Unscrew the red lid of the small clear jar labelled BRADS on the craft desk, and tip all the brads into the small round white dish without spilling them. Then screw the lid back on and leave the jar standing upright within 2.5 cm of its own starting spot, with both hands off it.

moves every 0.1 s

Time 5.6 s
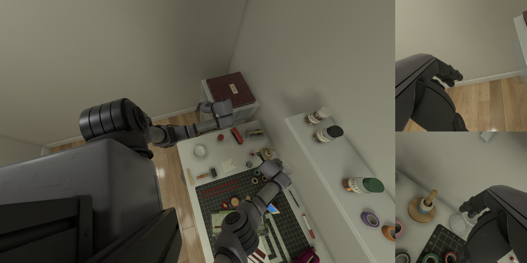C568 R610709279500600500596500529096t515488623i526605624m505606625r484606622l460602603e536627216 L519687359500600500571500430096t515512623i526395624m505394625r484394622l460398603e465650303

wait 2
Rr501490501l500498501
Rr504458494l505476507
Rr505436467l511447495
Rr504447447l512439467
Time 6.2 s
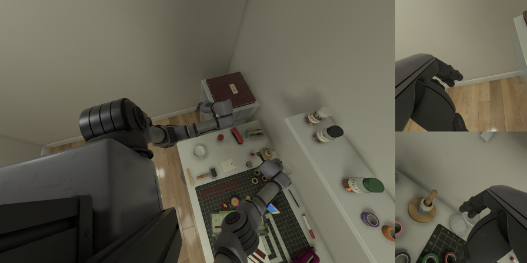C568 R610709279500600500596500529096t515488623i526605624m505606625r488565615l466577610e536627216 L519687359500600500571500430096t515512623i526395624m505394625r484394622l460398603e465650303

Rr501476456l508460453
Rr500496477l502488464
Rr500499493l499501484
Rr500500495l500501494
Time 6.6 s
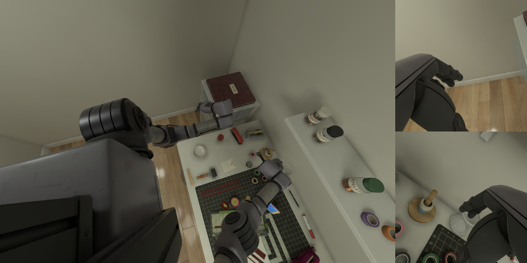C568 R610709279500600500596500529096t515488623i526605624m505606625r489540570l473538563e536627216 L519687359500600500571500430096t515512623i526395624m505394625r484394622l460398603e465650303

R503503493500503498500t500503501i500497501m500496500 L500501499500502499500t500497501i500503501m500504500r500504500l501503501
R509508481500508495500t500507501i499493501m500493500 L501503498501504496500t500493501i499507501m500507500r501507500l501505503
R515514464501514491500t500510501i499490501m500490500r500500499l500500499 L501505497502507494500t500490501i499510501m500510500r501510500l502507504
R521517450502518487500t500511501i499489500m500489500 L502507496502510491500t500494502i500503501m500502500r500505500l501504502
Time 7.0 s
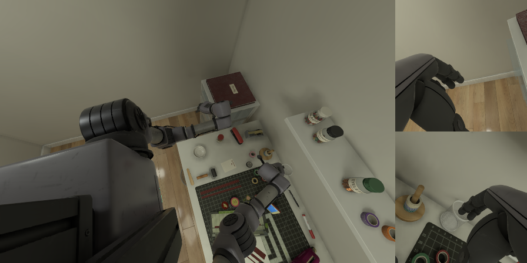C568 R614712271507600500598493518089t515494624i525598626m505600625r489540567l473538560e533630213 L519688359505600502567498426089t515505624i525402626m505400625r484400622l461402605e462650301

R523516441503520483500t500511500i499490500m500489500 L501509495502511490500t500483502i500507501m500505500r500504500l501503502
R522512439504519481500t500511500i499490500m500489500 L501509495502512490500t500499500i500501500m500502500l500499499
R520508436505516479500t500501500i500499500m500499500 L502510496502513490500t500495500i500502500l500499500
R518503435506513478500t500510500i500495500m500494500r500500498l500500499 L502511495502512490500t500487500i500505500m500505500
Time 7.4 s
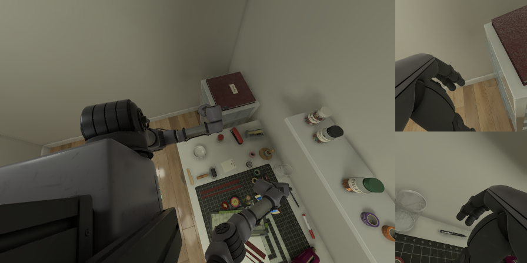C568 R625717245534594501594467490066t515506625i524587626m505588625r489540566l473538560e527639204 L521692357520598502551491415078t515498625i525405626m505404625r485404622l462405607e450651298

R513499437507509478500t500502500i500500499m500498500r500501500l500499500 L502510495503512491500t500504499i500499499m500501500
R509494442507505478500t500503500i500496500m500495500r500500501 L503510495503512492500t500500499i500500499m500502500
R505490448507501480500t500503500m500497500r500500501l500500501 L503511495502512491500t500512498i500496499m500498500
R501486454507497482500t501514499i499493500m500493499r500500498l500501498 L503512495501513491500t500506499
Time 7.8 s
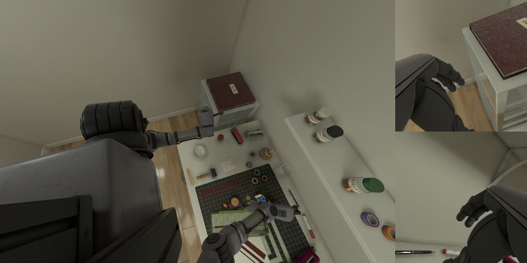C568 R630715220561579508578442477060t515509625i524585626m505584625r489540566l473537560e519645194 L522697354533594501533489406076t515497625i525406626m505406625r485404622l462406607e440650295

R496485461507492484500t500499500i500499500m500499500r500500499l500501500 L502512495502514491500
R492485472506489488500t500497500 L503512495502513492500
R489484483506487492500i500502500r500500501 L503512495502513492500
R487484492505485494500r500500501 L504512495501513491500
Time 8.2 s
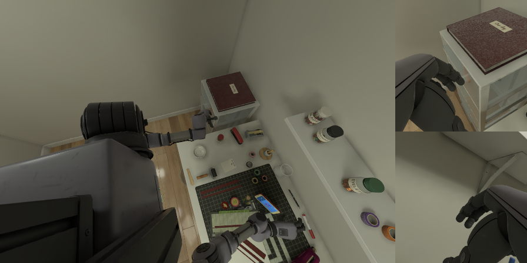C568 R628708207571565525570431482057t515511625i524583626m505583625r489540565l473538559e510650186 L524702352544590495512489401081t515501624i525405626m505405625r485404622l462406607e432648295

R483485502504483497500 L503514495501513491500
R481485511504482500500 L503514495501513491500
R478485520503480502500 L504514495501513491500
R475486528502479503500 L504514495501512491500
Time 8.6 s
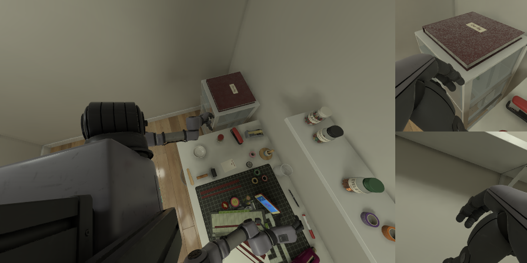C568 R619701212562563547572431499058t515510625i524583625m505583625r489540566l473538560e503652180 L526707349554583487490490401082t515502624i525405626m505405625r485404622l462406607e427646296

R471485535502479505500 L504515494500512490500
R467484540501479506500 L504516494500512489500
R462482543500478507500 L504516494500511489500
R458479543499478508500 L505516494499510489500
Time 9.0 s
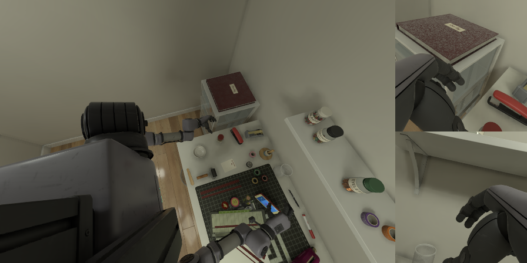C568 R604694229539568562575437521058t515510625i524583625m505583625r489540566l473538560e496653177 L529714346563574477472494404082t515502624i525405626m505405625r485404622l462406607e427645297

R455475539497480508500 L505516494498510489500
R453470534495482508500 L505515494498509489500
R452464524492487508500 L504515494498507489500
R453458513488492508500 L505516494497506488500
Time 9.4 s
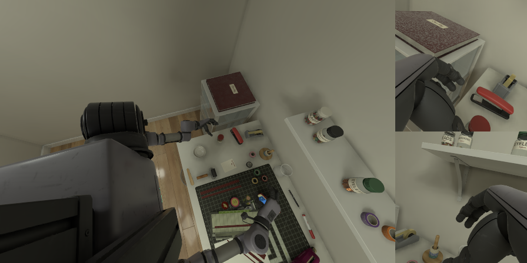C568 R583682243515577562574450544058t515510625i524583625m505583625r489540566l473538560e486653172 L531720343571562466459497409082t515502624i525405626m505405625r485404622l462406607e432647298

R461460502488498506500 L504515494498505489500
R474467494490503504500 L504511496498504492500
R485478493494504502500 L502506497498502496500
R494489497 L501502499
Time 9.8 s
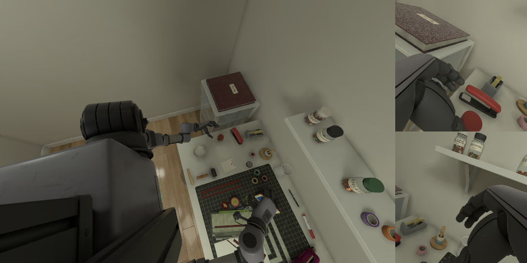C568 R571669242512587549578461549058t515510625i524583625m505583625r489540566l473538560e478652169 L533725341576552460453500412082t515502624i525405626m505405625r485404622l462406607e440649298

L501500500500500500500
hold
R500500500 L500500500
R500502500 L499503500
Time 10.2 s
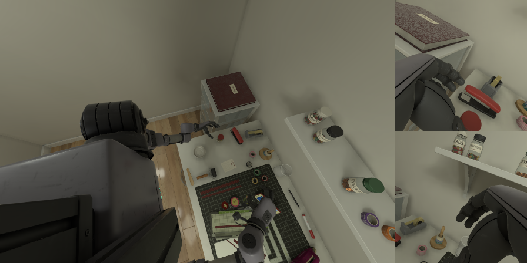C568 R570668242512587549578462549058t515510625i524583625m505583625r489540566l473538560e478652168 L533725341576552460453500412082t515502624i525405626m505405625r485404622l462406607e441649298

R500508500e501509500 L500509500e500509500
R500517500e501518500 L500517500e499518500
R499523500e500522500 L500523500e501522500
R500526500e499521500 L499526500e505523500
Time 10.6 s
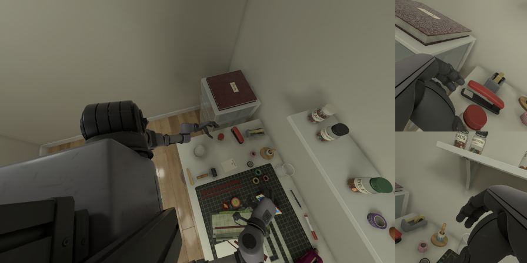C568 R568674243511586549577462551058t515510625i524583625m505583625r489540566l473538560e477657169 L529731342576552461455500411082t515502624i525405626m505405625r485404622l462406607e439655298

R500524500e499521500 L500524500e504521500
R500521500e500521500 L500521500e501521500
R500517500e501521500 L500517500e497520500
R500511500e502518500 L500511500e493516500
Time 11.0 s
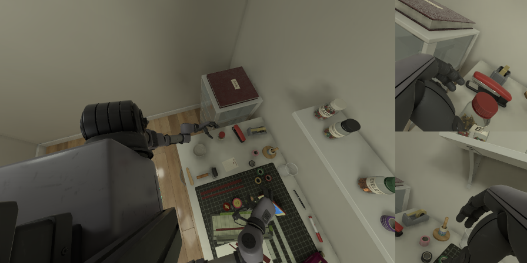C568 R568671240512586549578462549058t515510625i524583625m505583625r489540566l473538560e475653168 L532728340575552459452500412082t515502624i525405626m505405625r485404622l462406607e441651298

hold
hold
hold
hold
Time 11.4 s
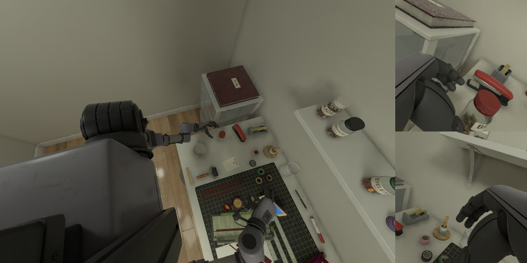C568 R570668242512586549578462549058t515510625i524583625m505583625r489540566l473538560e477652169 L533725341575552459452500412082t515502624i525405626m505405625r485404622l462406607e440650299

hold
L508507499
L517513498t500498500i500501500m500502500r500502500l500499500
L521514496t500496500i500504500m500504500r500505500l500502501
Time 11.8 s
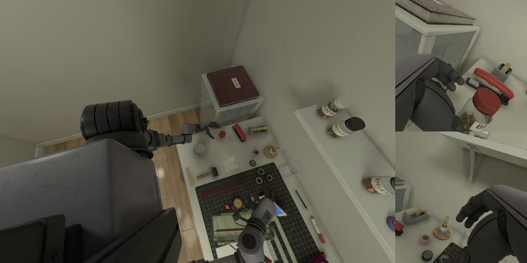C568 R570668241512586549578462549058t515510625i524583625m505583625r489540566l473538560e477652169 L537728340575551459452500412081t515501624i525405626m505405625r485405622l462405607e446651299

L518514497
L515513496t500496500i500501500m500501500l501504501
L514511495t500489500i500505500m500503500r500505500l501506502
L511509495t500498500i500502500m500503500r500503500l500502501
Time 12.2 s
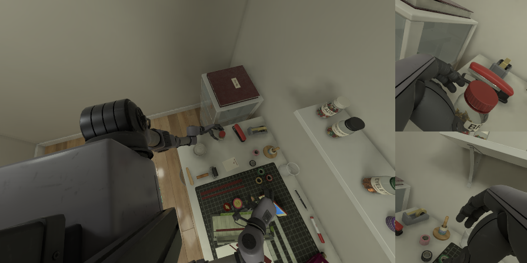C568 R570668242512586549578461549058t515510625i524583625m505583625r489540566l473538560e477652169 L544733339575551459452500412072t515495624i525408626m505408625r485410622l463410609e459651299

L508506496t500496500i500505500m500506500r500505500l501503501
Lt500497500i499506500m500508500r501507500l501505500
L501501500t500492500i499510500m500510500r501509500l502509500
L499501500t500489500i499511500m500511500r501511500l502509500
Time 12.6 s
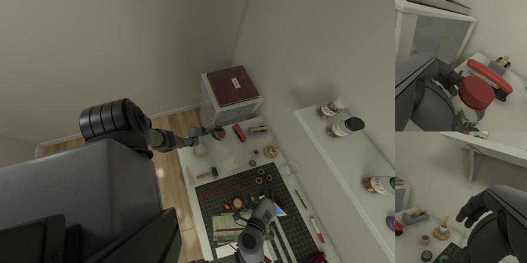C568 R570668242512586549578462549058t515510625i524583625m505583625r489540566l473538560e477652169 L546735338575552459452500412057t515489625i524416626m505417625r486418622l464417609e464651298

Lt500489500i499511500m500512500r501511500l502510500
Lt500499500i499511500m500507500r500505500l502510500
Lt501489498i500505499m500502499r500502500l501503500
Lt502475495i499509498m500503498
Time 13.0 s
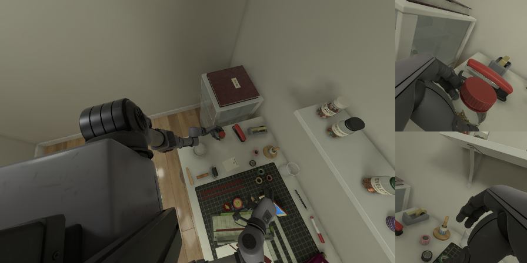C568 R570668242512586549578462549058t515510625i524583625m505583625r489540566l473538560e477652169 L546735338575552459452500412048t515488625i523425626m505424626r487426622l467428609e464651298

Lt503464491i499512497m500505498
Lt502468492i499515497m500507498
Lt502467491i498520496m500512497r500505499l500502500
Lt503468491m500513497l501503500
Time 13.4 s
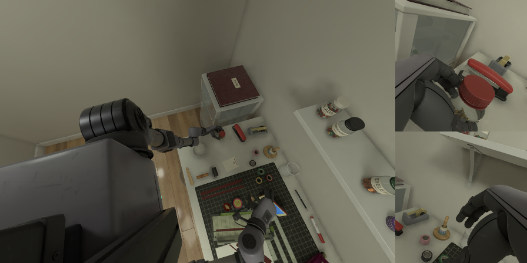C568 R570668241512586549578462549058t515510625i524583625m505583625r489540566l473538560e477652169 L546735338575552459452500412046t515483624i523422626m505422625r487426622l466426609e464651298

hold
L500499500
L501495498
L502489495
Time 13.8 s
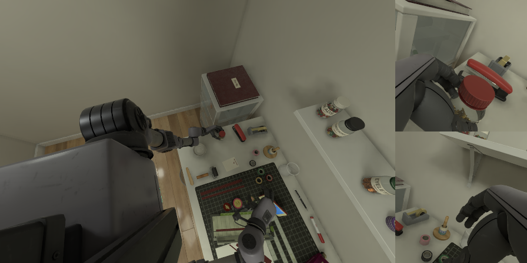C568 R570668242512586549578462549058t515510625i524583625m505583625r489540566l473538560e477652169 L546734337575552459452500412046t515483624i523422626m505422625r487427621l467429609e462651298

L504481489501501500500
L507474481502503500500
L511468470504508500500
L515465459507513501500
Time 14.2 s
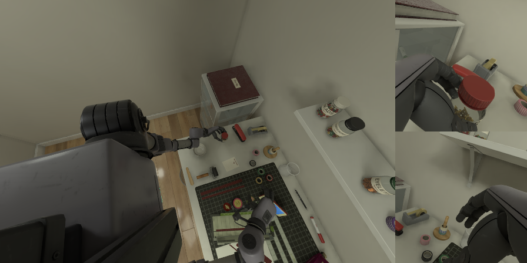C568 R570668242512586549578462549058t515510625i524583625m505583625r489540566l473538560e477652169 L549724329572554457447502415045t514483624i523422626m505423625r487429621l467429609e449652293

L518469454509516502500
L520473451510518502500
L520477448511519501500
L520480447511520502500
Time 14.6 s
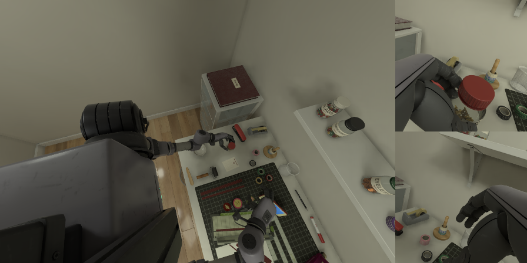C568 R570668242512586549578462549058t515510625i524583625m505583625r489540566l473538560e477652169 L556712308559563450428512432045t514483624i523422626m505423625r487429621l467429609e445652288

R501504502 L521482445511521502500
R501508505 L521483446511521502500
R502513507500500501500 L521483445511522503500
R502516509 L521483445511521503500
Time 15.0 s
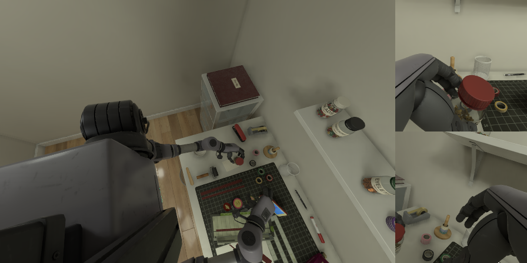C568 R570672243511587549579462549058t515510625i524583625m505583625r489540566l473538560e476652172 L565705284540575447411519459045t514483624i523422626m505423625r487429621l467429609e449653284

R503517511 L521482447510519503500
R502518510 L520480447509518503500t505468491
R502514508 L516483458507514502500
R501510505 L511487470504510501500
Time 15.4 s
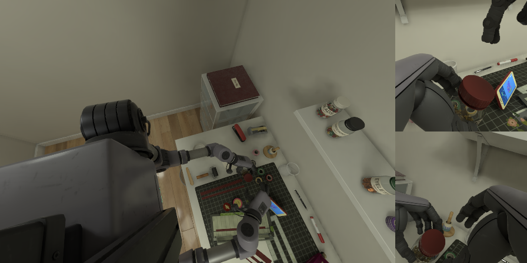C568 R571678247511587549579462549058t515510625i524583625m505583625r489540566l473538560e476652177 L572698263525583451403520484045t515483624i523422626m505423625r487429621l467429609e458653275

R500505503 L506493483
L502498494500502501500
hold
R500501500 L500500500
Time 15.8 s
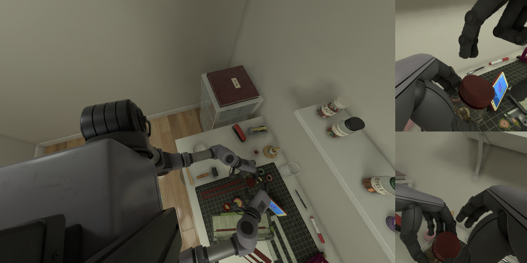C568 R571680248511587549579462549058t515510625i524583625m505583625r489540566l473538560e476652178 L573696259522584451402519489045t515483624i523422626m505423625r487429621l467429609e460653272

hold
R500500500
hold
R500504502 L500499500501500500500
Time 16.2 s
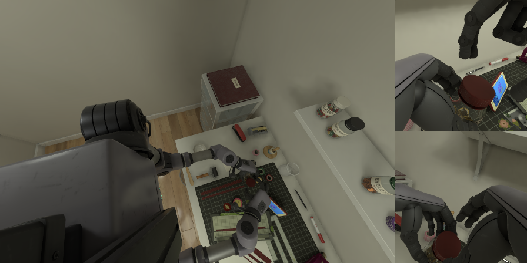C568 R571680248511587549579462549058t515510625i524583625m505583625r489540566l473538560e476652178 L573696259522584451402519489045t515483624i523422626m505423625r487429621l467429609e460653272

R502511506 L499498500504500500500
R502515509t500502500i500499500m500499500 L499498500504500500500
R502514509t500506500i500497500m500497500r500500499l500500499
R501511507t500503500r500500501l500499500
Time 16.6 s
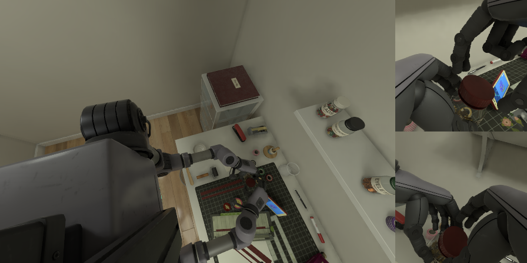C568 R572685251511587549579462549055t515512625i524582625m505582625r489540566l473538559e477652181 L573695259522586454402520490045t515483624i523422626m505423625r487429621l467429609e460653271

R501507504t500503500r500499500
R501504502t500511499i500494500m500494499r500500499l500500499
Rt500502500i500497500m500497500r500500499l500501500
Rt500504500i500495500m500495500r500501500
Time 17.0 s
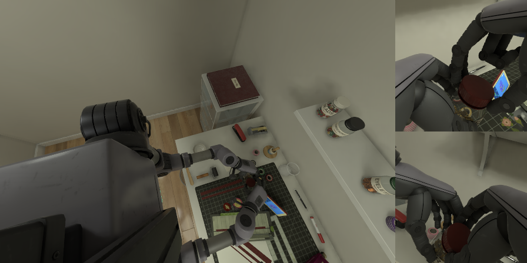C568 R572688253511587549579462549044t515518624i523577625m505577625r489540565l473538559e477652182 L573695259522586454402520490045t515483624i523422626m505423625r487429621l467429609e460653271

Rt500498500i500495500m500494500r500500501l500500501
Rm500495500
Ri499495500m500495500
Rt500510498i500497499m500497499r500500499l500500499
Rt501523495i499492498m500492497r500500497l500500497
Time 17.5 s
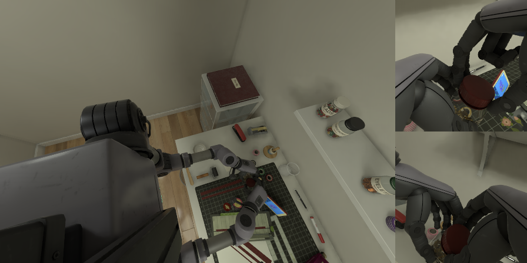C568 R573687253511587549579462549041t515516624i523572626m505572625r489540566l473538560e477652182 L573695259522586454402519490045t515483624i523422626m505423625r487429621l467429609e460653271

Rt503534490i499486496m500487495
Rt503533491i499484496m500486495r500500497
R500500500499498499500t503529492r500500497l500500498 L500500500501501500500
R500500500499494496500t503522495i499488498m500489497l500500498 L501500500501502501500
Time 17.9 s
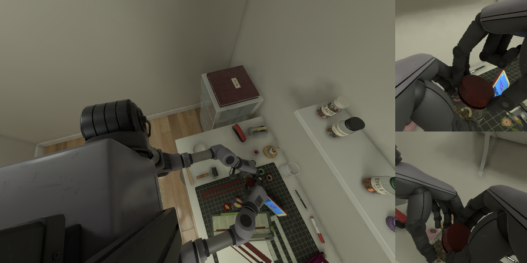C568 R572688253511587548578462550038t514520624i523573625m505572625r489540562l473538557e478652182 L573695259522586455402520491045t516483624i523422626m505423625r487430621l467429609e460653271

R500499500499489493500t503523495r500500497l500500498 L501500500501505503500
R500500500498483491500t502526493i499486497m500488496r500501497l500500498 L502500500501508505500
R500500500497478488500t500529492i499483496m500487496l500501498 L503500500501511506500t502467491r500503500
R500499500497474485500t497532490i499481495m500486495r500501497l500501498 L504500500502513507500
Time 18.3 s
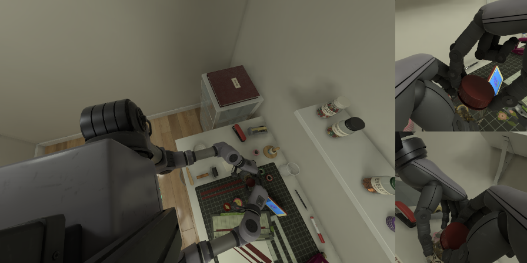C568 R573688252512587548559455567036t522520624i523573626m505571625r488541559l473538554e483653180 L574696259512588454401514501045t517484625i523423625m505424625r487431621l467429609e465653275

R499500500496470484500t494531490r500501498l500501498 L503500500502515509500t501466490m500509498
R500500500496469483500t493531490r500501498l500501498 L504500500502516510500
R501499500496469483500i499482495r500501499 L504499500502516509500
R501499500496470483500 L503500500502515509500
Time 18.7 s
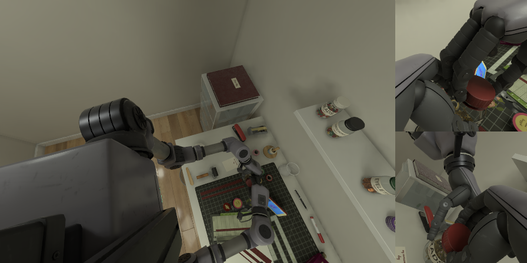C568 R572688252512587548513451586037t513520624i523573625m505572625r488542556l472539551e495653178 L574695259492590457403502523045t516483624i523423625m505424625r487430621l467429609e476651280

R501500500496470483500t503530491i499484496r500501499l500501499 L502501499502515509500
R501500500496470483500 L503500499502515508500
R501499500496470483500t505529492i499485497 L503500499502515508500
R501500500496470484500 L502500499502515508500
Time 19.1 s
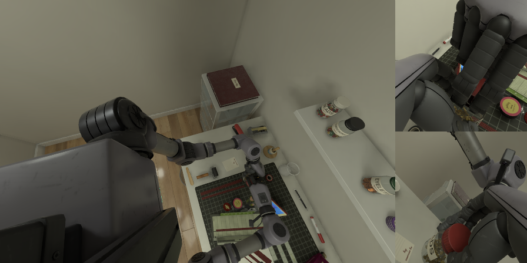C568 R572688252513587548462459583037t513520624i523572625m505572625r488543555l472540551e507651180 L574696259471589464411489544045t515483624i523423626m505423625r487430622l467429609e489647283

R501500500496470484500 L502501499502514508500
R501500500496470484500t503527492m500486495 L503501499502514508500t502467491i499519496r500504499
R501500500496474486500 L503500499502513507500
R501499500496480489500i499485496m500487495 L502500499501510506500
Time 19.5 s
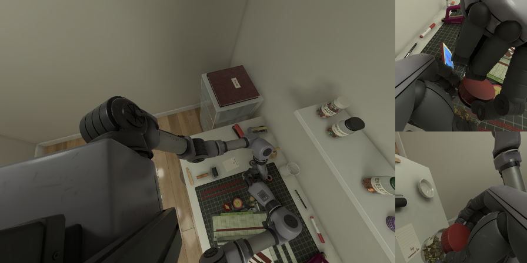C568 R572688253512586549423477559037t515520624i523573625m505572625r488543555l472540551e518648184 L575696259454585474424477561045t515483624i523423626m505423625r487430622l467429609e501641285

R500500499497488493500t501514498i499492499m500493498 L500501499500506504500
R500500500499495497500t499500500i500499500m500499500
R500500500500500500500t500499500i500501500m500501500
R500500500500503501500 L500500501500499499500
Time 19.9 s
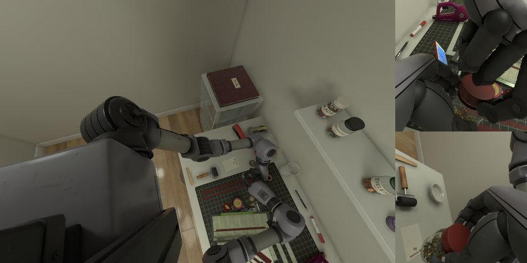C568 R572687252512587549416482551041t515518625i523574626m505573626r488543555l472540551e520647186 L575696259450583477428475565045t515483624i523423626m505423625r487430622l467429609e505639286

R501500500501507503500t500500499i500501500m500501500 L500499501500496498500
R500500500502512507500t500499500i500501500m500501500 L499499501500493496500
R499501499502521512500t500495500i500505500m500504500r500500501 L497500501499490494500
R499501500504530516500t500493500i501508500m500508499r500498505l500499504 L497500501498486492500
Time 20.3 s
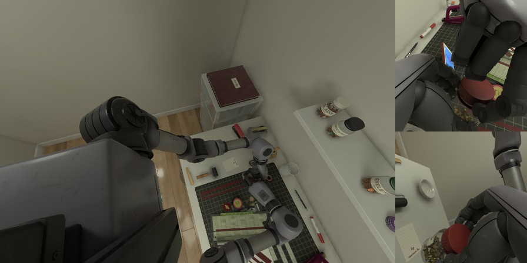C568 R573687252512587548430473566045t515516624i523576626m505576626r488543555l472540551e516648183 L575696259458586472421480557045t515483624i523423626m505423625r487430622l467429609e498643285

R499500500505534519500t500495500i501506500m500509499r500499505 L496500501497483491500
R500500500505536520500i500502500m500504500r500499505l500499504 L496499501497482490500
R500500500505537520500t501500500r500499505l500499504 L496500502497482490500
R500500501505537520500m500498500r500499505l500499504 L497500501498483490500
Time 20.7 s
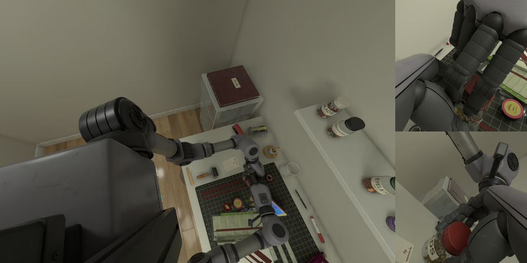C568 R573687252511587548482454587056t515511624i524581626m505583625r488541562l473539555e503652179 L574696259479589460407494535045t514483624i523423626m505423625r487430622l467429609e483649283

R499500501505537520500r500499504l500499504 L497500501498483490500
R499500500505537520500 L496500500498482490500
R500500500505537520500 L496501500497482490500
R500500500505536519500 L496501500497483490500m500510498r500505498
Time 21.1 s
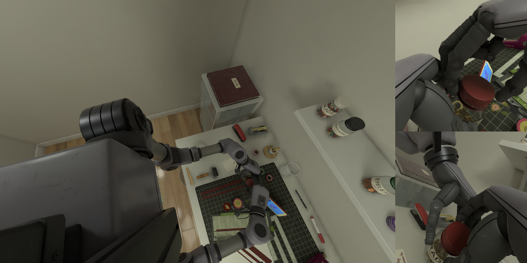C568 R572688252510587548544452576054t515512624i524581626m505580625r489540566l473538559e487653179 L574696259504589454401509509045t514483624i523423626m505423625r487430622l467429609e469652277

R501499501504533517500 L496501500498484491500
R500500501503525513500m500502501 L497501499499488493500
R501499500502516508500m500501500 L500500499499492496500
R501499500501507504500
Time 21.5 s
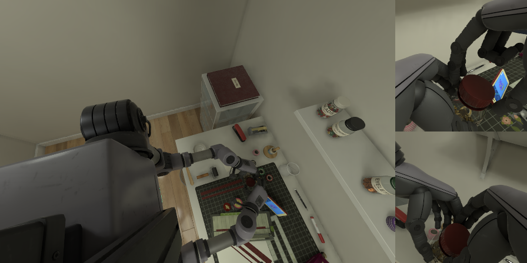C568 R573687252512587549577462550055t515512624i524581626m505582625r489540566l473538559e478652182 L573696259522586455402519490045t514483624i523423626m505423625r487430621l467429609e460653272

R500500500500502501500 L500500500
hold
hold
hold
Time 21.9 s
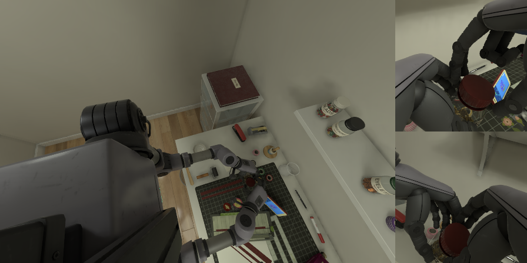C568 R573687252512587548579462549055t515512624i524581626m505582625r489540566l473538559e477652182 L573696259522586455402519490045t514483624i523423626m505423625r487430621l467429610e460653272

L500500500500500499500
Rt500504500i500497500m500497500 L500499499502500500500
R499501501500499499500t500507500i499493500m500493500 L500499498505499501500
R499501501500498499500t500510500i499490500m500490500 L501498499505499502500
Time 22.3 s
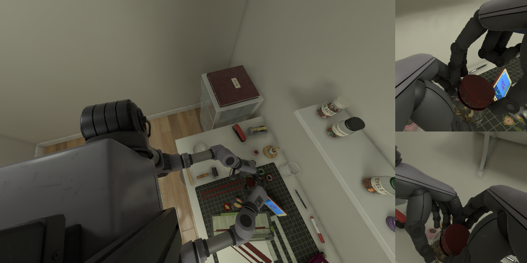C568 R573687253512587548578462549049t515515624i523578626m505579625r489540566l473538559e477652182 L573696259522588458402520490045t514483624i523423626m505423625r487430621l467429609e460652270

R500501500500497498500t500511500i499489500m500489500 Lt504468491i499518496r500504499
R501500500499494496500t500498500i499494500m500495500 L502499501501503502500
R500500500498489494500t500505499i500497499m500499499 L502500500501506503500
R500500500498482491500t501519496i499492497m500494497r500500498l500500498 L502499500501509505500
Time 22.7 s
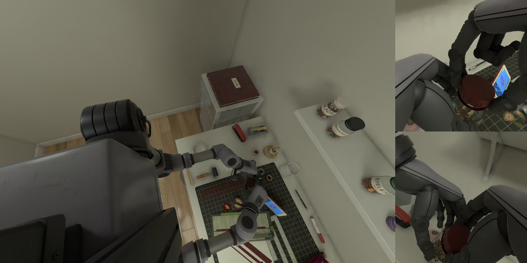C568 R572688253512587548571458557041t516516624i523572626m505572625r489540566l473538559e479652181 L574696259517590460402516494045t515483624i523423625m505423625r487430621l467429609e462652271

R500500499497475486500t502532491i499486496m500488495r500500497 L503499500502512507500
R500500500496470483500t502533490i499484495m500486495l500500497 L504500501502515508500
R501500500496469483500t502533490i499482496m500485495r500500497 L504500501502515508500
R501500500496469483500t502532490m500484495r500500497l500500498 L503500500502515509500
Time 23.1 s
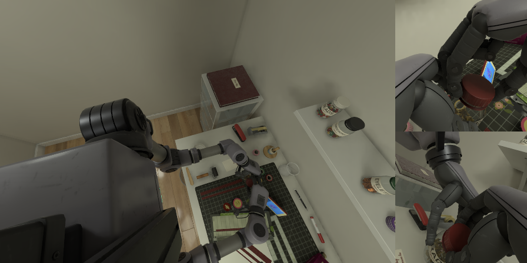C568 R572688253512587549531450581037t515520624i523572625m505573625r489540562l473538556e490653178 L574696259500592460401506514045t515483624i523423625m505423625r487430621l467429609e471652277

R500500499496468482500t503532490l500500498 L503501499502516509500
R501499500496468482500r500500497l500500498 L503500499502516509500
R501499500496469483500 L503500500502515509500
R501500500495469483500t503530491i499484496m500486495r500501497l500501498 L503501499502515509500
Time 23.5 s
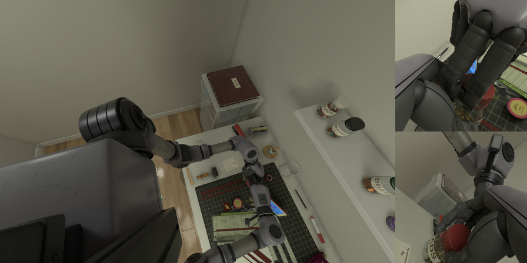C568 R572688252512586549477454586037t515520624i523571626m505572625r489540559l473538554e504652179 L575696259478591466407492537045t516483624i523423625m505423625r487431621l467429610e484649281

R501500500495469483500 L503501499502515508500
R500499500496469483500t502529492i499485496m500487496r500501498l500501498 L503501499502515508500
R500500500496469483500t502528492r500501499l500501498 L503501498502515508500
R500500501496473485500r500501499 L502500498502513507500
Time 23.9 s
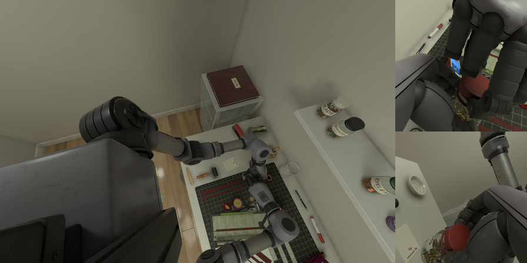C568 R572688252512586549431472566037t515520624i523571626m505572625r488542556l472539552e515649183 L575696259460588476420479556045t515483624i523423625m505423625r487431621l467429609e497643283

R500500501496478489500t503527493r500501499l500501499 L501500499501510506500
R500501500497486493500 L501501500501506504500
L501502501
L500503501500501500500
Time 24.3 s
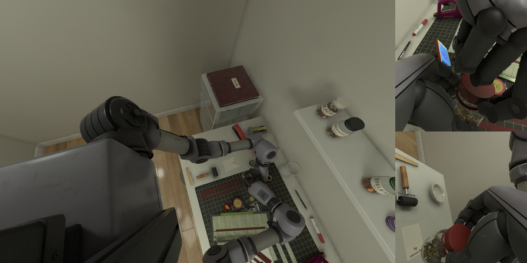C568 R572688252512586549415483550037t515519624i523571625m505572625r488543556l472540551e520647186 L575697259452586482428474564045t515483624i523423625m505423625r487431621l467429609e503640284

hold
hold
hold
hold
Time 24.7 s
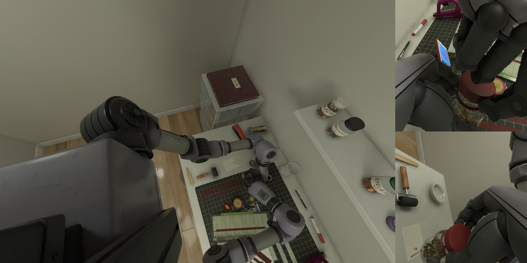C568 R572688252512587549415483550037t515519624i523571625m505572625r488543556l472540551e520647186 L575697259453586482428474564045t515483624i523423625m505423625r487431621l467429609e504640284

hold
hold
R499493497 L501502502
R498486493 L500505504
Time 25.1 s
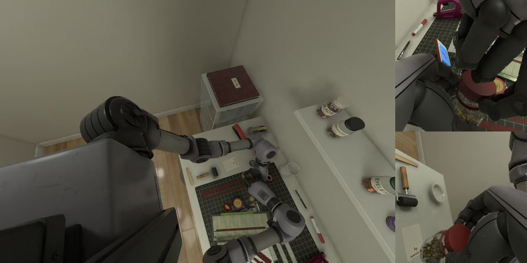C568 R572687252512587549415483550037t515519624i523571625m505572625r488543556l472540551e520647186 L575698259453586482428474564045t515483624i523423625m505423625r487431621l467429609e504639285

R498481490 L496508507501503497500
R498479490t504528493i499487497 L490510511503508494500
R498478492 L481512518504512491500
R498478495 L474513525505515489500
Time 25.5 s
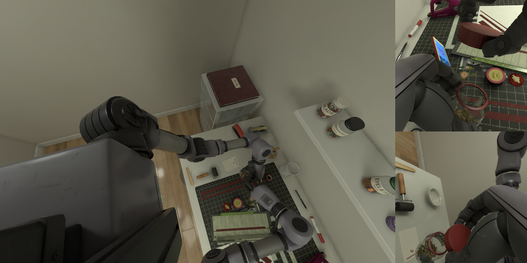C568 R571678248512587549415483550037t515519624i523571626m505572625r488543556l472540551e519647183 L571702265458590490433477571045t515483624i523423625m505423625r487431621l467429609e499642286

R499481498 L468515528506517488500
R500486500 L466514529506518487500
R501493501 L464514530506518487500
Rt503527493m500488496 L464514530506517488500
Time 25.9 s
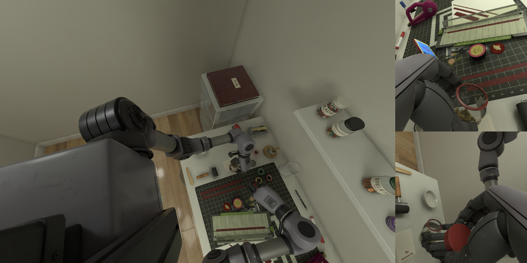C568 R571672247512587549415483550037t515520624i523571626m505572625r488543556l472540551e519647183 L557708278477597507450482584045t515483624i523423625m505423625r487431621l467429609e481649290

L464514530505517488500
R500500500t503526493 L463514531506517488500
L463514530506517488500
L464515530506517488500
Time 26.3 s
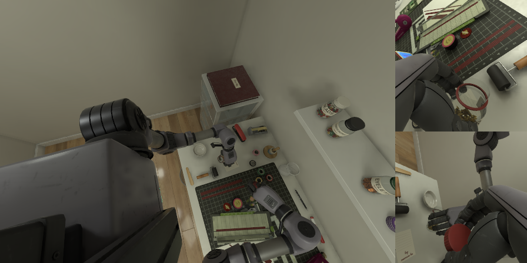C568 R571672248511587549415483550037t516520624i523571626m505572625r488543556l472540551e520647183 L542714292499598519469482593045t515483624i523423625m505423625r487431621l467429609e462652297

Rt503527493 L464517531506517488500
L465518530506517487500
L467519528505517487500
L469521526505517488500
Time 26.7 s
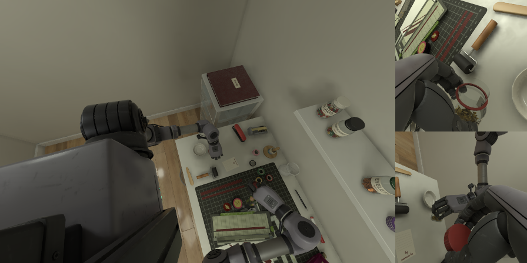C568 R571672247511587549415483550037t516520624i523572626m505572625r488543556l472540551e520647183 L528722305523594524490478597045t515483624i523423625m505423625r487431621l467429609e444648306

L476520520505514490500
L484517513504510493500
L494509506502505496500
L499503502
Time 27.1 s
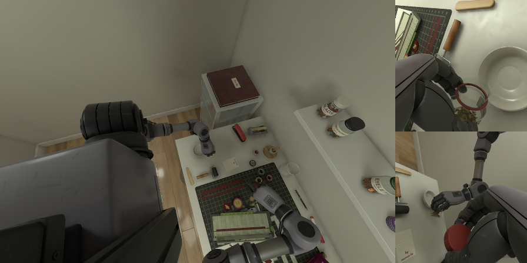C568 R571672248511587549415483550037t516520624i523572626m505572625r488543556l472540551e520647183 L521729311537590524502473596045t515483624i523423625m505423625r487431621l467429609e437646308

Lt502467490i499519496
hold
hold
hold
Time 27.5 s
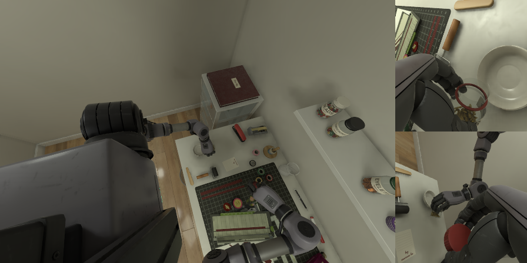C568 R571672248512587549415483550037t516520624i523572626m505572625r488543556l472540551e519647183 L521729311537590524502473596045t514483624i523423625m505423626r487431621l467429609e437646308

hold
hold
hold
Rt502527493m500487496 Lt504468491i499519496m500511497
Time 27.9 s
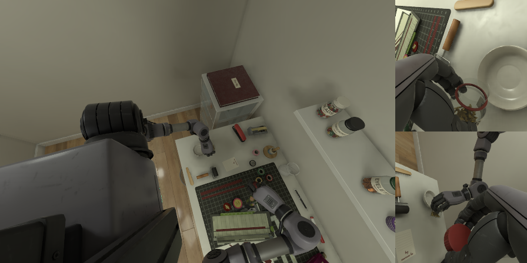C568 R571672248512587549415483550037t516520624i523572626m505572625r488543556l472540551e519647183 L521729311537590524502473596045t514483624i523423625m505423626r487431621l467429610e437646308

L499500499501501498500
L498500497502503494500
L496501495503505488500
L494503495504508481500
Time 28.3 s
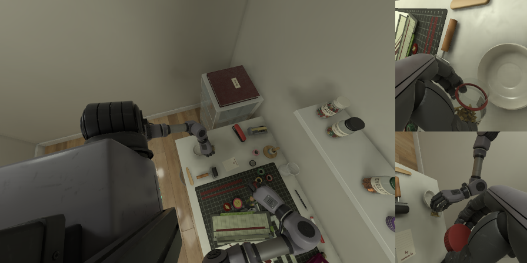C568 R571672248512587549415483550037t515520624i523571626m505572625r488543556l472540551e519647183 L521729310547585525504470595045t515483624i523423625m505423626r487431621l467429609e433646307

L492503495505510476500
L491503495505510475500
L490502497504508477500
L491502498503507478500
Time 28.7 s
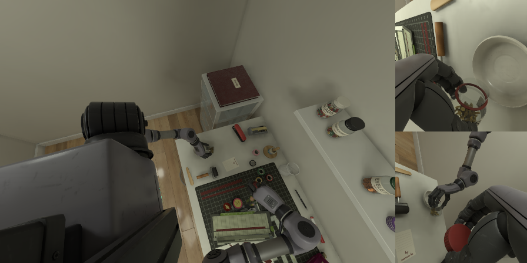C568 R571672248511587549415483550037t515520624i523571626m505572625r488543556l472540551e520647183 L518729308576562520505463593045t515483624i523423625m505423626r487431621l467429609e424644301

L492502499502506480500
L493501499501505483500
L494500499501505484500
L494500499501505485500
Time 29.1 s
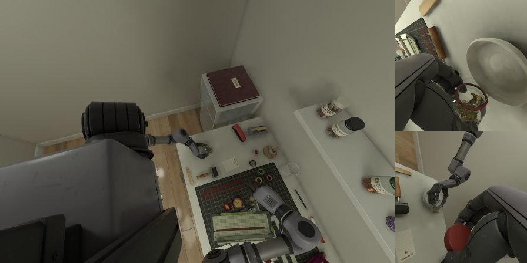C568 R571672248512587549415483550037t515520624i523571626m505572625r488543556l472540551e520647183 L516729307591539514503461592045t515483624i523423625m505423626r487431621l467429609e423644296

L494501499500504486500
L495500500499503486500
L495500501499503486500
L495501501499504486500t503465490i498522496m500513497r500502500l500502500
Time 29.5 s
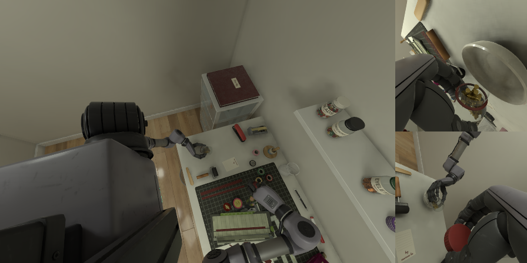C568 R571672248512587549415483550037t515520624i523571626m505572625r488543556l472540551e519647183 L513728307598519508499462592045t515483624i523423625m505423626r487431621l467429609e426646295

L495500501498504486500
L495499501497503487500
L494496501497503487500i498522495l500502500
L495491501497503486500
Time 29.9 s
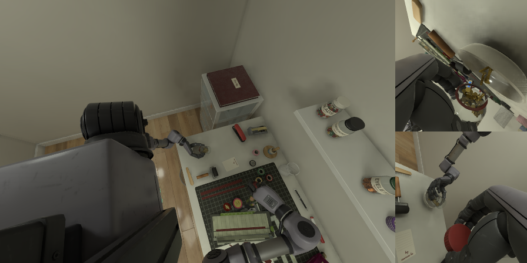C568 R571672248512587549415483550037t515520624i523571626m505572625r488543556l472540551e519647183 L511727307600499503497466594045t514483624i523423626m505423626r487431621l467431610e435649297

L496489501497503488500
L497489501497502491500t503467491i498521496l500501500
L498492501498501495500
hold
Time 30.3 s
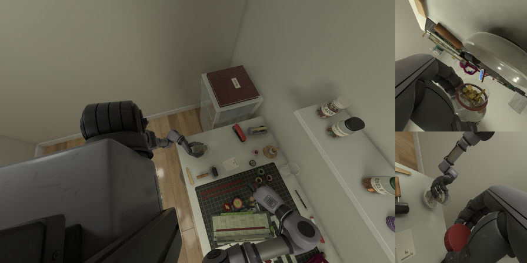C568 R571672248512587549415483550037t515520624i523571626m505572625r488543556l472540551e519647183 L509722308599485500495471595045t514483624i523423626m505423626r487431621l468432610e440650298

L500500500500500499500
Lt503468491
Li498520496
Lt503468492
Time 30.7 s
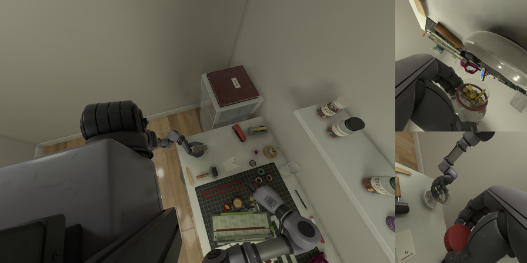C568 R571672248512587549415483550037t515520624i523571626m505572625r488543556l472540551e519647183 L509722308599484500495471595045t514483624i523423626m505423626r487431621l468432610e441650298

hold
hold
hold
hold
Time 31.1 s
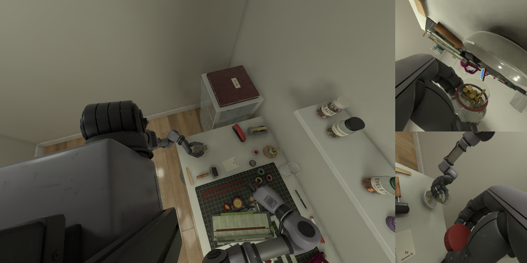C568 R571672248512587549415483550037t515520624i523571626m505572625r488543556l472540551e519647183 L509722308599484500495471595045t514483624i523423626m505424626r487431621l468432610e441650298

hold
L500500500501498499500
L499504499505487495500
L498508497510475491500
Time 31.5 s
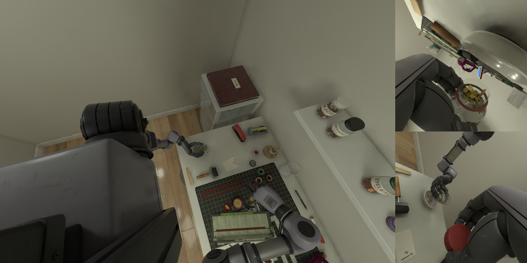C568 R571672248512587549415483550037t515520624i523571626m505572625r488543556l472540551e519647183 L509722308598481507487468594045t514484625i523423626m505424626r487431621l468432610e441650296

L498505494513466490500
L501499495512464490500t503469492m500512497
L501496497509471492500
L501495499505483496500
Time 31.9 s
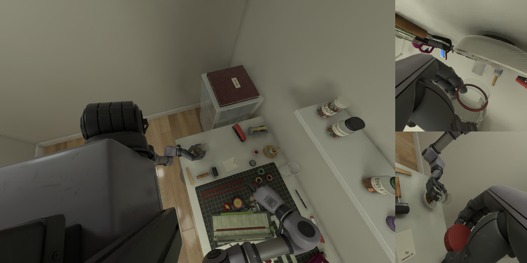C568 R571672247512587549415483550037t515520624i523571626m505572625r488543556l472540551e520647183 L509722308581463545442459571045t514484624i523423626m505424626r487431621l468432610e440651280

L498496502496502499500
L496498504488519502500
L497496508484528503500
L498495507484530503500
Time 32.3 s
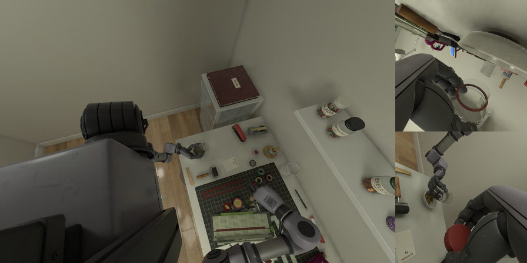C568 R571672248511587549415483550037t515520624i523571626m505572625r488543556l472540551e519647183 L508720309589470534457469585045t514484624i523423626m505424626r487431621l468432610e439651286

L499495505487524502500
L500496503492515502500
L500500499500499500500
L500503496507485498500
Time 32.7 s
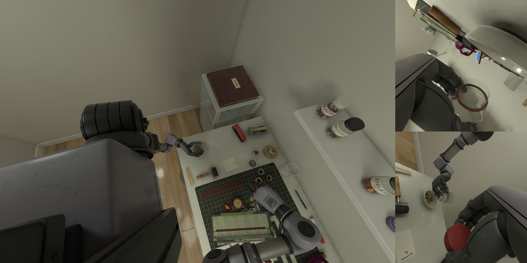C568 R571672248512587549415483550037t515520624i523571626m505572625r488543556l472540551e519647183 L508719310595475518476478594045t514484624i523423626m505424626r487431621l468432610e443651294

L501504494510480497500
L501502496510482497500
L501501499506489498500
hold
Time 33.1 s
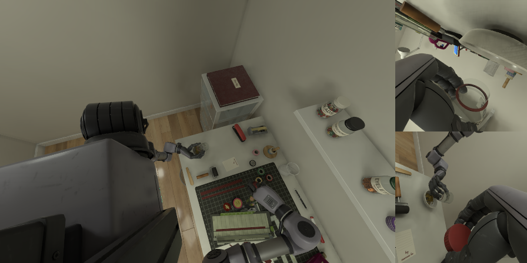C568 R571672247512587549415483550037t515520624i523571626m505572625r488543556l472540551e519647183 L508720308587467537453468583045t514484624i523423626m505424626r487431621l468432610e440651285

L500500501500499500500
hold
hold
L502501499499503506500
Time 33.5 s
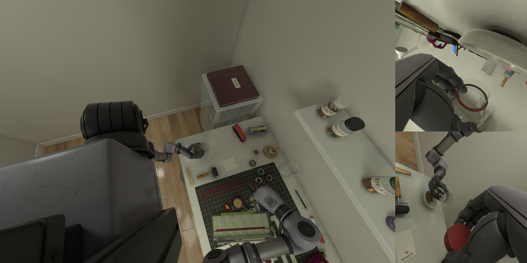C568 R571672248512587549415483550037t515520624i523571626m505572625r488543556l472540551e519647183 L508720309587467537453468582045t514484624i523423626m505424626r487431621l468432610e440651285

L503503499498507512500
L504505500498511519500
L507506501497514523500
L509506501497516525500
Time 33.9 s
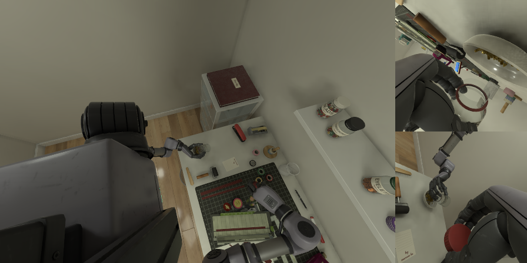C568 R571672248511587549415483550037t515520624i523571626m505572625r488543556l472540551e520647183 L511723308597493524475462589045t514484624i523423626m505424626r487431621l468432610e427648288

L509505500497515526500
L511502500498508528500
L510500500499499527500
Rt504527492 L511498500500495525500
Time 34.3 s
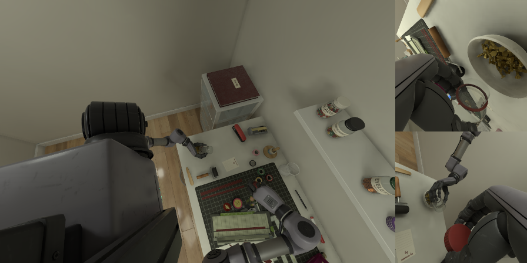C568 R571672248512587549415483550037t515520624i523571626m505572625r488543556l472540551e519647183 L515726307594532513501460592045t514484624i523423626m505424626r487431621l468432610e421644295

L510497501499494523500
L509497502498493522500
Rt503528492i499486497 L508498502498493521500
L508498502497493522500
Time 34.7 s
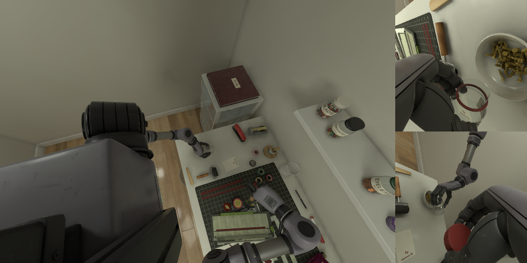C568 R571672248512587549415483550037t516520624i523572626m505572625r488543556l472540551e519647183 L518726308577560521505462592045t514484624i523423626m505424626r487431621l468432610e422643301

L509497503496491523500
L509496505494490525500
L510494504493488526500
L517487495492484525500
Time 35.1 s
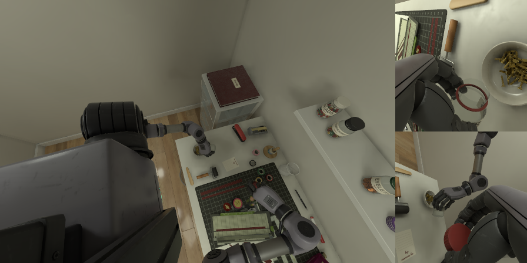C568 R571672248512587549415483550037t516520624i523572626m505572625r488543556l472540551e519647183 L521725310547585525503470595045t514484624i523423626m505424626r487431621l468432610e432645308

L526481483491481522500
L536480471491479520500
L543481464492477518500
Rt501527492 L546482461492477517500
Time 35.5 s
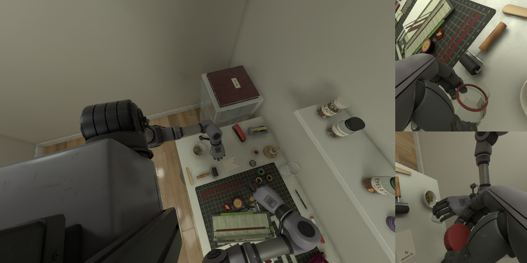C568 R571672248512587549415483550037t516520624i523572626m505572625r488543556l472540551e519647183 L535717299511597524480479596045t514484624i523423626m505424626r487431621l468432610e451650302

L545483461492478516500
L545483462492479516500
L545483462492479516500
L545482462493479516500
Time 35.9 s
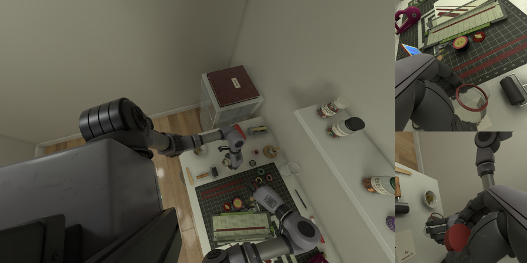C568 R571672248512587549415483550037t515520624i523572626m505573625r488543556l472540551e519647183 L553710282482598511455482588045t514484624i523423626m505424626r487431621l468432610e476650292

R500501500 L545482462493478515500
R500506499 L542482464493478515500
R500513500 L539482466493479515500
R501521503 L530484472494482513500
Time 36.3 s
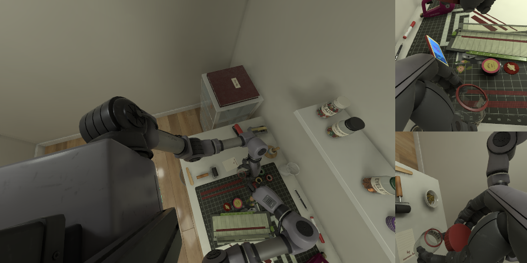C568 R571675247511587549415483550037t515520624i523572626m505573625r488543556l472540551e519647183 L571702265458590491434476571045t514484624i523423626m505424626r487431621l468432610e499642286

R502526506 L519487481495486509500
R501522508 L508493491497493505500
R501515507 L503498497499498501500
R501508504
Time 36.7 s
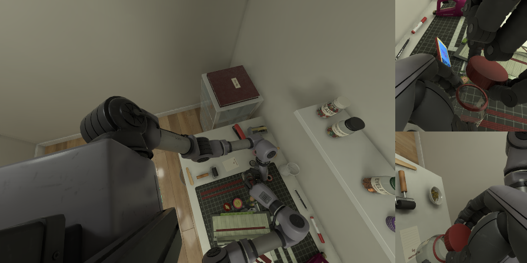C568 R572684250511587549415483550037t515520624i523572626m505573625r488543556l472540551e519647185 L576698260451585482428473564045t514484624i523423626m505424626r487431621l468432610e505639285

hold
hold
L500500501
hold
hold
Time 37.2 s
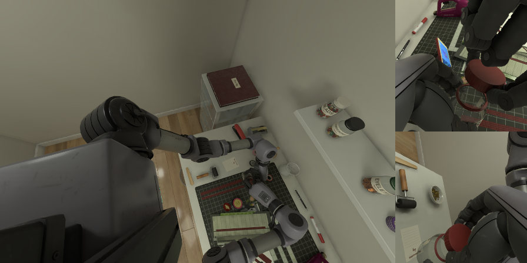C568 R572685251512587549415483550037t515520624i523572626m505573625r488543556l472540551e519647185 L576698260452586482428473564045t514484624i523423626m505424626r487431621l468432610e505639285

R500504501t504527492m500486495 L499498498501500499500
R500508502500500499500 L498496496503501498500
R501508503500498498500 L498495495502502499500
R501505503499495497500 L499494496501503501500
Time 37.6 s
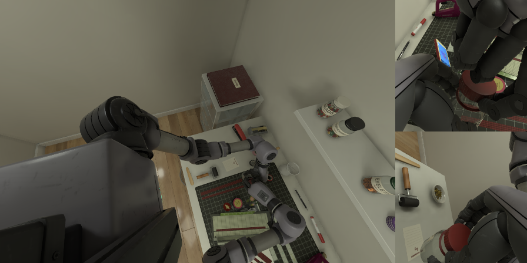C568 R572687251512587549414485548037t516520624i523572626m505572625r488543556l472540551e520647186 L575697258453587485429473565045t514484624i523423626m505424626r487431621l468432610e503640283

R501502502498489494500 L501495498501505503500
R501501501498485491500 L501497498501507504500
R501501500498486492500 L501499498501507504500
R501501500498490495500 L500500499500505503500
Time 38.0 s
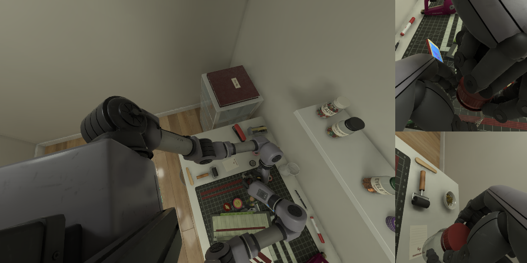C568 R572688252512587549405495531037t519520624i523572626m505572625r488543556l472540551e522645189 L575696258447585491436468570045t514484625i523423626m505424626r487431621l468432610e508637283

R500500500500500500500t499528492i499485496 L499500499499500500500
R500500500501511506500t497529492i499484496 L499499501499495497500
R499501499502522512500 L497499501499490495500
R500501500504529515500 L498499502498486493500
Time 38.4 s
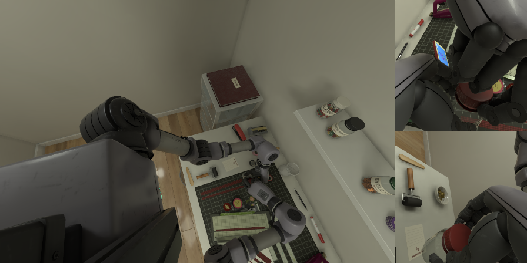C568 R572688252512587548415483551037t514520624i523572626m505573625r488543556l472540551e521646187 L575695258454587484428473564045t513483624i523423626m505424626r487431621l468432610e504639283

R499501501505532517500t503528492 L497500501498484492500t505470493i498519496
R499500501505532518500 L497500501498484491500
R500500501505532518500 L498499501498484491500i498518496
R500500501505533517500 L497499501498484491500
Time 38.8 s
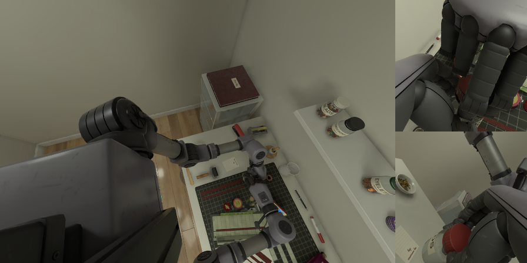C568 R572688252511587548455461581037t513520624i523572625m505573625r488543556l472540551e511650181 L575695258471592473412485545045t514484625i523423626m505424626r487431621l468432610e491646281

R499500501504532517500 L497499501498485491500
R500500501504532518500 L497500501497485491500
R501500502505533518500 L497500500497484491500t504468492i498519496
R500500502505533517500 L497500500498483491500
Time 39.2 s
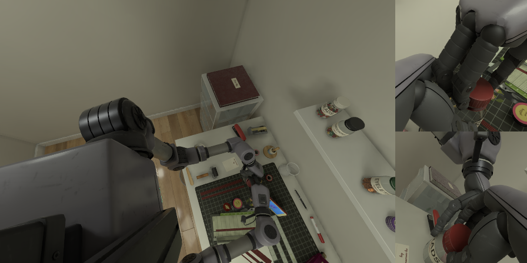C568 R572688252511587548509451587037t514520624i523571625m505573625r488543556l472540551e498653178 L574695258490593465403499524045t514484625i523423626m505424626r487431621l468432610e478650278

R500500501505532517500t505528492i499486496 L496500500498484491500
R500500501505532517500 L497500500498484490500
R501500501504532517500 L497500500498484490500
R500500501504531517500 L496500500498484491500
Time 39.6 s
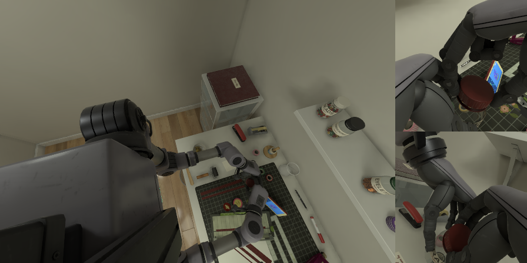C568 R572688253511587548559455567037t514520624i523571625m505572625r488543556l472540551e484653180 L574695258511592462401512501045t514484625i523423626m505424626r487431621l468432610e466652272

R501499501504526514500 L498500500498487493500
R501499501503519510500 L499499500499491494500
R501500500501510505500 L499500500499495496500
hold
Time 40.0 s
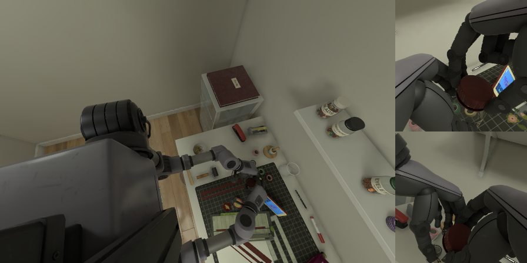C568 R572688253512587548578462549037t515520624i523571625m505572625r488543556l472540551e477652182 L574695258521590462402519489045t514484625i523423626m505424626r487431621l468432610e460652268

hold
Rt504529492
Rt503523495i499489498m500489497 L500500500501500500500
Rt501508499i500496499m500496499 L500500501503500500500
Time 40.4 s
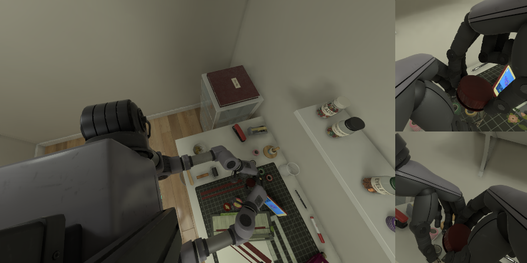C568 R572688253512587548578462549038t515519624i523572625m505572625r488543556l472540551e477652183 L574695259521591463402519489045t514484625i523423626m505424626r487431621l468432610e460652268

R501500499500499500500t500499500i500501500m500501500 L500500501504501499500
R501500499500498499500 L500500501503501499500
R500500499500496498500i500501500m500501500 L501500501501502500500
R500500499499489494500t500500499i500501500m500501500 L501500501501505503500
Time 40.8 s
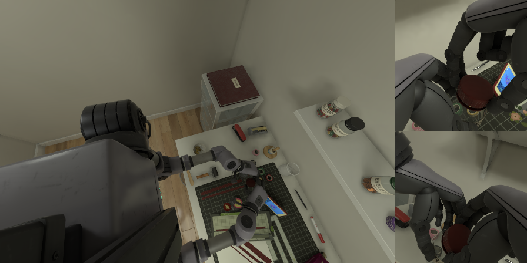C568 R572688253511587549574460553042t516517624i523574625m505574625r488543556l472540551e478652182 L574695259520592466402519493045t515484625i523423626m505424626r487432621l468432610e460652268

R500500500497481489500t500498500i500503500m500503500 L502499501502509505500
R501500500496470483500t499494500i501507500m500507500r500499503l500499502 L504499500502515508500
R500500500495461479500i501508500m500510500r500498506l500499504 L504500499502519511500
R500499501494458477500t500496500i500505500m500513501r500498508l500499504 L505499498503521512500
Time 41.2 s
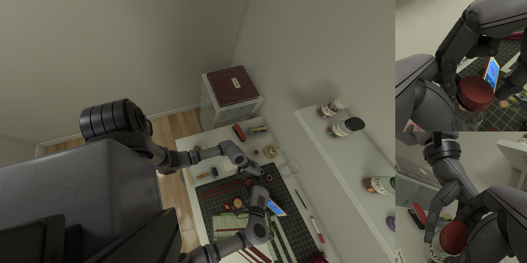C568 R573688252512587548529450582052t515512624i524581626m505577625r488541560l473539554e488653178 L574695259501594466401506516045t514484625i523424626m505424626r487432621l468432610e469652274

R500499502494456476500t500499500m500513501l500499505 L505500497503522512500
R500500502494457477500m500510500r500500504l500499504 L504501498503521512500
R500500500494458477500t500503500i500498500m500501500r500500503l500499504 L504500498504520512500
R498501499495464482500t500505500i500499500 L504498498503516509500
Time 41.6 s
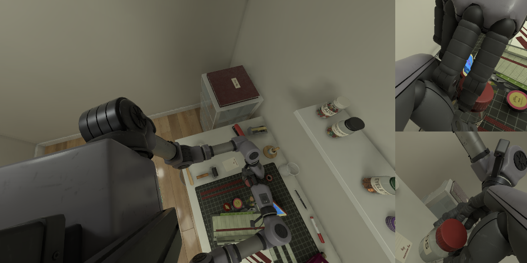C568 R573687252513586549461459582052t515513624i524581626m505579625r489540565l473538559e507651179 L574696259477594474411491544045t514484625i523424626m505424626r487432621l468432610e484649279

R495502501496474487500t500511500i500495500m500499500r500500499l500499500 L505497497502512508500
R498500502497485492500t501520497i499490499m500494499r500500497l500500497 L502500498502508506500t503469492r500502500
Rt502529493i499484498m500486497
R499501500500504503500t500496500i500500499m500499500r500500502l500500501 L499500500500497499500
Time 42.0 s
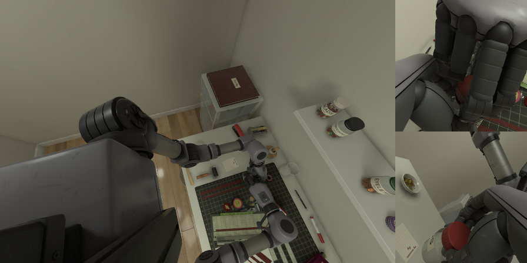C568 R573688252512586549444466575038t515523624i523576625m505576624r489540563l473538556e513650181 L575695258469593477416485552045t513484625i523424626m505424626r487432621l468432610e491646281

R499500500501513508500t500504499i500496499m500498500 L499500501500493497500
R499500500503522513500t502517497i499490499m500493499r500501500l500500501 L498501501499489495500
R500500500504529516500t504531491i499485498m500487497r500500497l500500497 L497500501498486492500
R499500500504532518500t504532490i499485497m500487496r500500497l500500497 L495500501498484491500
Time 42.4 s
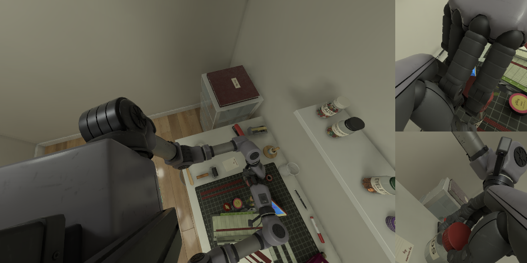C568 R572688252511587548480454587037t514523624i523575625m505576625r489541563l473538557e505652179 L575695259482594471407494536045t513484625i523424626m505424626r487431621l468432610e484649279

R500500501504533518500t505532489i499482496m500485495r500500497 L495501500498484491500
R501500501504532517500m500484495r500500497l500500498 L497500500498484491500
R501500501504533517500l500500498 L496500501498484491500
R501500500504533518500r500501497 L496501500498484490500
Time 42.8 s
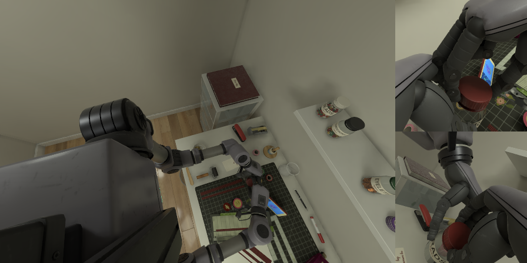C568 R572688252511587548535451580037t514523624i523575625m505576625r489541560l473538554e491653178 L575695259502594466401507514045t513484624i523423626m505424626r487432621l468432610e472652275

R501500500504532517500m500485496l500501498 L495501500499484490500t505470493r500503499
R501499500504527514500 L496500500499486492500
R503499500503524513500t508532489i499484496r500501497l500501498 L496500501499489492500
R503500500502519511500t511531490 L496500501499491493500
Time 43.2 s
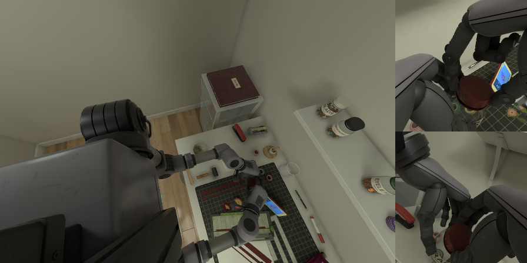C568 R572687253512586549571458557037t509523624i523574625m505576625r488542557l473539552e480652181 L574695259517592466401516495045t514483624i523422626m505423626r487432621l468432610e463652269

R502501500501514508500 L496501500500493494500
R502500499500508504500t513530490i499486497m500486496l500501499 L498500500500496496500t505469492i498523495m500514496
R501500499t511523494i499490498m500490497
Rt504508499i500497500m500497500 Lt506468491i498523494
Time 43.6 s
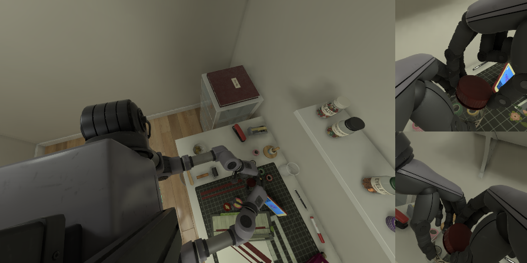C568 R572687252512586549577461550037t509522624i523574625m505575625r488543556l472540551e477652182 L574695259521592466402519492045t513482624i523422626m505423627r487431621l468432610e460652267

R501501500499499500500t500501500i500500499m500501500l500499501 L499500501500499499500
R501501500499497499500t500500499i500501500 L500500501500500499500t506468492
R501499499499497499500t500500499m500502500 L500500501500501500500
R499494497t501500500i500501500m500502500 L500500500t504466491
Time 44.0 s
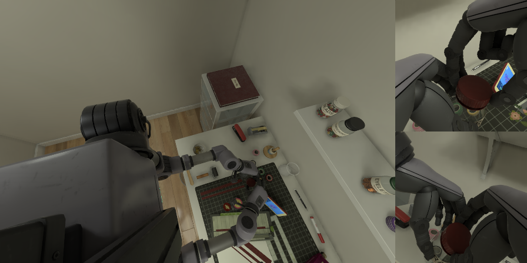C568 R573687252511587548575461553041t508520623i523576625m505577625r488543556l473539552e478652181 L574695259520592466402519493045t516484625i523423626m505425626r487434621l468432610e460652268

R498488493t500498500i500502500m500504500
R497484490t502493500i501507500m500507500r500499503l500500502 Lt502467491i498521495
R497483490t505489500i501510500m500509500r500498506l500499504
R499488494t505491500i501507500r500498508l500499505
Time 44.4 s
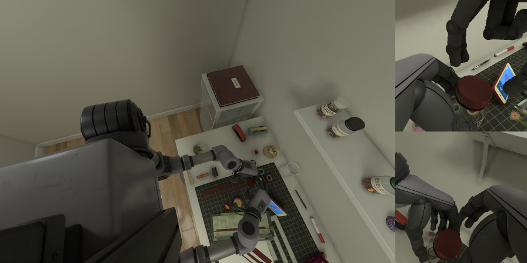C568 R572680248512587548575461553057t512512624i524584625m505585625r488541560l473538555e477652178 L574695259520592466402519492045t515484625i523423626m505425626r487433621l468432610e460652268

Rt504496500i500502500m500503500l500499505 Lt503468492i498520496m500512497
R500500500m500499500r500500504
Ri500498500l500500502
R500501500t501502501i500498500r500500502l500500501 L500500500501502501500t503469493
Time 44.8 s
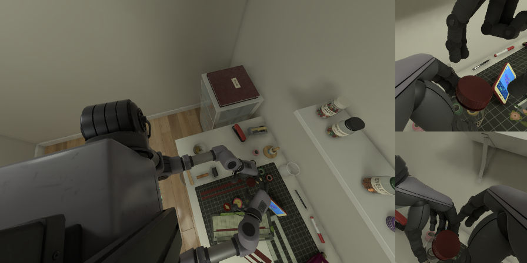C568 R572680248511587548575461553059t514510624i524584625m505585625r489540565l473537559e477652177 L574695259520592466402519493045t515484625i523423626m505424626r487433621l468432610e460652268

R500503502i500499500 L502499499505511506500t503470493i498519496
R501506504501498498500t501506500i500498500m500498500r500499500 L504498499509519511500r500500501
R502507505500489493500t500501500i500499500m500499500r500500501 L504497500507517510500m500511497
R501507504497479488500t500501500i500499500 L502498500503511507500
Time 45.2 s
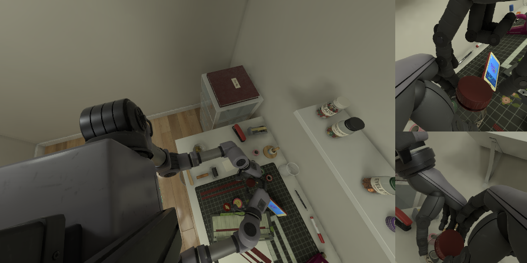C568 R572682250512586549565456562054t515514624i524582625m505584625r489540566l473537559e479652178 L574695259501596473401506516045t515484625i523423626m505425626r487433621l468432610e469652271

R500507503496474485500t500498500m500498500 L501500500501509505500t502470493r500502500
R501507504497474486500 L502499500501508504500
R500508505497477488500 L502499499501507504500
R501507505497484492500m500503501 L501499498501505503500
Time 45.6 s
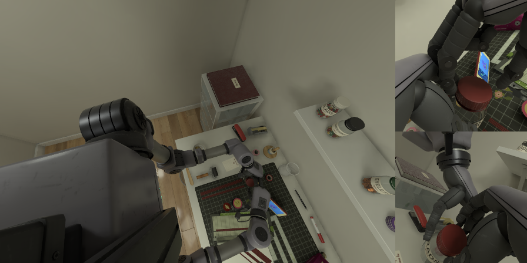C568 R572685251512586549531449580053t515512624i524582625m505578625r489540567l473537559e488653177 L574695259493596474403500526045t514484625i523424626m505425626r487433622l468432610e475651275

R500508506498491496500m500505501 L500500498
R500507506t500502500i500498500m500500501
R500506505t500505500i499495500m500496500 L500500497502501500500
Rt500509500i499492500m500492500 L500499497
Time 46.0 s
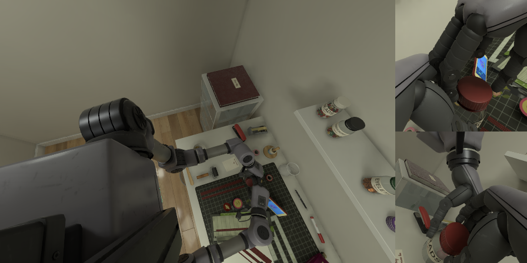C568 R572687252512586550526448582047t515515624i523579625m505576625r489540567l473537559e491653178 L574695259491596474404498527045t514484625i523424626m505425626r487433622l468432610e476651275

Rt500511500i499490500m500495500
Rt500503500i500496500m500499500r500500499
Rt501507499m500496499l500500499
Rt502519495i499493498m500490496r500500497l500500498
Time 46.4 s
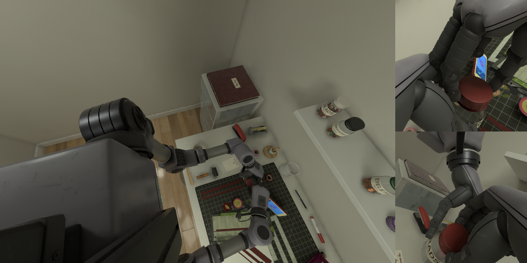C568 R573687252513585550525448582040t515519624i523575625m505573626r489540566l473537559e491653178 L574695259490596474404498528045t514484625i523424626m505425626r487433622l468432610e477651275

Rt503531491i499486497m500485494r500500497l500500497
Rt503529491r500500497
R500502501499504503500t503531490i499483496m500482494r500500497l500500498 L500498498501499498500
R500502501499509506500r500500497l500500498 L500498498501497497500t504471493i499517496r500503499
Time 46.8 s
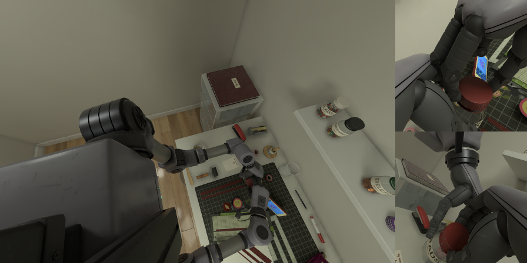C568 R572687252513585550529448580037t514521624i523574625m505573625r489540562l473537556e490653178 L574695259491596474404498526045t513484625i523424626m505425626r487433622l468432610e476651275

R500502502500516511500r500500497l500500498 L498499498501495496500
R501502502502523515500r500500497l500500498 L498499499501493494500
R501502501502527516500 L497499499500492493500
R501502501502526516500t512530491i499486497r500501497l500501498 L497499499500492493500t507470493i498518496
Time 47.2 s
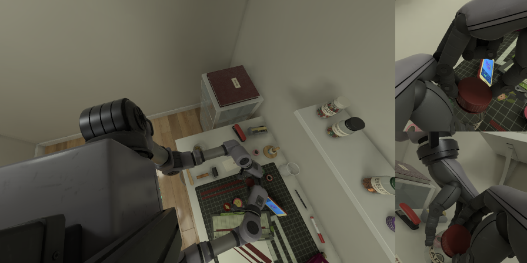C568 R572687252513586549561454565036t507520623i523571625m505571625r489540559l473537554e482653180 L574695259498596473402503518043t510483624i523424626m505425626r488434621l468432610e473651273

R503501500502524514500t516530492i499488498m500484495 L497498500500492494500t509469492m500512496
R502500501502520512500t515530492i499490498m500486496 L497499499499493494500t511471493i498519496r500502500
R501500501502516509500t515530492m500487496r500501499l500501499 L498499498499495495500t512474494i498520496r500501500
R501500502502512507500t512529492m500488496 L498500497499496497500t513478495m500507498
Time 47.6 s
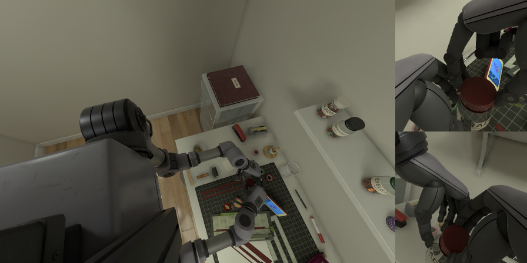C568 R572688252511587548581464546037t512519624i523572625m505570625r488542556l473539552e477652182 L574695260506596473401509510033t508476623i523425626m505432624r488436621l468432610e468652271

R501500503502508504500t510528493i499490498m500489497r500501499l500501499 Lt513482496i499515497m500503499r500498501
Rt508522496i499493499m500492498 Lt514485497i499513497m500501500
Rt502508499i500498499m500497499 Lt514489498i499511498m500499501
R501500502501500499500t498500500i500500499m500501500r500499501l500499501 Lt507490498i499512498m500501501r500502500l501504500
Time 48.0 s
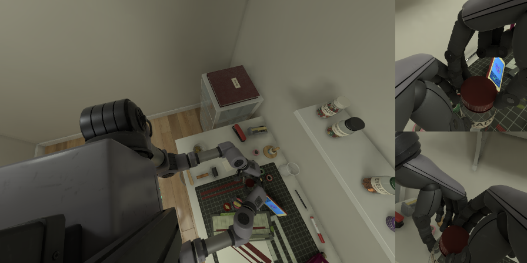C568 R572687252511587548584466543039t513516624i523572625m505570625r488542556l472539551e476652183 L574695260507596473401510509029t511474623i523427625m505433624r488435622l468432610e467652271

R501500503501498498500i500501500 L500499496499500500500t505493499i499510499
R501500502501497498500t500501500m500502500 Lt504494499i499509499m500501500
R500494498501498498500t501502500i500502500 L500498498499500501500t504496500i499508499
R499488494t501500500i500503500m500504500 Lt504498500i499507499m500499501
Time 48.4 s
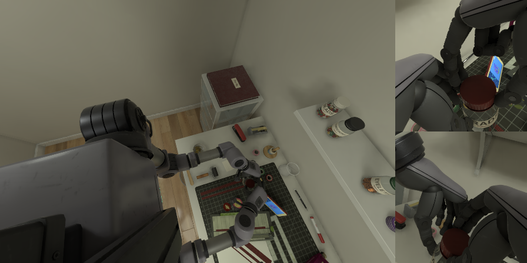C568 R572686251512586549581463546043t512514624i523573625m505572625r488541557l473538552e476652182 L574695259506596473401509510026t513473624i523430626m505434624r488437622l468436610e467652270

R498483491t502497500i501507500m500507500r500500502l500500502 L500499499t503499500i500505499m500499501
R497483491t503494500i501509500m500510500r500499505l500499504 Lt501500500m500498500r500497500l500499500
R498489493t502495500m500509500r500499505l500499505 Lt500503501i500497500m500497500r499493500l499494500
Rt502498500r500499506l500500505 Lt500503501m500498500
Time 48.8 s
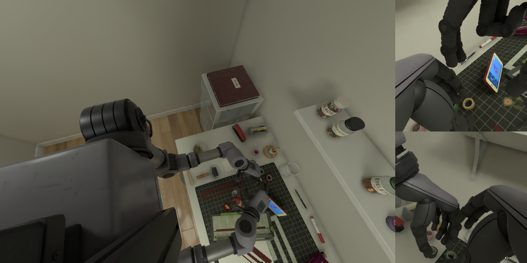C568 R571680248512586549581463546058t514509624i524582625m505582625r489540561l473537557e475652178 L574695259506596472401509510027t515474624i522432625m505431625r487433622l468433610e467652270

Rr500500505l500500503 Ll499495500
Rl500500502 Lr500499500
Rr500500502
hold
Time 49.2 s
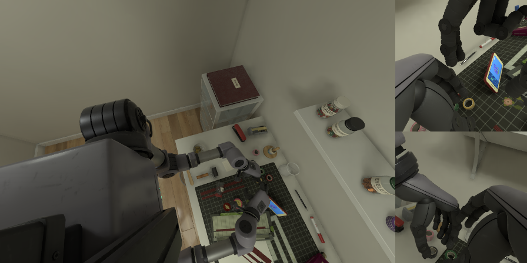C568 R571680248512586549581463545058t515510624i524583625m505583625r489540566l473537559e475652178 L574695259506596472401509510030t515476625i522431625m505431625r487430622l467430610e467652270

hold
hold
hold
hold
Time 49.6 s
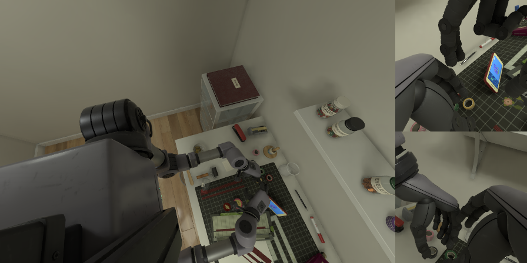C568 R571680248512586549581463545058t515510624i524583625m505583625r489540566l473537559e475652178 L574695259506596472401509510030t515476625i522431625m505431625r487430622l467430610e467652270

hold
hold
hold
hold
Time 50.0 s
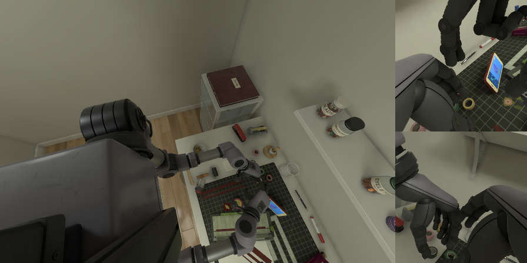C568 R571680248512586549581463545058t515510624i524583625m505583625r489540566l473537559e475652178 L574695259506596472401509510030t515476625i522431625m505431625r487430622l467430610e467652270

hold
B500499501
B497494507
B493484519
B489472532
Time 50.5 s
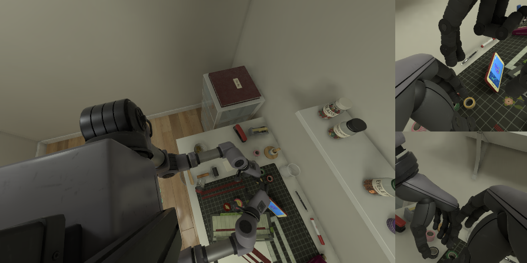C568 R570679248511586549580463547058t515510624i524583625m505583625r489540566l473537559e474651176 L572694258506596472401509508030t515476625i522431625m505431625r487430622l467430610e466651268

R500500498 B487462543
B484453553
B481447561
B480442567
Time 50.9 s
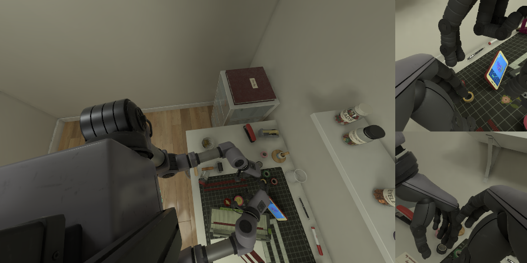C568 R568681252511586549579463548058t515510624i524583625m505583625r489540566l473537559e474652179 L570695262507596472401509507030t515476625i522431625m505431625r487430622l467430610e464652270

B480439569
B480439569
B479439570
B480444565
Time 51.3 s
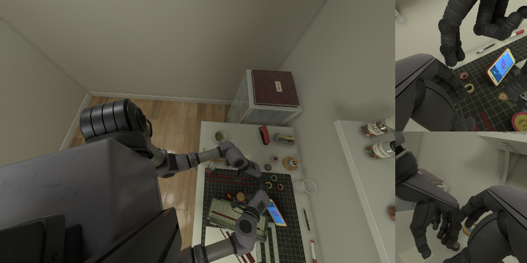C568 R567682246511586549580463547058t515510624i524583625m505583625r489540566l473537559e473654174 L569697257506596472401509507030t515476625i522431625m505431625r487430622l467430610e463654266

B483449559
B485456550
B488465540
B491477528
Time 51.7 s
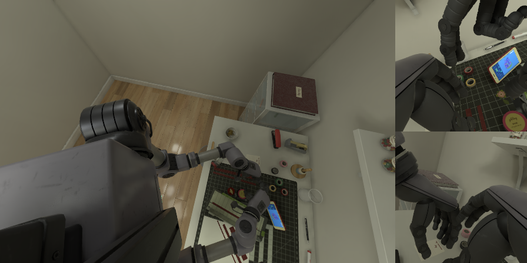C568 R571681249511586549580463547058t515510624i524583625m505583625r489540566l473537559e476653179 L573696260506596472401509508030t515476625i522431625m505431625r487430622l467430610e467653270

B495487516
hold
hold
hold
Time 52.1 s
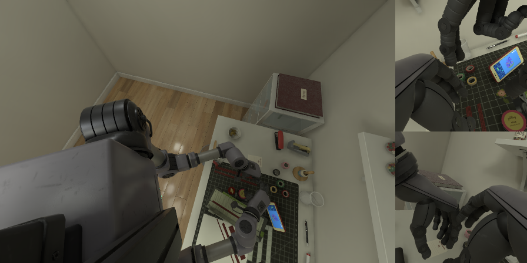C568 R571680246512586549581463545058t515510624i524583625m505583625r489540566l473537559e474652177 L574695257506596472401509510030t515476625i522431625m505431625r487430622l467430610e467652269

hold
hold
hold
L494502510503503498500t500501500i500499500m500499500r500499500l500499500
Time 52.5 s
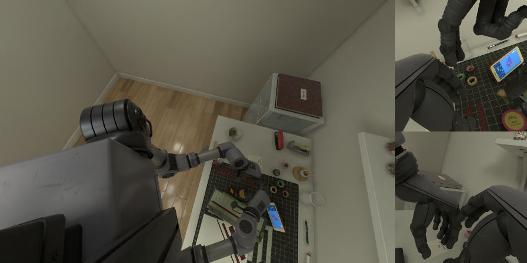C568 R571680246512586549581463545058t515510624i524583625m505583625r489540566l473537559e474652177 L573695257506596472401509510030t515476625i522431625m505431625r487430622l467430610e467652269

L486506520507506497500t500505500i500495500m500495500r500495500l499495500
L474512527512510494500t500508500i501492500m500492500r499492500l498492500
L465517529516513492500t500511500i501490500m500489500r499490500l498490500
L461520525518515491500t500511500i501489500m500489500r499489500l498492500
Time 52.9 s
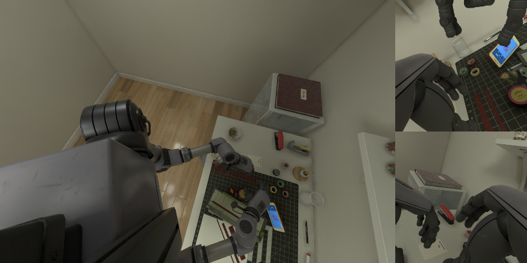C568 R571680246512586549581463545058t515510624i524583625m505583625r489540566l473537559e474652177 L564699268511599487404514526045t515483625i523423625m505423625r487423622l465422610e456653276

L462522521519516491500t500512500i501489500m500489500r499489500l498490500
L462523517519515491500t500512500i501489500m500489500r499489500l498492499
L462525515519515491500t500511500i501490500m500489500r499490500l498492498
L464528513519516491500l499494498
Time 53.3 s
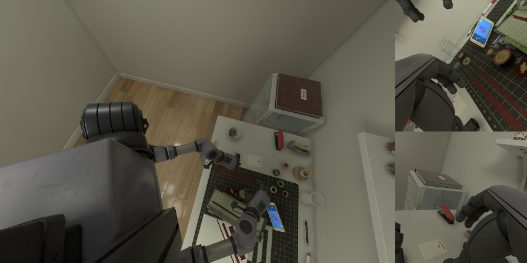C568 R571680246512586549581463545058t515510624i524583625m505583625r489540566l473537559e475652177 L547709277525596511416516551072t515497625i524409625m505409625r485409622l464413610e439651279

L467530512518515491500
L472531510516513492500m500499500
L477531508513511494500r500499500
L486527506510508496500
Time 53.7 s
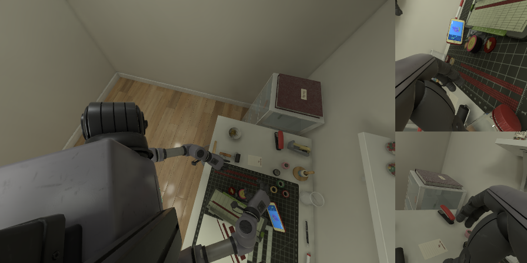C568 R571680246512586549581463545058t515510624i524583625m505583625r489540566l473537559e475652177 L536722282540588526430511570080t515501625i525406625m505406625r485406622l462407607e430649277

L492520504507505497500
L497510502
hold
L500500500
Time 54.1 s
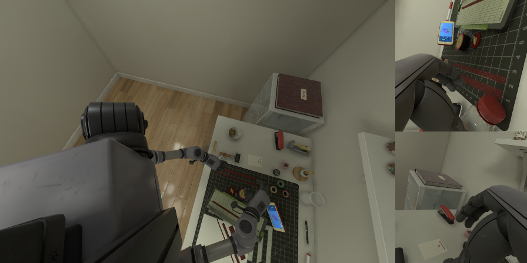C568 R571680246512586549581463545058t515510624i524583625m505583625r489540566l473537559e474652177 L534727284543585529433509574080t515501625i525406625m505406625r485406622l462406607e431649276

hold
L501502500i500502500m500502500r500501500l500501501
L505509504502500498500t500499500m500501500r500502500
L509517509504501495500t500493501i500504501m500502500
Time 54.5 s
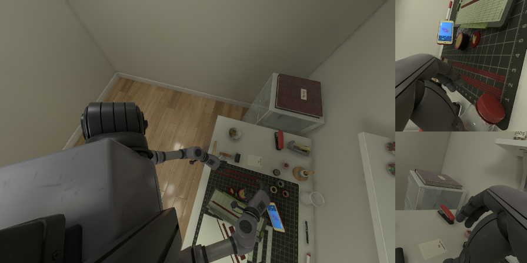C568 R571680246512586549581463545058t515510624i524583625m505583625r489540566l473537559e474652177 L534729284544585530433509574078t515501625i525408625m505407625r485406622l462408608e432649276

L511522510504501495500t500498500i500501500
L512522510504500497500t500496500i500503500m500502500r500504500l501503501
L510518508t500503499i500499500r500501500l501504502
L507512505t500499500i500503500m500504500r500504500l501505501
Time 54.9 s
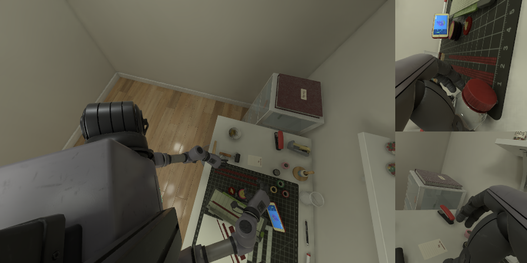C568 R571680246512586549581463545058t515510624i524583625m505583625r489540566l473537559e474652177 L539738288549581533434509575072t515497625i524410626m505408625r485409622l463410609e442652275

L503506503t500496500i499506500m500507500r501506500l502507501
Lt500491500i499510500m500510500r501509500l502509500
Lt500490500i499510500m500511500r501511500l502507499
Lt500490500i499511500m500511500r501511500
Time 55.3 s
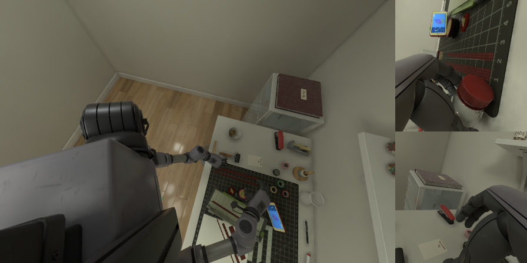C568 R571680246512586549581463545058t515510624i524583625m505583625r489540566l473537559e474652177 L540739289548581534434508575057t515490625i524419626m505418625r486418622l465422610e444652275

Lt500490500i499511500m500511500r501511500l501505499
L500500500t500500499i500505500m500500499r500505500
Lt501491499i500504499m500502499r500503500l501504500
Lt502477496i499508498m500504498
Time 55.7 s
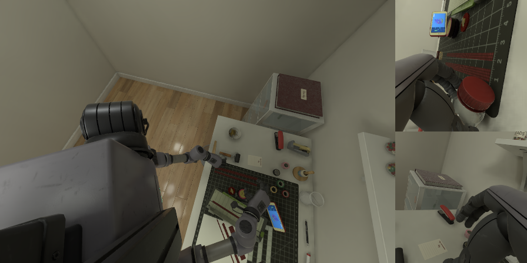C568 R571680246512586549581463545058t515510624i524583625m505583625r489540566l473537559e474652177 L540739289548581534434508575050t515489624i523425626m505422625r487427622l466426609e443652275

Lt503466492i499514496m500509498
Li499516496r500505499
Lt502467492i498519496m500512498l500502500
Lr500506498l501503500
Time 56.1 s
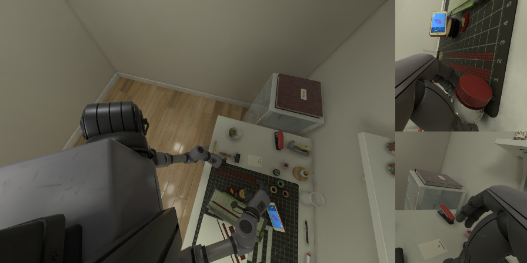C568 R571680246512586549581463545058t515510624i524583625m505583625r489540566l473537559e474652177 L540739289548581534434508575047t515485624i523424625m505422625r487426622l467428609e444652275

hold
Lm500512497
L500499499
L501493498
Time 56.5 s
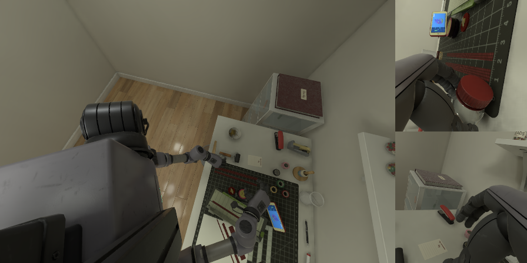C568 R571680246512586549581463545058t515510624i524583625m505583625r489540566l473537559e474652177 L540739289548581534434508575047t515486624i523425625m505423625r487427621l467430609e443652275

L502485496
L504478494499500500500
L506473491497499500500
L511471488492496502500
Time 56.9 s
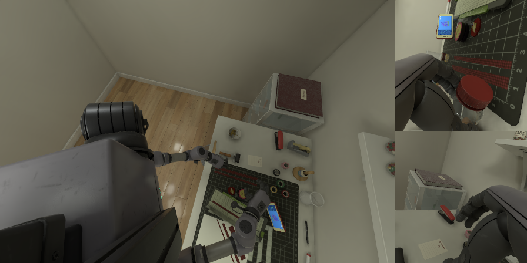C568 R571680246512586549581463545058t515510624i524583625m505583625r489540566l473537559e474652177 L542730286548581533433509574047t515486624i523425625m505423625r487427621l467430609e439651275

L514471486488493504500
L517473486484490505500
L519474484481489505500
L520476483479488505500
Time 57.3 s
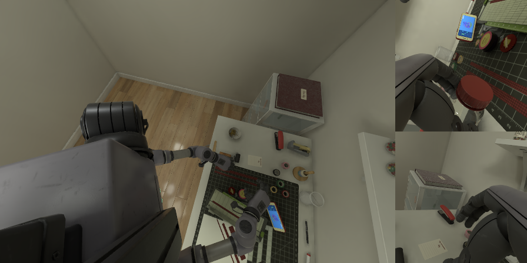C568 R571680246512586549581463545058t515510624i524583625m505583625r489540566l473537559e474652177 L548719279539590520423519561047t515486624i523425625m505423625r487427621l467430609e440651276

L521479484478487506500
L521482485478487506500
L520484485479488506500
L519484485478488506500
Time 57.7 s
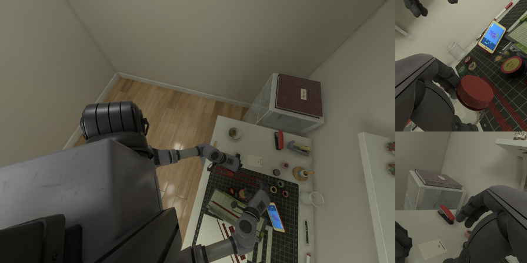C568 R571680246512586549581463545058t515510624i524583625m505583625r489540566l473537559e474652177 L557711271528596497412527538047t515486624i523425625m505423625r487427621l467430609e446652275

L520485485478487506500
L520486485479487506500
L519485485479488506500
L520483484479488506500
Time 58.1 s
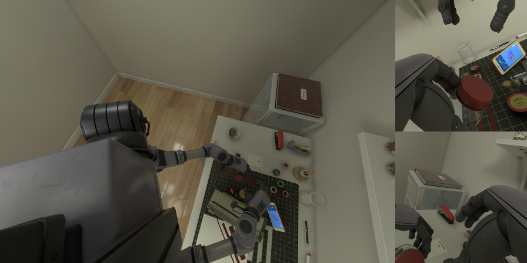C568 R571680246512586549581463545058t515510624i524583625m505583625r489540566l473537559e474652177 L565704264522593471404527512047t515486624i523425625m505423625r487427621l467430609e454653274

L520482484480488506500
L518482485484490505500
L514485488488493503500
L508491493493496501500
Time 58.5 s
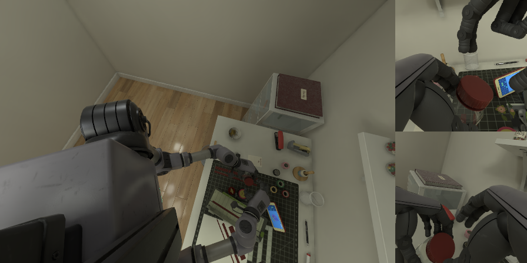C568 R571680246512586549581463545058t515510624i524583625m505583625r489540566l473537559e474652177 L573697257522585452402520491047t515486624i523425625m505423625r487427621l467430609e460653271

L502497497
hold
hold
R500500500498488494500t500501500m500499500 L501500500503504503500
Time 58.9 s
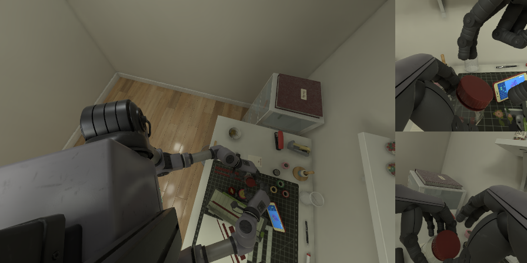C568 R571680246512586549581463545058t515510624i524583625m505583625r489540566l473537559e474652177 L573696256522584450402519490047t515486624i523425625m505423625r487427621l467430609e460653270

R500501501496476487500 L502500500505509507500
R502502501495468482500 L505498500505514508500
R501504502495464480500 L503499500504517510500
R501505503495463479500 L503500500503518510500
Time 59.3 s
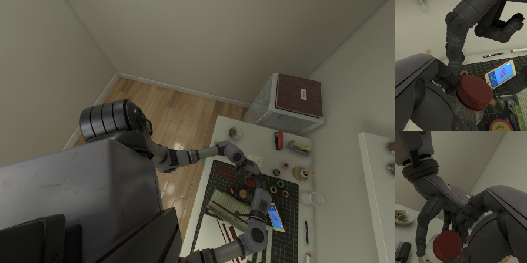C568 R571681247512587548543452576057t515510624i524583625m505583625r489540566l473537559e485653173 L573696256503589454401508509047t515486624i523425625m505423625r487427621l467430609e469652275

R502506504495462479500 L504499500502519510500
R502508504495462479500 L503499500502518511500
R502509504495463480500t500501500i500499500 L503500500502518510500
R501509504496470484500 L503500499502515508500
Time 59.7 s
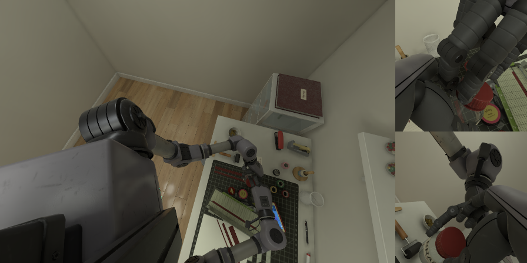C568 R572684249513587549480454587057t515511624i524583625m505583625r489540566l473537559e502652175 L574696256477589460407492536047t515486624i523425625m505423625r487427621l467430609e484649280

R501508504497478488500t500502500i500498500m500499500 L502500499502511506500
R500507504498488494500t500502500
R500506503t500509500i500496500m500497500r500500499l500500499 L500499500500501501500
Rt500503500i500497500r500499500l500500501
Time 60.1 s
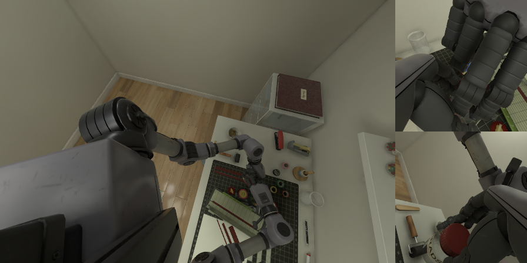C568 R572687250512586549458460581052t515513624i524581625m505581625r489540566l473537559e508651178 L574696256468588464412487545047t514486624i523425625m505423625r487427621l467430609e490647281

R500501501t500505500i499495500m500495500r500500501
Rt500505500i499493500m500493500r500500501l500500501
Rt500509500i499490500m500490500
Rt500504500i500498500m500499500r500500499l500500499
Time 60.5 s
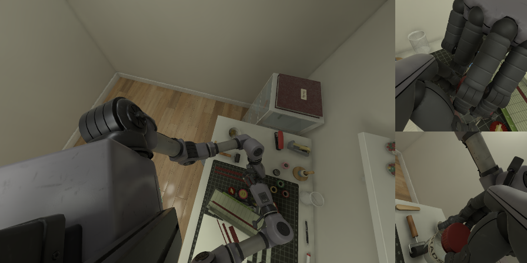C568 R572688250512587549458460581040t515519625i523574625m505574625r489540566l473537560e508651178 L574696256468588464412486545047t514486624i523425625m505423625r487427621l467430609e490647281

Rt501516497i500494499m500495498r500500497l500500498
Rt502528492i499489497m500490496l500500497 Lt504467492r500504500
Rt503531490i499486496m500487495r500500497
R500500500500503502500t503532489i499482496m500484495r500500497l500500497 L500500500500498499500
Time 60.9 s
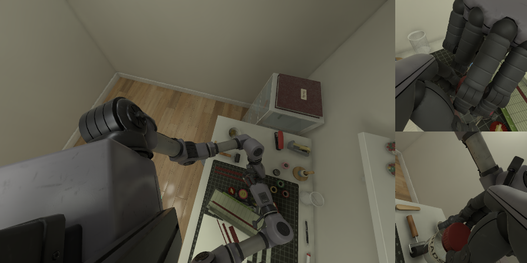C568 R572688250512587549458460582038t515521624i523574625m505574625r489540563l473537557e508651178 L574696256468588464412487545047t515486624i523425625m505423625r487427622l467430609e490647281

R500500500501508504500t503531490m500483495r500500497 L499500500500496498500
R499500500502512507500r500500497l500500498 L498501500499494497500r500506499
R500500500503516509500r500500497l500500498 L499500501499492496500
R501500501503518510500t508532490i499484496l500501498 L499500501499491495500
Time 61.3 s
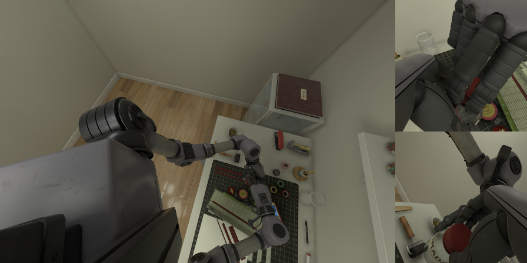C568 R572688250511587549476455586037t509522624i523573625m505575625r489540560l473537555e504652177 L574696256475589461408491537046t514485624i523425626m505423625r487426622l467430609e485648280

R501500500502518510500t511531490r500501497l500501498 L498500501499492495500
R500500500502517509500t513530491i499485496l500501498 L498500501499492495500
R500501499501514507500t514529492i499486497m500483495l500501498 L499500501499493495500t506470493m500514496r500508498
R501501499501511505500t516528492r500501499 L499499501499494496500
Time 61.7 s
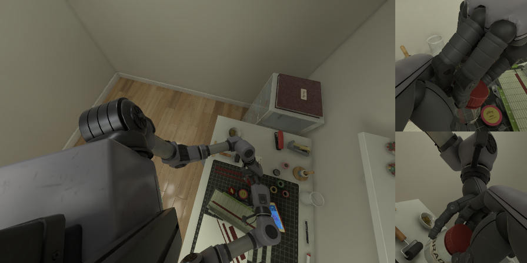C568 R572688251511586549502451587036t507522623i523572625m505575625r488541557l473539552e497653177 L574696256484589458404497529044t512483624i523425626m505422626r487424623l467430609e479650279

R502501499501508504500t517528492i499487497l500501499 L500499502499495497500
R501501498500505503500t517527492r500502499l500501499
Rt518527492
hold
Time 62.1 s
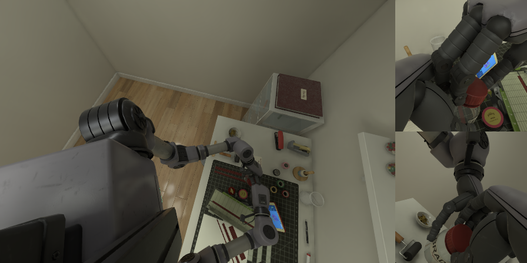C568 R572687251511586549508450586037t509522624i523572625m505576626r488543556l472540551e496653176 L574696256486589457404498526044t513483624i523425626m505422626r487424623l467430609e478651278

L500499501500497498500
Rt508525493i499489498m500482494
Rt502522493i499490498m500481493
Rt500516496i499493499m500486496
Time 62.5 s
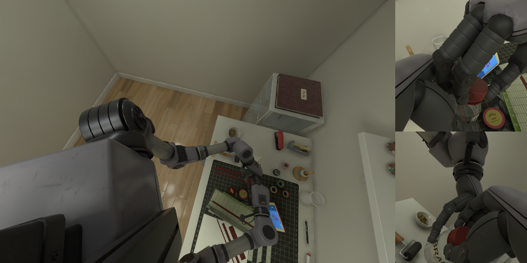C568 R572687251511586549509450586030t521527623i522569625m505575625r488543556l472540551e495653176 L574696256488589457403498524044t517483624i523424626m505422626r487425622l467430609e478651278

R502502499499500499500t500505499i500498499m500495499 L499499501499500499500
R502502499499498498500t501500500i500501500m500500501 L499499501500501500500
R502502499499496497500t501500500m500501500 L499498501500502500500
R502500499498495496500t501500500i500501500 L500498500500503500500t500472493i499520495m500514495
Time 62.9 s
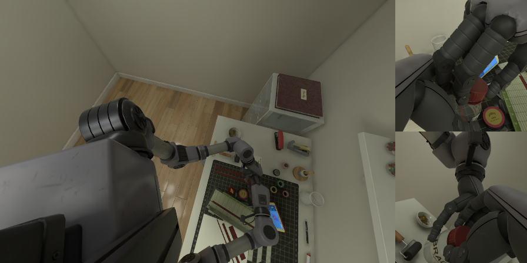C568 R572687250512586549505450586034t521525624i523571625m505577626r488543556l472540551e496653176 L574696256486589457403497526044t518483624i523424626m505423626r487426622l467430609e478651278

R500495496t500499500m500500499
R500489493499499499500t500497500i500502500m500502500 L500499500500501500500
R498484490500499500500t498490500i501507500m500506500r500499503l500499502
R498483489t495484500i501512500m500510499r500498506l501498505 Lt499470493i499518496
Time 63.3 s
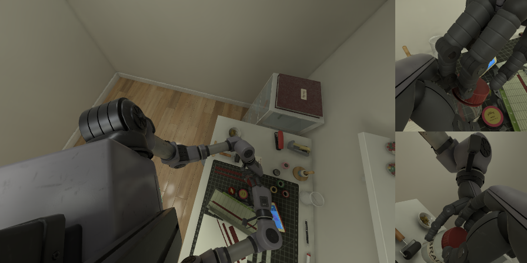C568 R571683248512587549501451587040t522522624i523574625m505580626r488543556l472540551e496653174 L574696256485589458404497528044t517484624i523426625m505424625r487427622l467430609e479650279

R499489493t495488500m500507499r500497507l501497506
R499496498t496494500i500505500m500502499r500498506l500499505 Lt500468492i499516496m500511497
Rt497499500m500497500r500499504l500500504
R500500500r500500503
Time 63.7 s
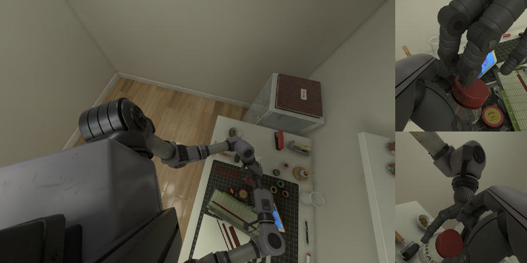C568 R571680246512587549501451587059t516510624i524584625m505586625r489540564l473538558e496653172 L574696256485589458404497528044t515485624i523427625m505425624r487427622l467430609e479650279

Rl500500502 B501501499
B504505495
B509513488
B516523480
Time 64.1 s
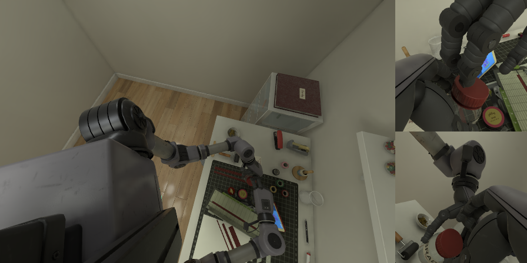C568 R574681255511587549500451587058t515510624i524583625m505584625r489540566l473538559e500654180 L576697264485589458404497527044t515485624i523427625m505425624r487427622l467430609e482651287

B523531472
B529537465
L501499501 B534543460
B538548455
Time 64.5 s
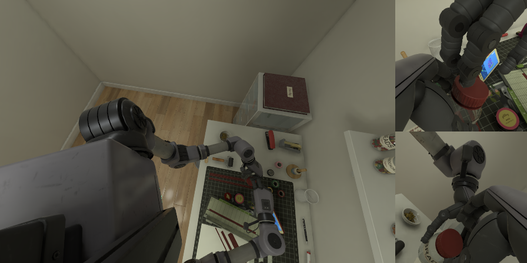C568 R570678249512587549501451587058t515510624i524583625m505584625r489540566l473538559e495651176 L573694259485589458404497529044t515485624i523427625m505425624r487427622l467430609e478649283

B540551453
B541552451
Li499514497 B540551452
B538548455
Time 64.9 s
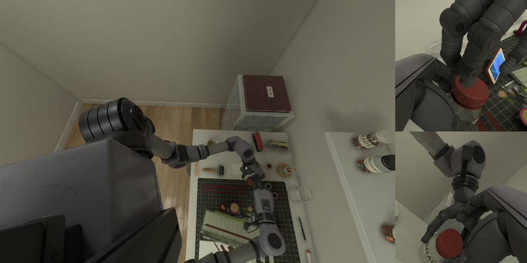C568 R568680249513586549502451587058t515510624i524583625m505584625r489540566l473538559e492653176 L571696259484590458405497530044t515485624i523427625m505425624r487427622l467430609e477651283

B536545457
B531540462
B526533469
B519525477
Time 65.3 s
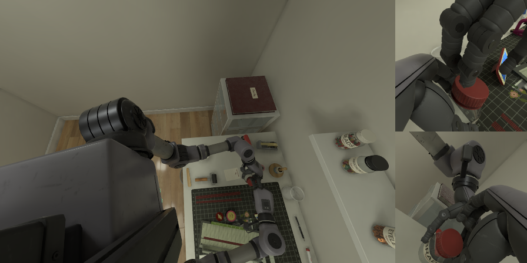C568 R571680246512586549502451587058t515510624i524583625m505584625r489540566l473538559e496653172 L574696256484589458404497529044t515485624i523427625m505425624r487427622l467430609e480650279

B512516485
B505507493
hold
hold
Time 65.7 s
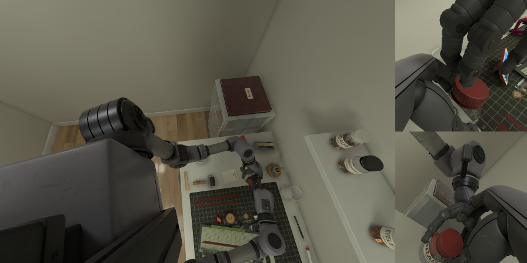C568 R570678247511587549500451587058t515510624i524583625m505584625r489540566l473538559e495651173 L572694257485589458404497528044t515485624i523427625m505425624r487427622l467430609e478648280

hold
hold
hold
R499492495 L496506511498496499500
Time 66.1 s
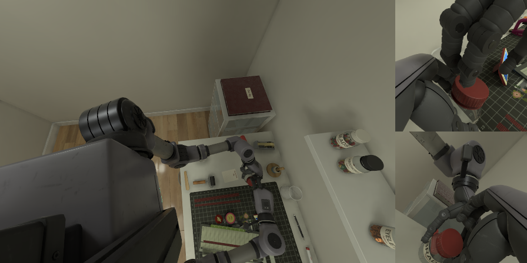C568 R568681253512587549501451587058t515510624i524583625m505584625r489540566l473538559e493654179 L571697262485589458404497528044t515485624i523427625m505425624r487427622l467430609e476651285

R498483490 L492512523496490498500
R496481489 L487517534494484497500
R497483490 L485519540491479495500
R498488493 L484518541490477495500
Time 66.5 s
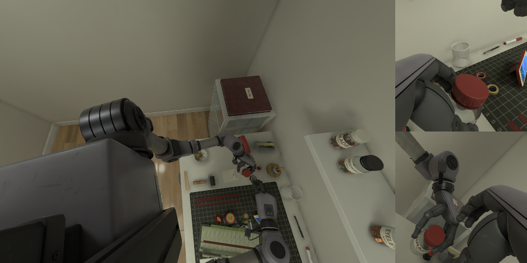C568 R567673248512587549501451587058t515510624i524583625m505584625r489540566l473538559e492653174 L567703275499585448400503506044t515485624i523427625m505424624r487427622l467430609e465653293

R499492495 L485516540490476495500
R500496498 L486515537491476494500t500467492i499514497
L485516537491476495500
L484517538490476495500
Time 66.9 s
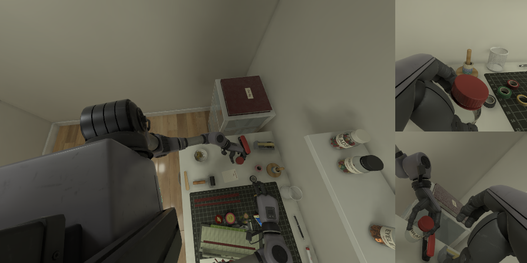C568 R566671247512587549501451587058t515510624i524583625m505584625r489540566l473538559e493653173 L561709292526576440405509470044t514485624i523427625m505424625r487426622l467430609e452653298

L485517538490476495500
L486520537491476495500
L486522536492477495500
L487525533492479496500t503467492i499514497
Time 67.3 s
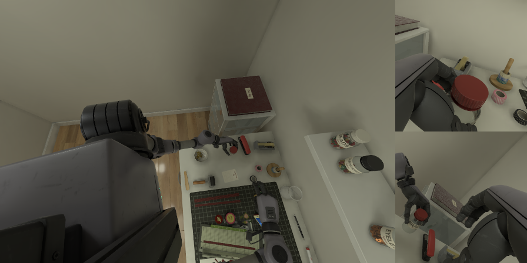C568 R566671247512587549501451587058t515510624i524583625m505584625r489540566l473538559e493653173 L556717309551564443421509439044t513485624i523427625m505424625r487426622l467430609e447653295

L488528531493481496500
L491528525495486497500
L493527519497491499500
L496524513499495500500
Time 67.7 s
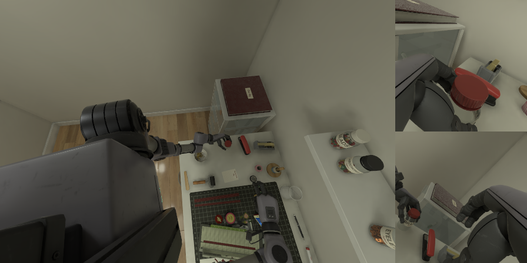C568 R566671247512587549501451587058t515510624i524583625m505584625r489540566l473538559e493653173 L552729321565557450436505423044t513485624i523427625m505424625r487426622l467430609e453654294

L499518507
L500513503
L500509501t504467492i499514497r500507498
L500506500
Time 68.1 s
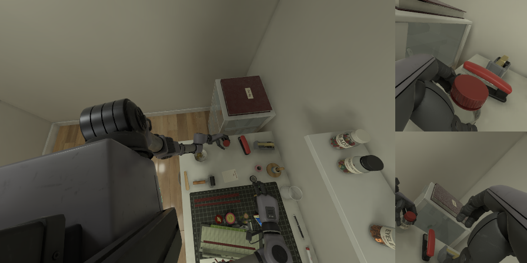C568 R566671247512587549501451587058t515510624i524583625m505584625r489540566l473538559e493653173 L551735323566557451438505422044t514485624i523427625m505424625r487426622l467430609e460653296

L500505500
hold
hold
hold
hold
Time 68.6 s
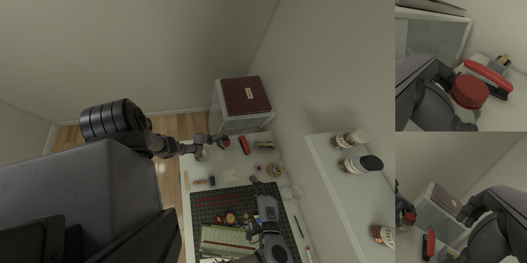C568 R566671247512587549501451587058t515510624i524583625m505584625r489540566l473538559e493653173 L551736323566557451438505422044t515485624i523427625m505424625r487427621l467430609e462653296

Lt501483498i500507499m500505499r500503500
Lt500499500i500501500m500501500r500501500
Lt500501500i500499500m500499500r500499500l500499500
hold
Lt500499500i500499500m500499500r500498500l500498500
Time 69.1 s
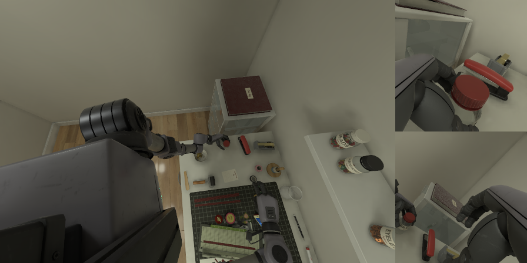C568 R566671247512587549501451587058t515510624i524583625m505584625r489540566l473538559e493653173 L551736323566557451438505422049t515488625i523425625m505423625r487425622l467430609e462653296

Lt500500499i500499500m500499500l500498500
Lt500504500i501495500m500495500r500495500l499495500
Lt500506500i501490500m500491500r499491500l498491500
Lt500507500i501489500m500489500r499489500l497487500
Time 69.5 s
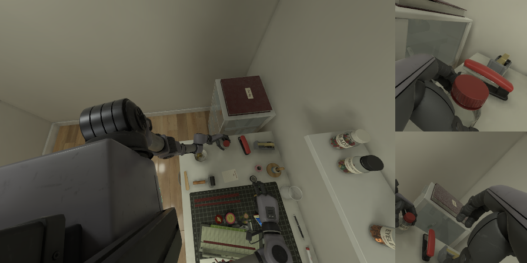C568 R566671247512587549501451587058t515510624i524583625m505584625r489540566l473538559e493653173 L551736323566557451438505422059t515492624i524418625m505417625r486419622l466422610e462653296

Lt500504500m500493500
Lt500501500m500498500
hold
L498497502t501502500i500497500m500498500r500496500l499496500
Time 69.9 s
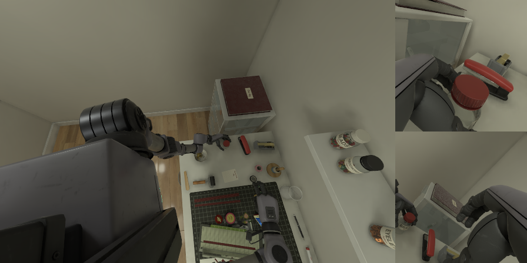C568 R567671247512587549501451587058t515510624i524583625m505584625r489540566l473538559e493653173 L551736323566557451438505422066t514494624i524413625m505412625r486413622l464414609e462653296

L493492505t501506500i501493500m500494500r499493500l499494499
L488485509t500507500i501492500m500493500r499492500l499493498
L484477511l499495498
L482471512
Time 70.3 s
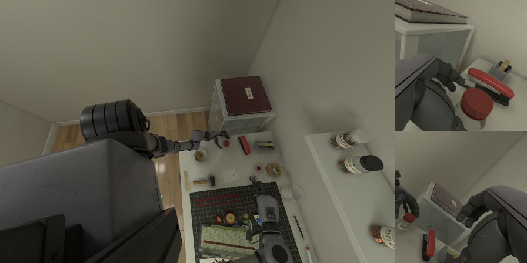C568 R567671247512587549501451587058t515510624i524583625m505584625r489540566l473538559e493653173 L546728327566558451437505422081t515501624i525405625m505406625r485405622l463408608e451653297

L483468512t500501500
L486468510500500499500
L488466509
L490469507
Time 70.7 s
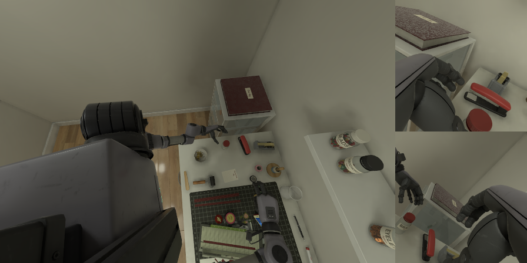C568 R566671247512587549501451587058t515510624i524583625m505584625r489540566l473538559e493653173 L539714332566558452438506422082t515502624i525405625m505405625r485404622l463409608e434650301

L493477505
L497485502
L499494501
hold
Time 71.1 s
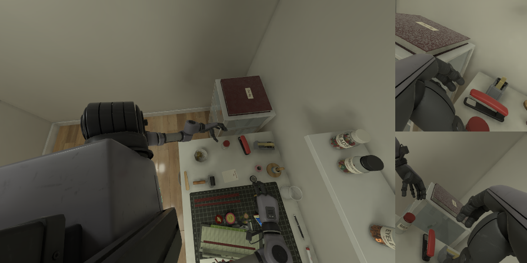C568 R566671247512587549501451587058t515510624i524583625m505584625r489540566l473538559e493653173 L538708333566557451438506422082t515502624i525405625m505405625r485404622l463409608e428648304

hold
hold
L500500500
hold
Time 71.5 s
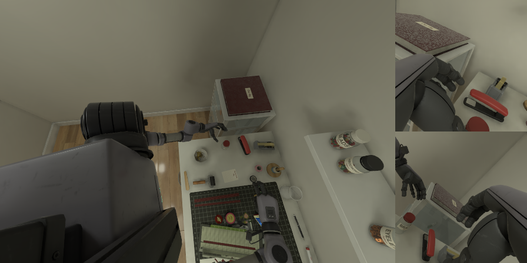C568 R566671247512587549501451587058t515510624i524583625m505584625r489540566l473538559e493653173 L538708333566557451438506422082t515502624i525405625m505405625r485404622l463409608e428648304

hold
hold
hold
hold
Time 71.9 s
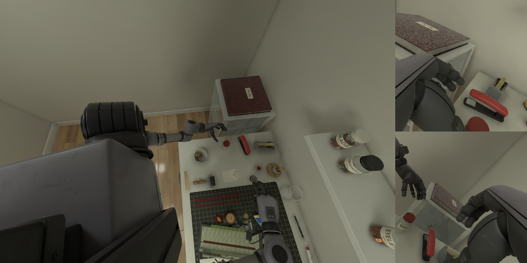C568 R566671247512587549501451587058t515510624i524583625m505584625r489540566l473538559e493653173 L538708333566557451438506422082t515502624i525405625m505405625r485404622l463409608e428648304

done
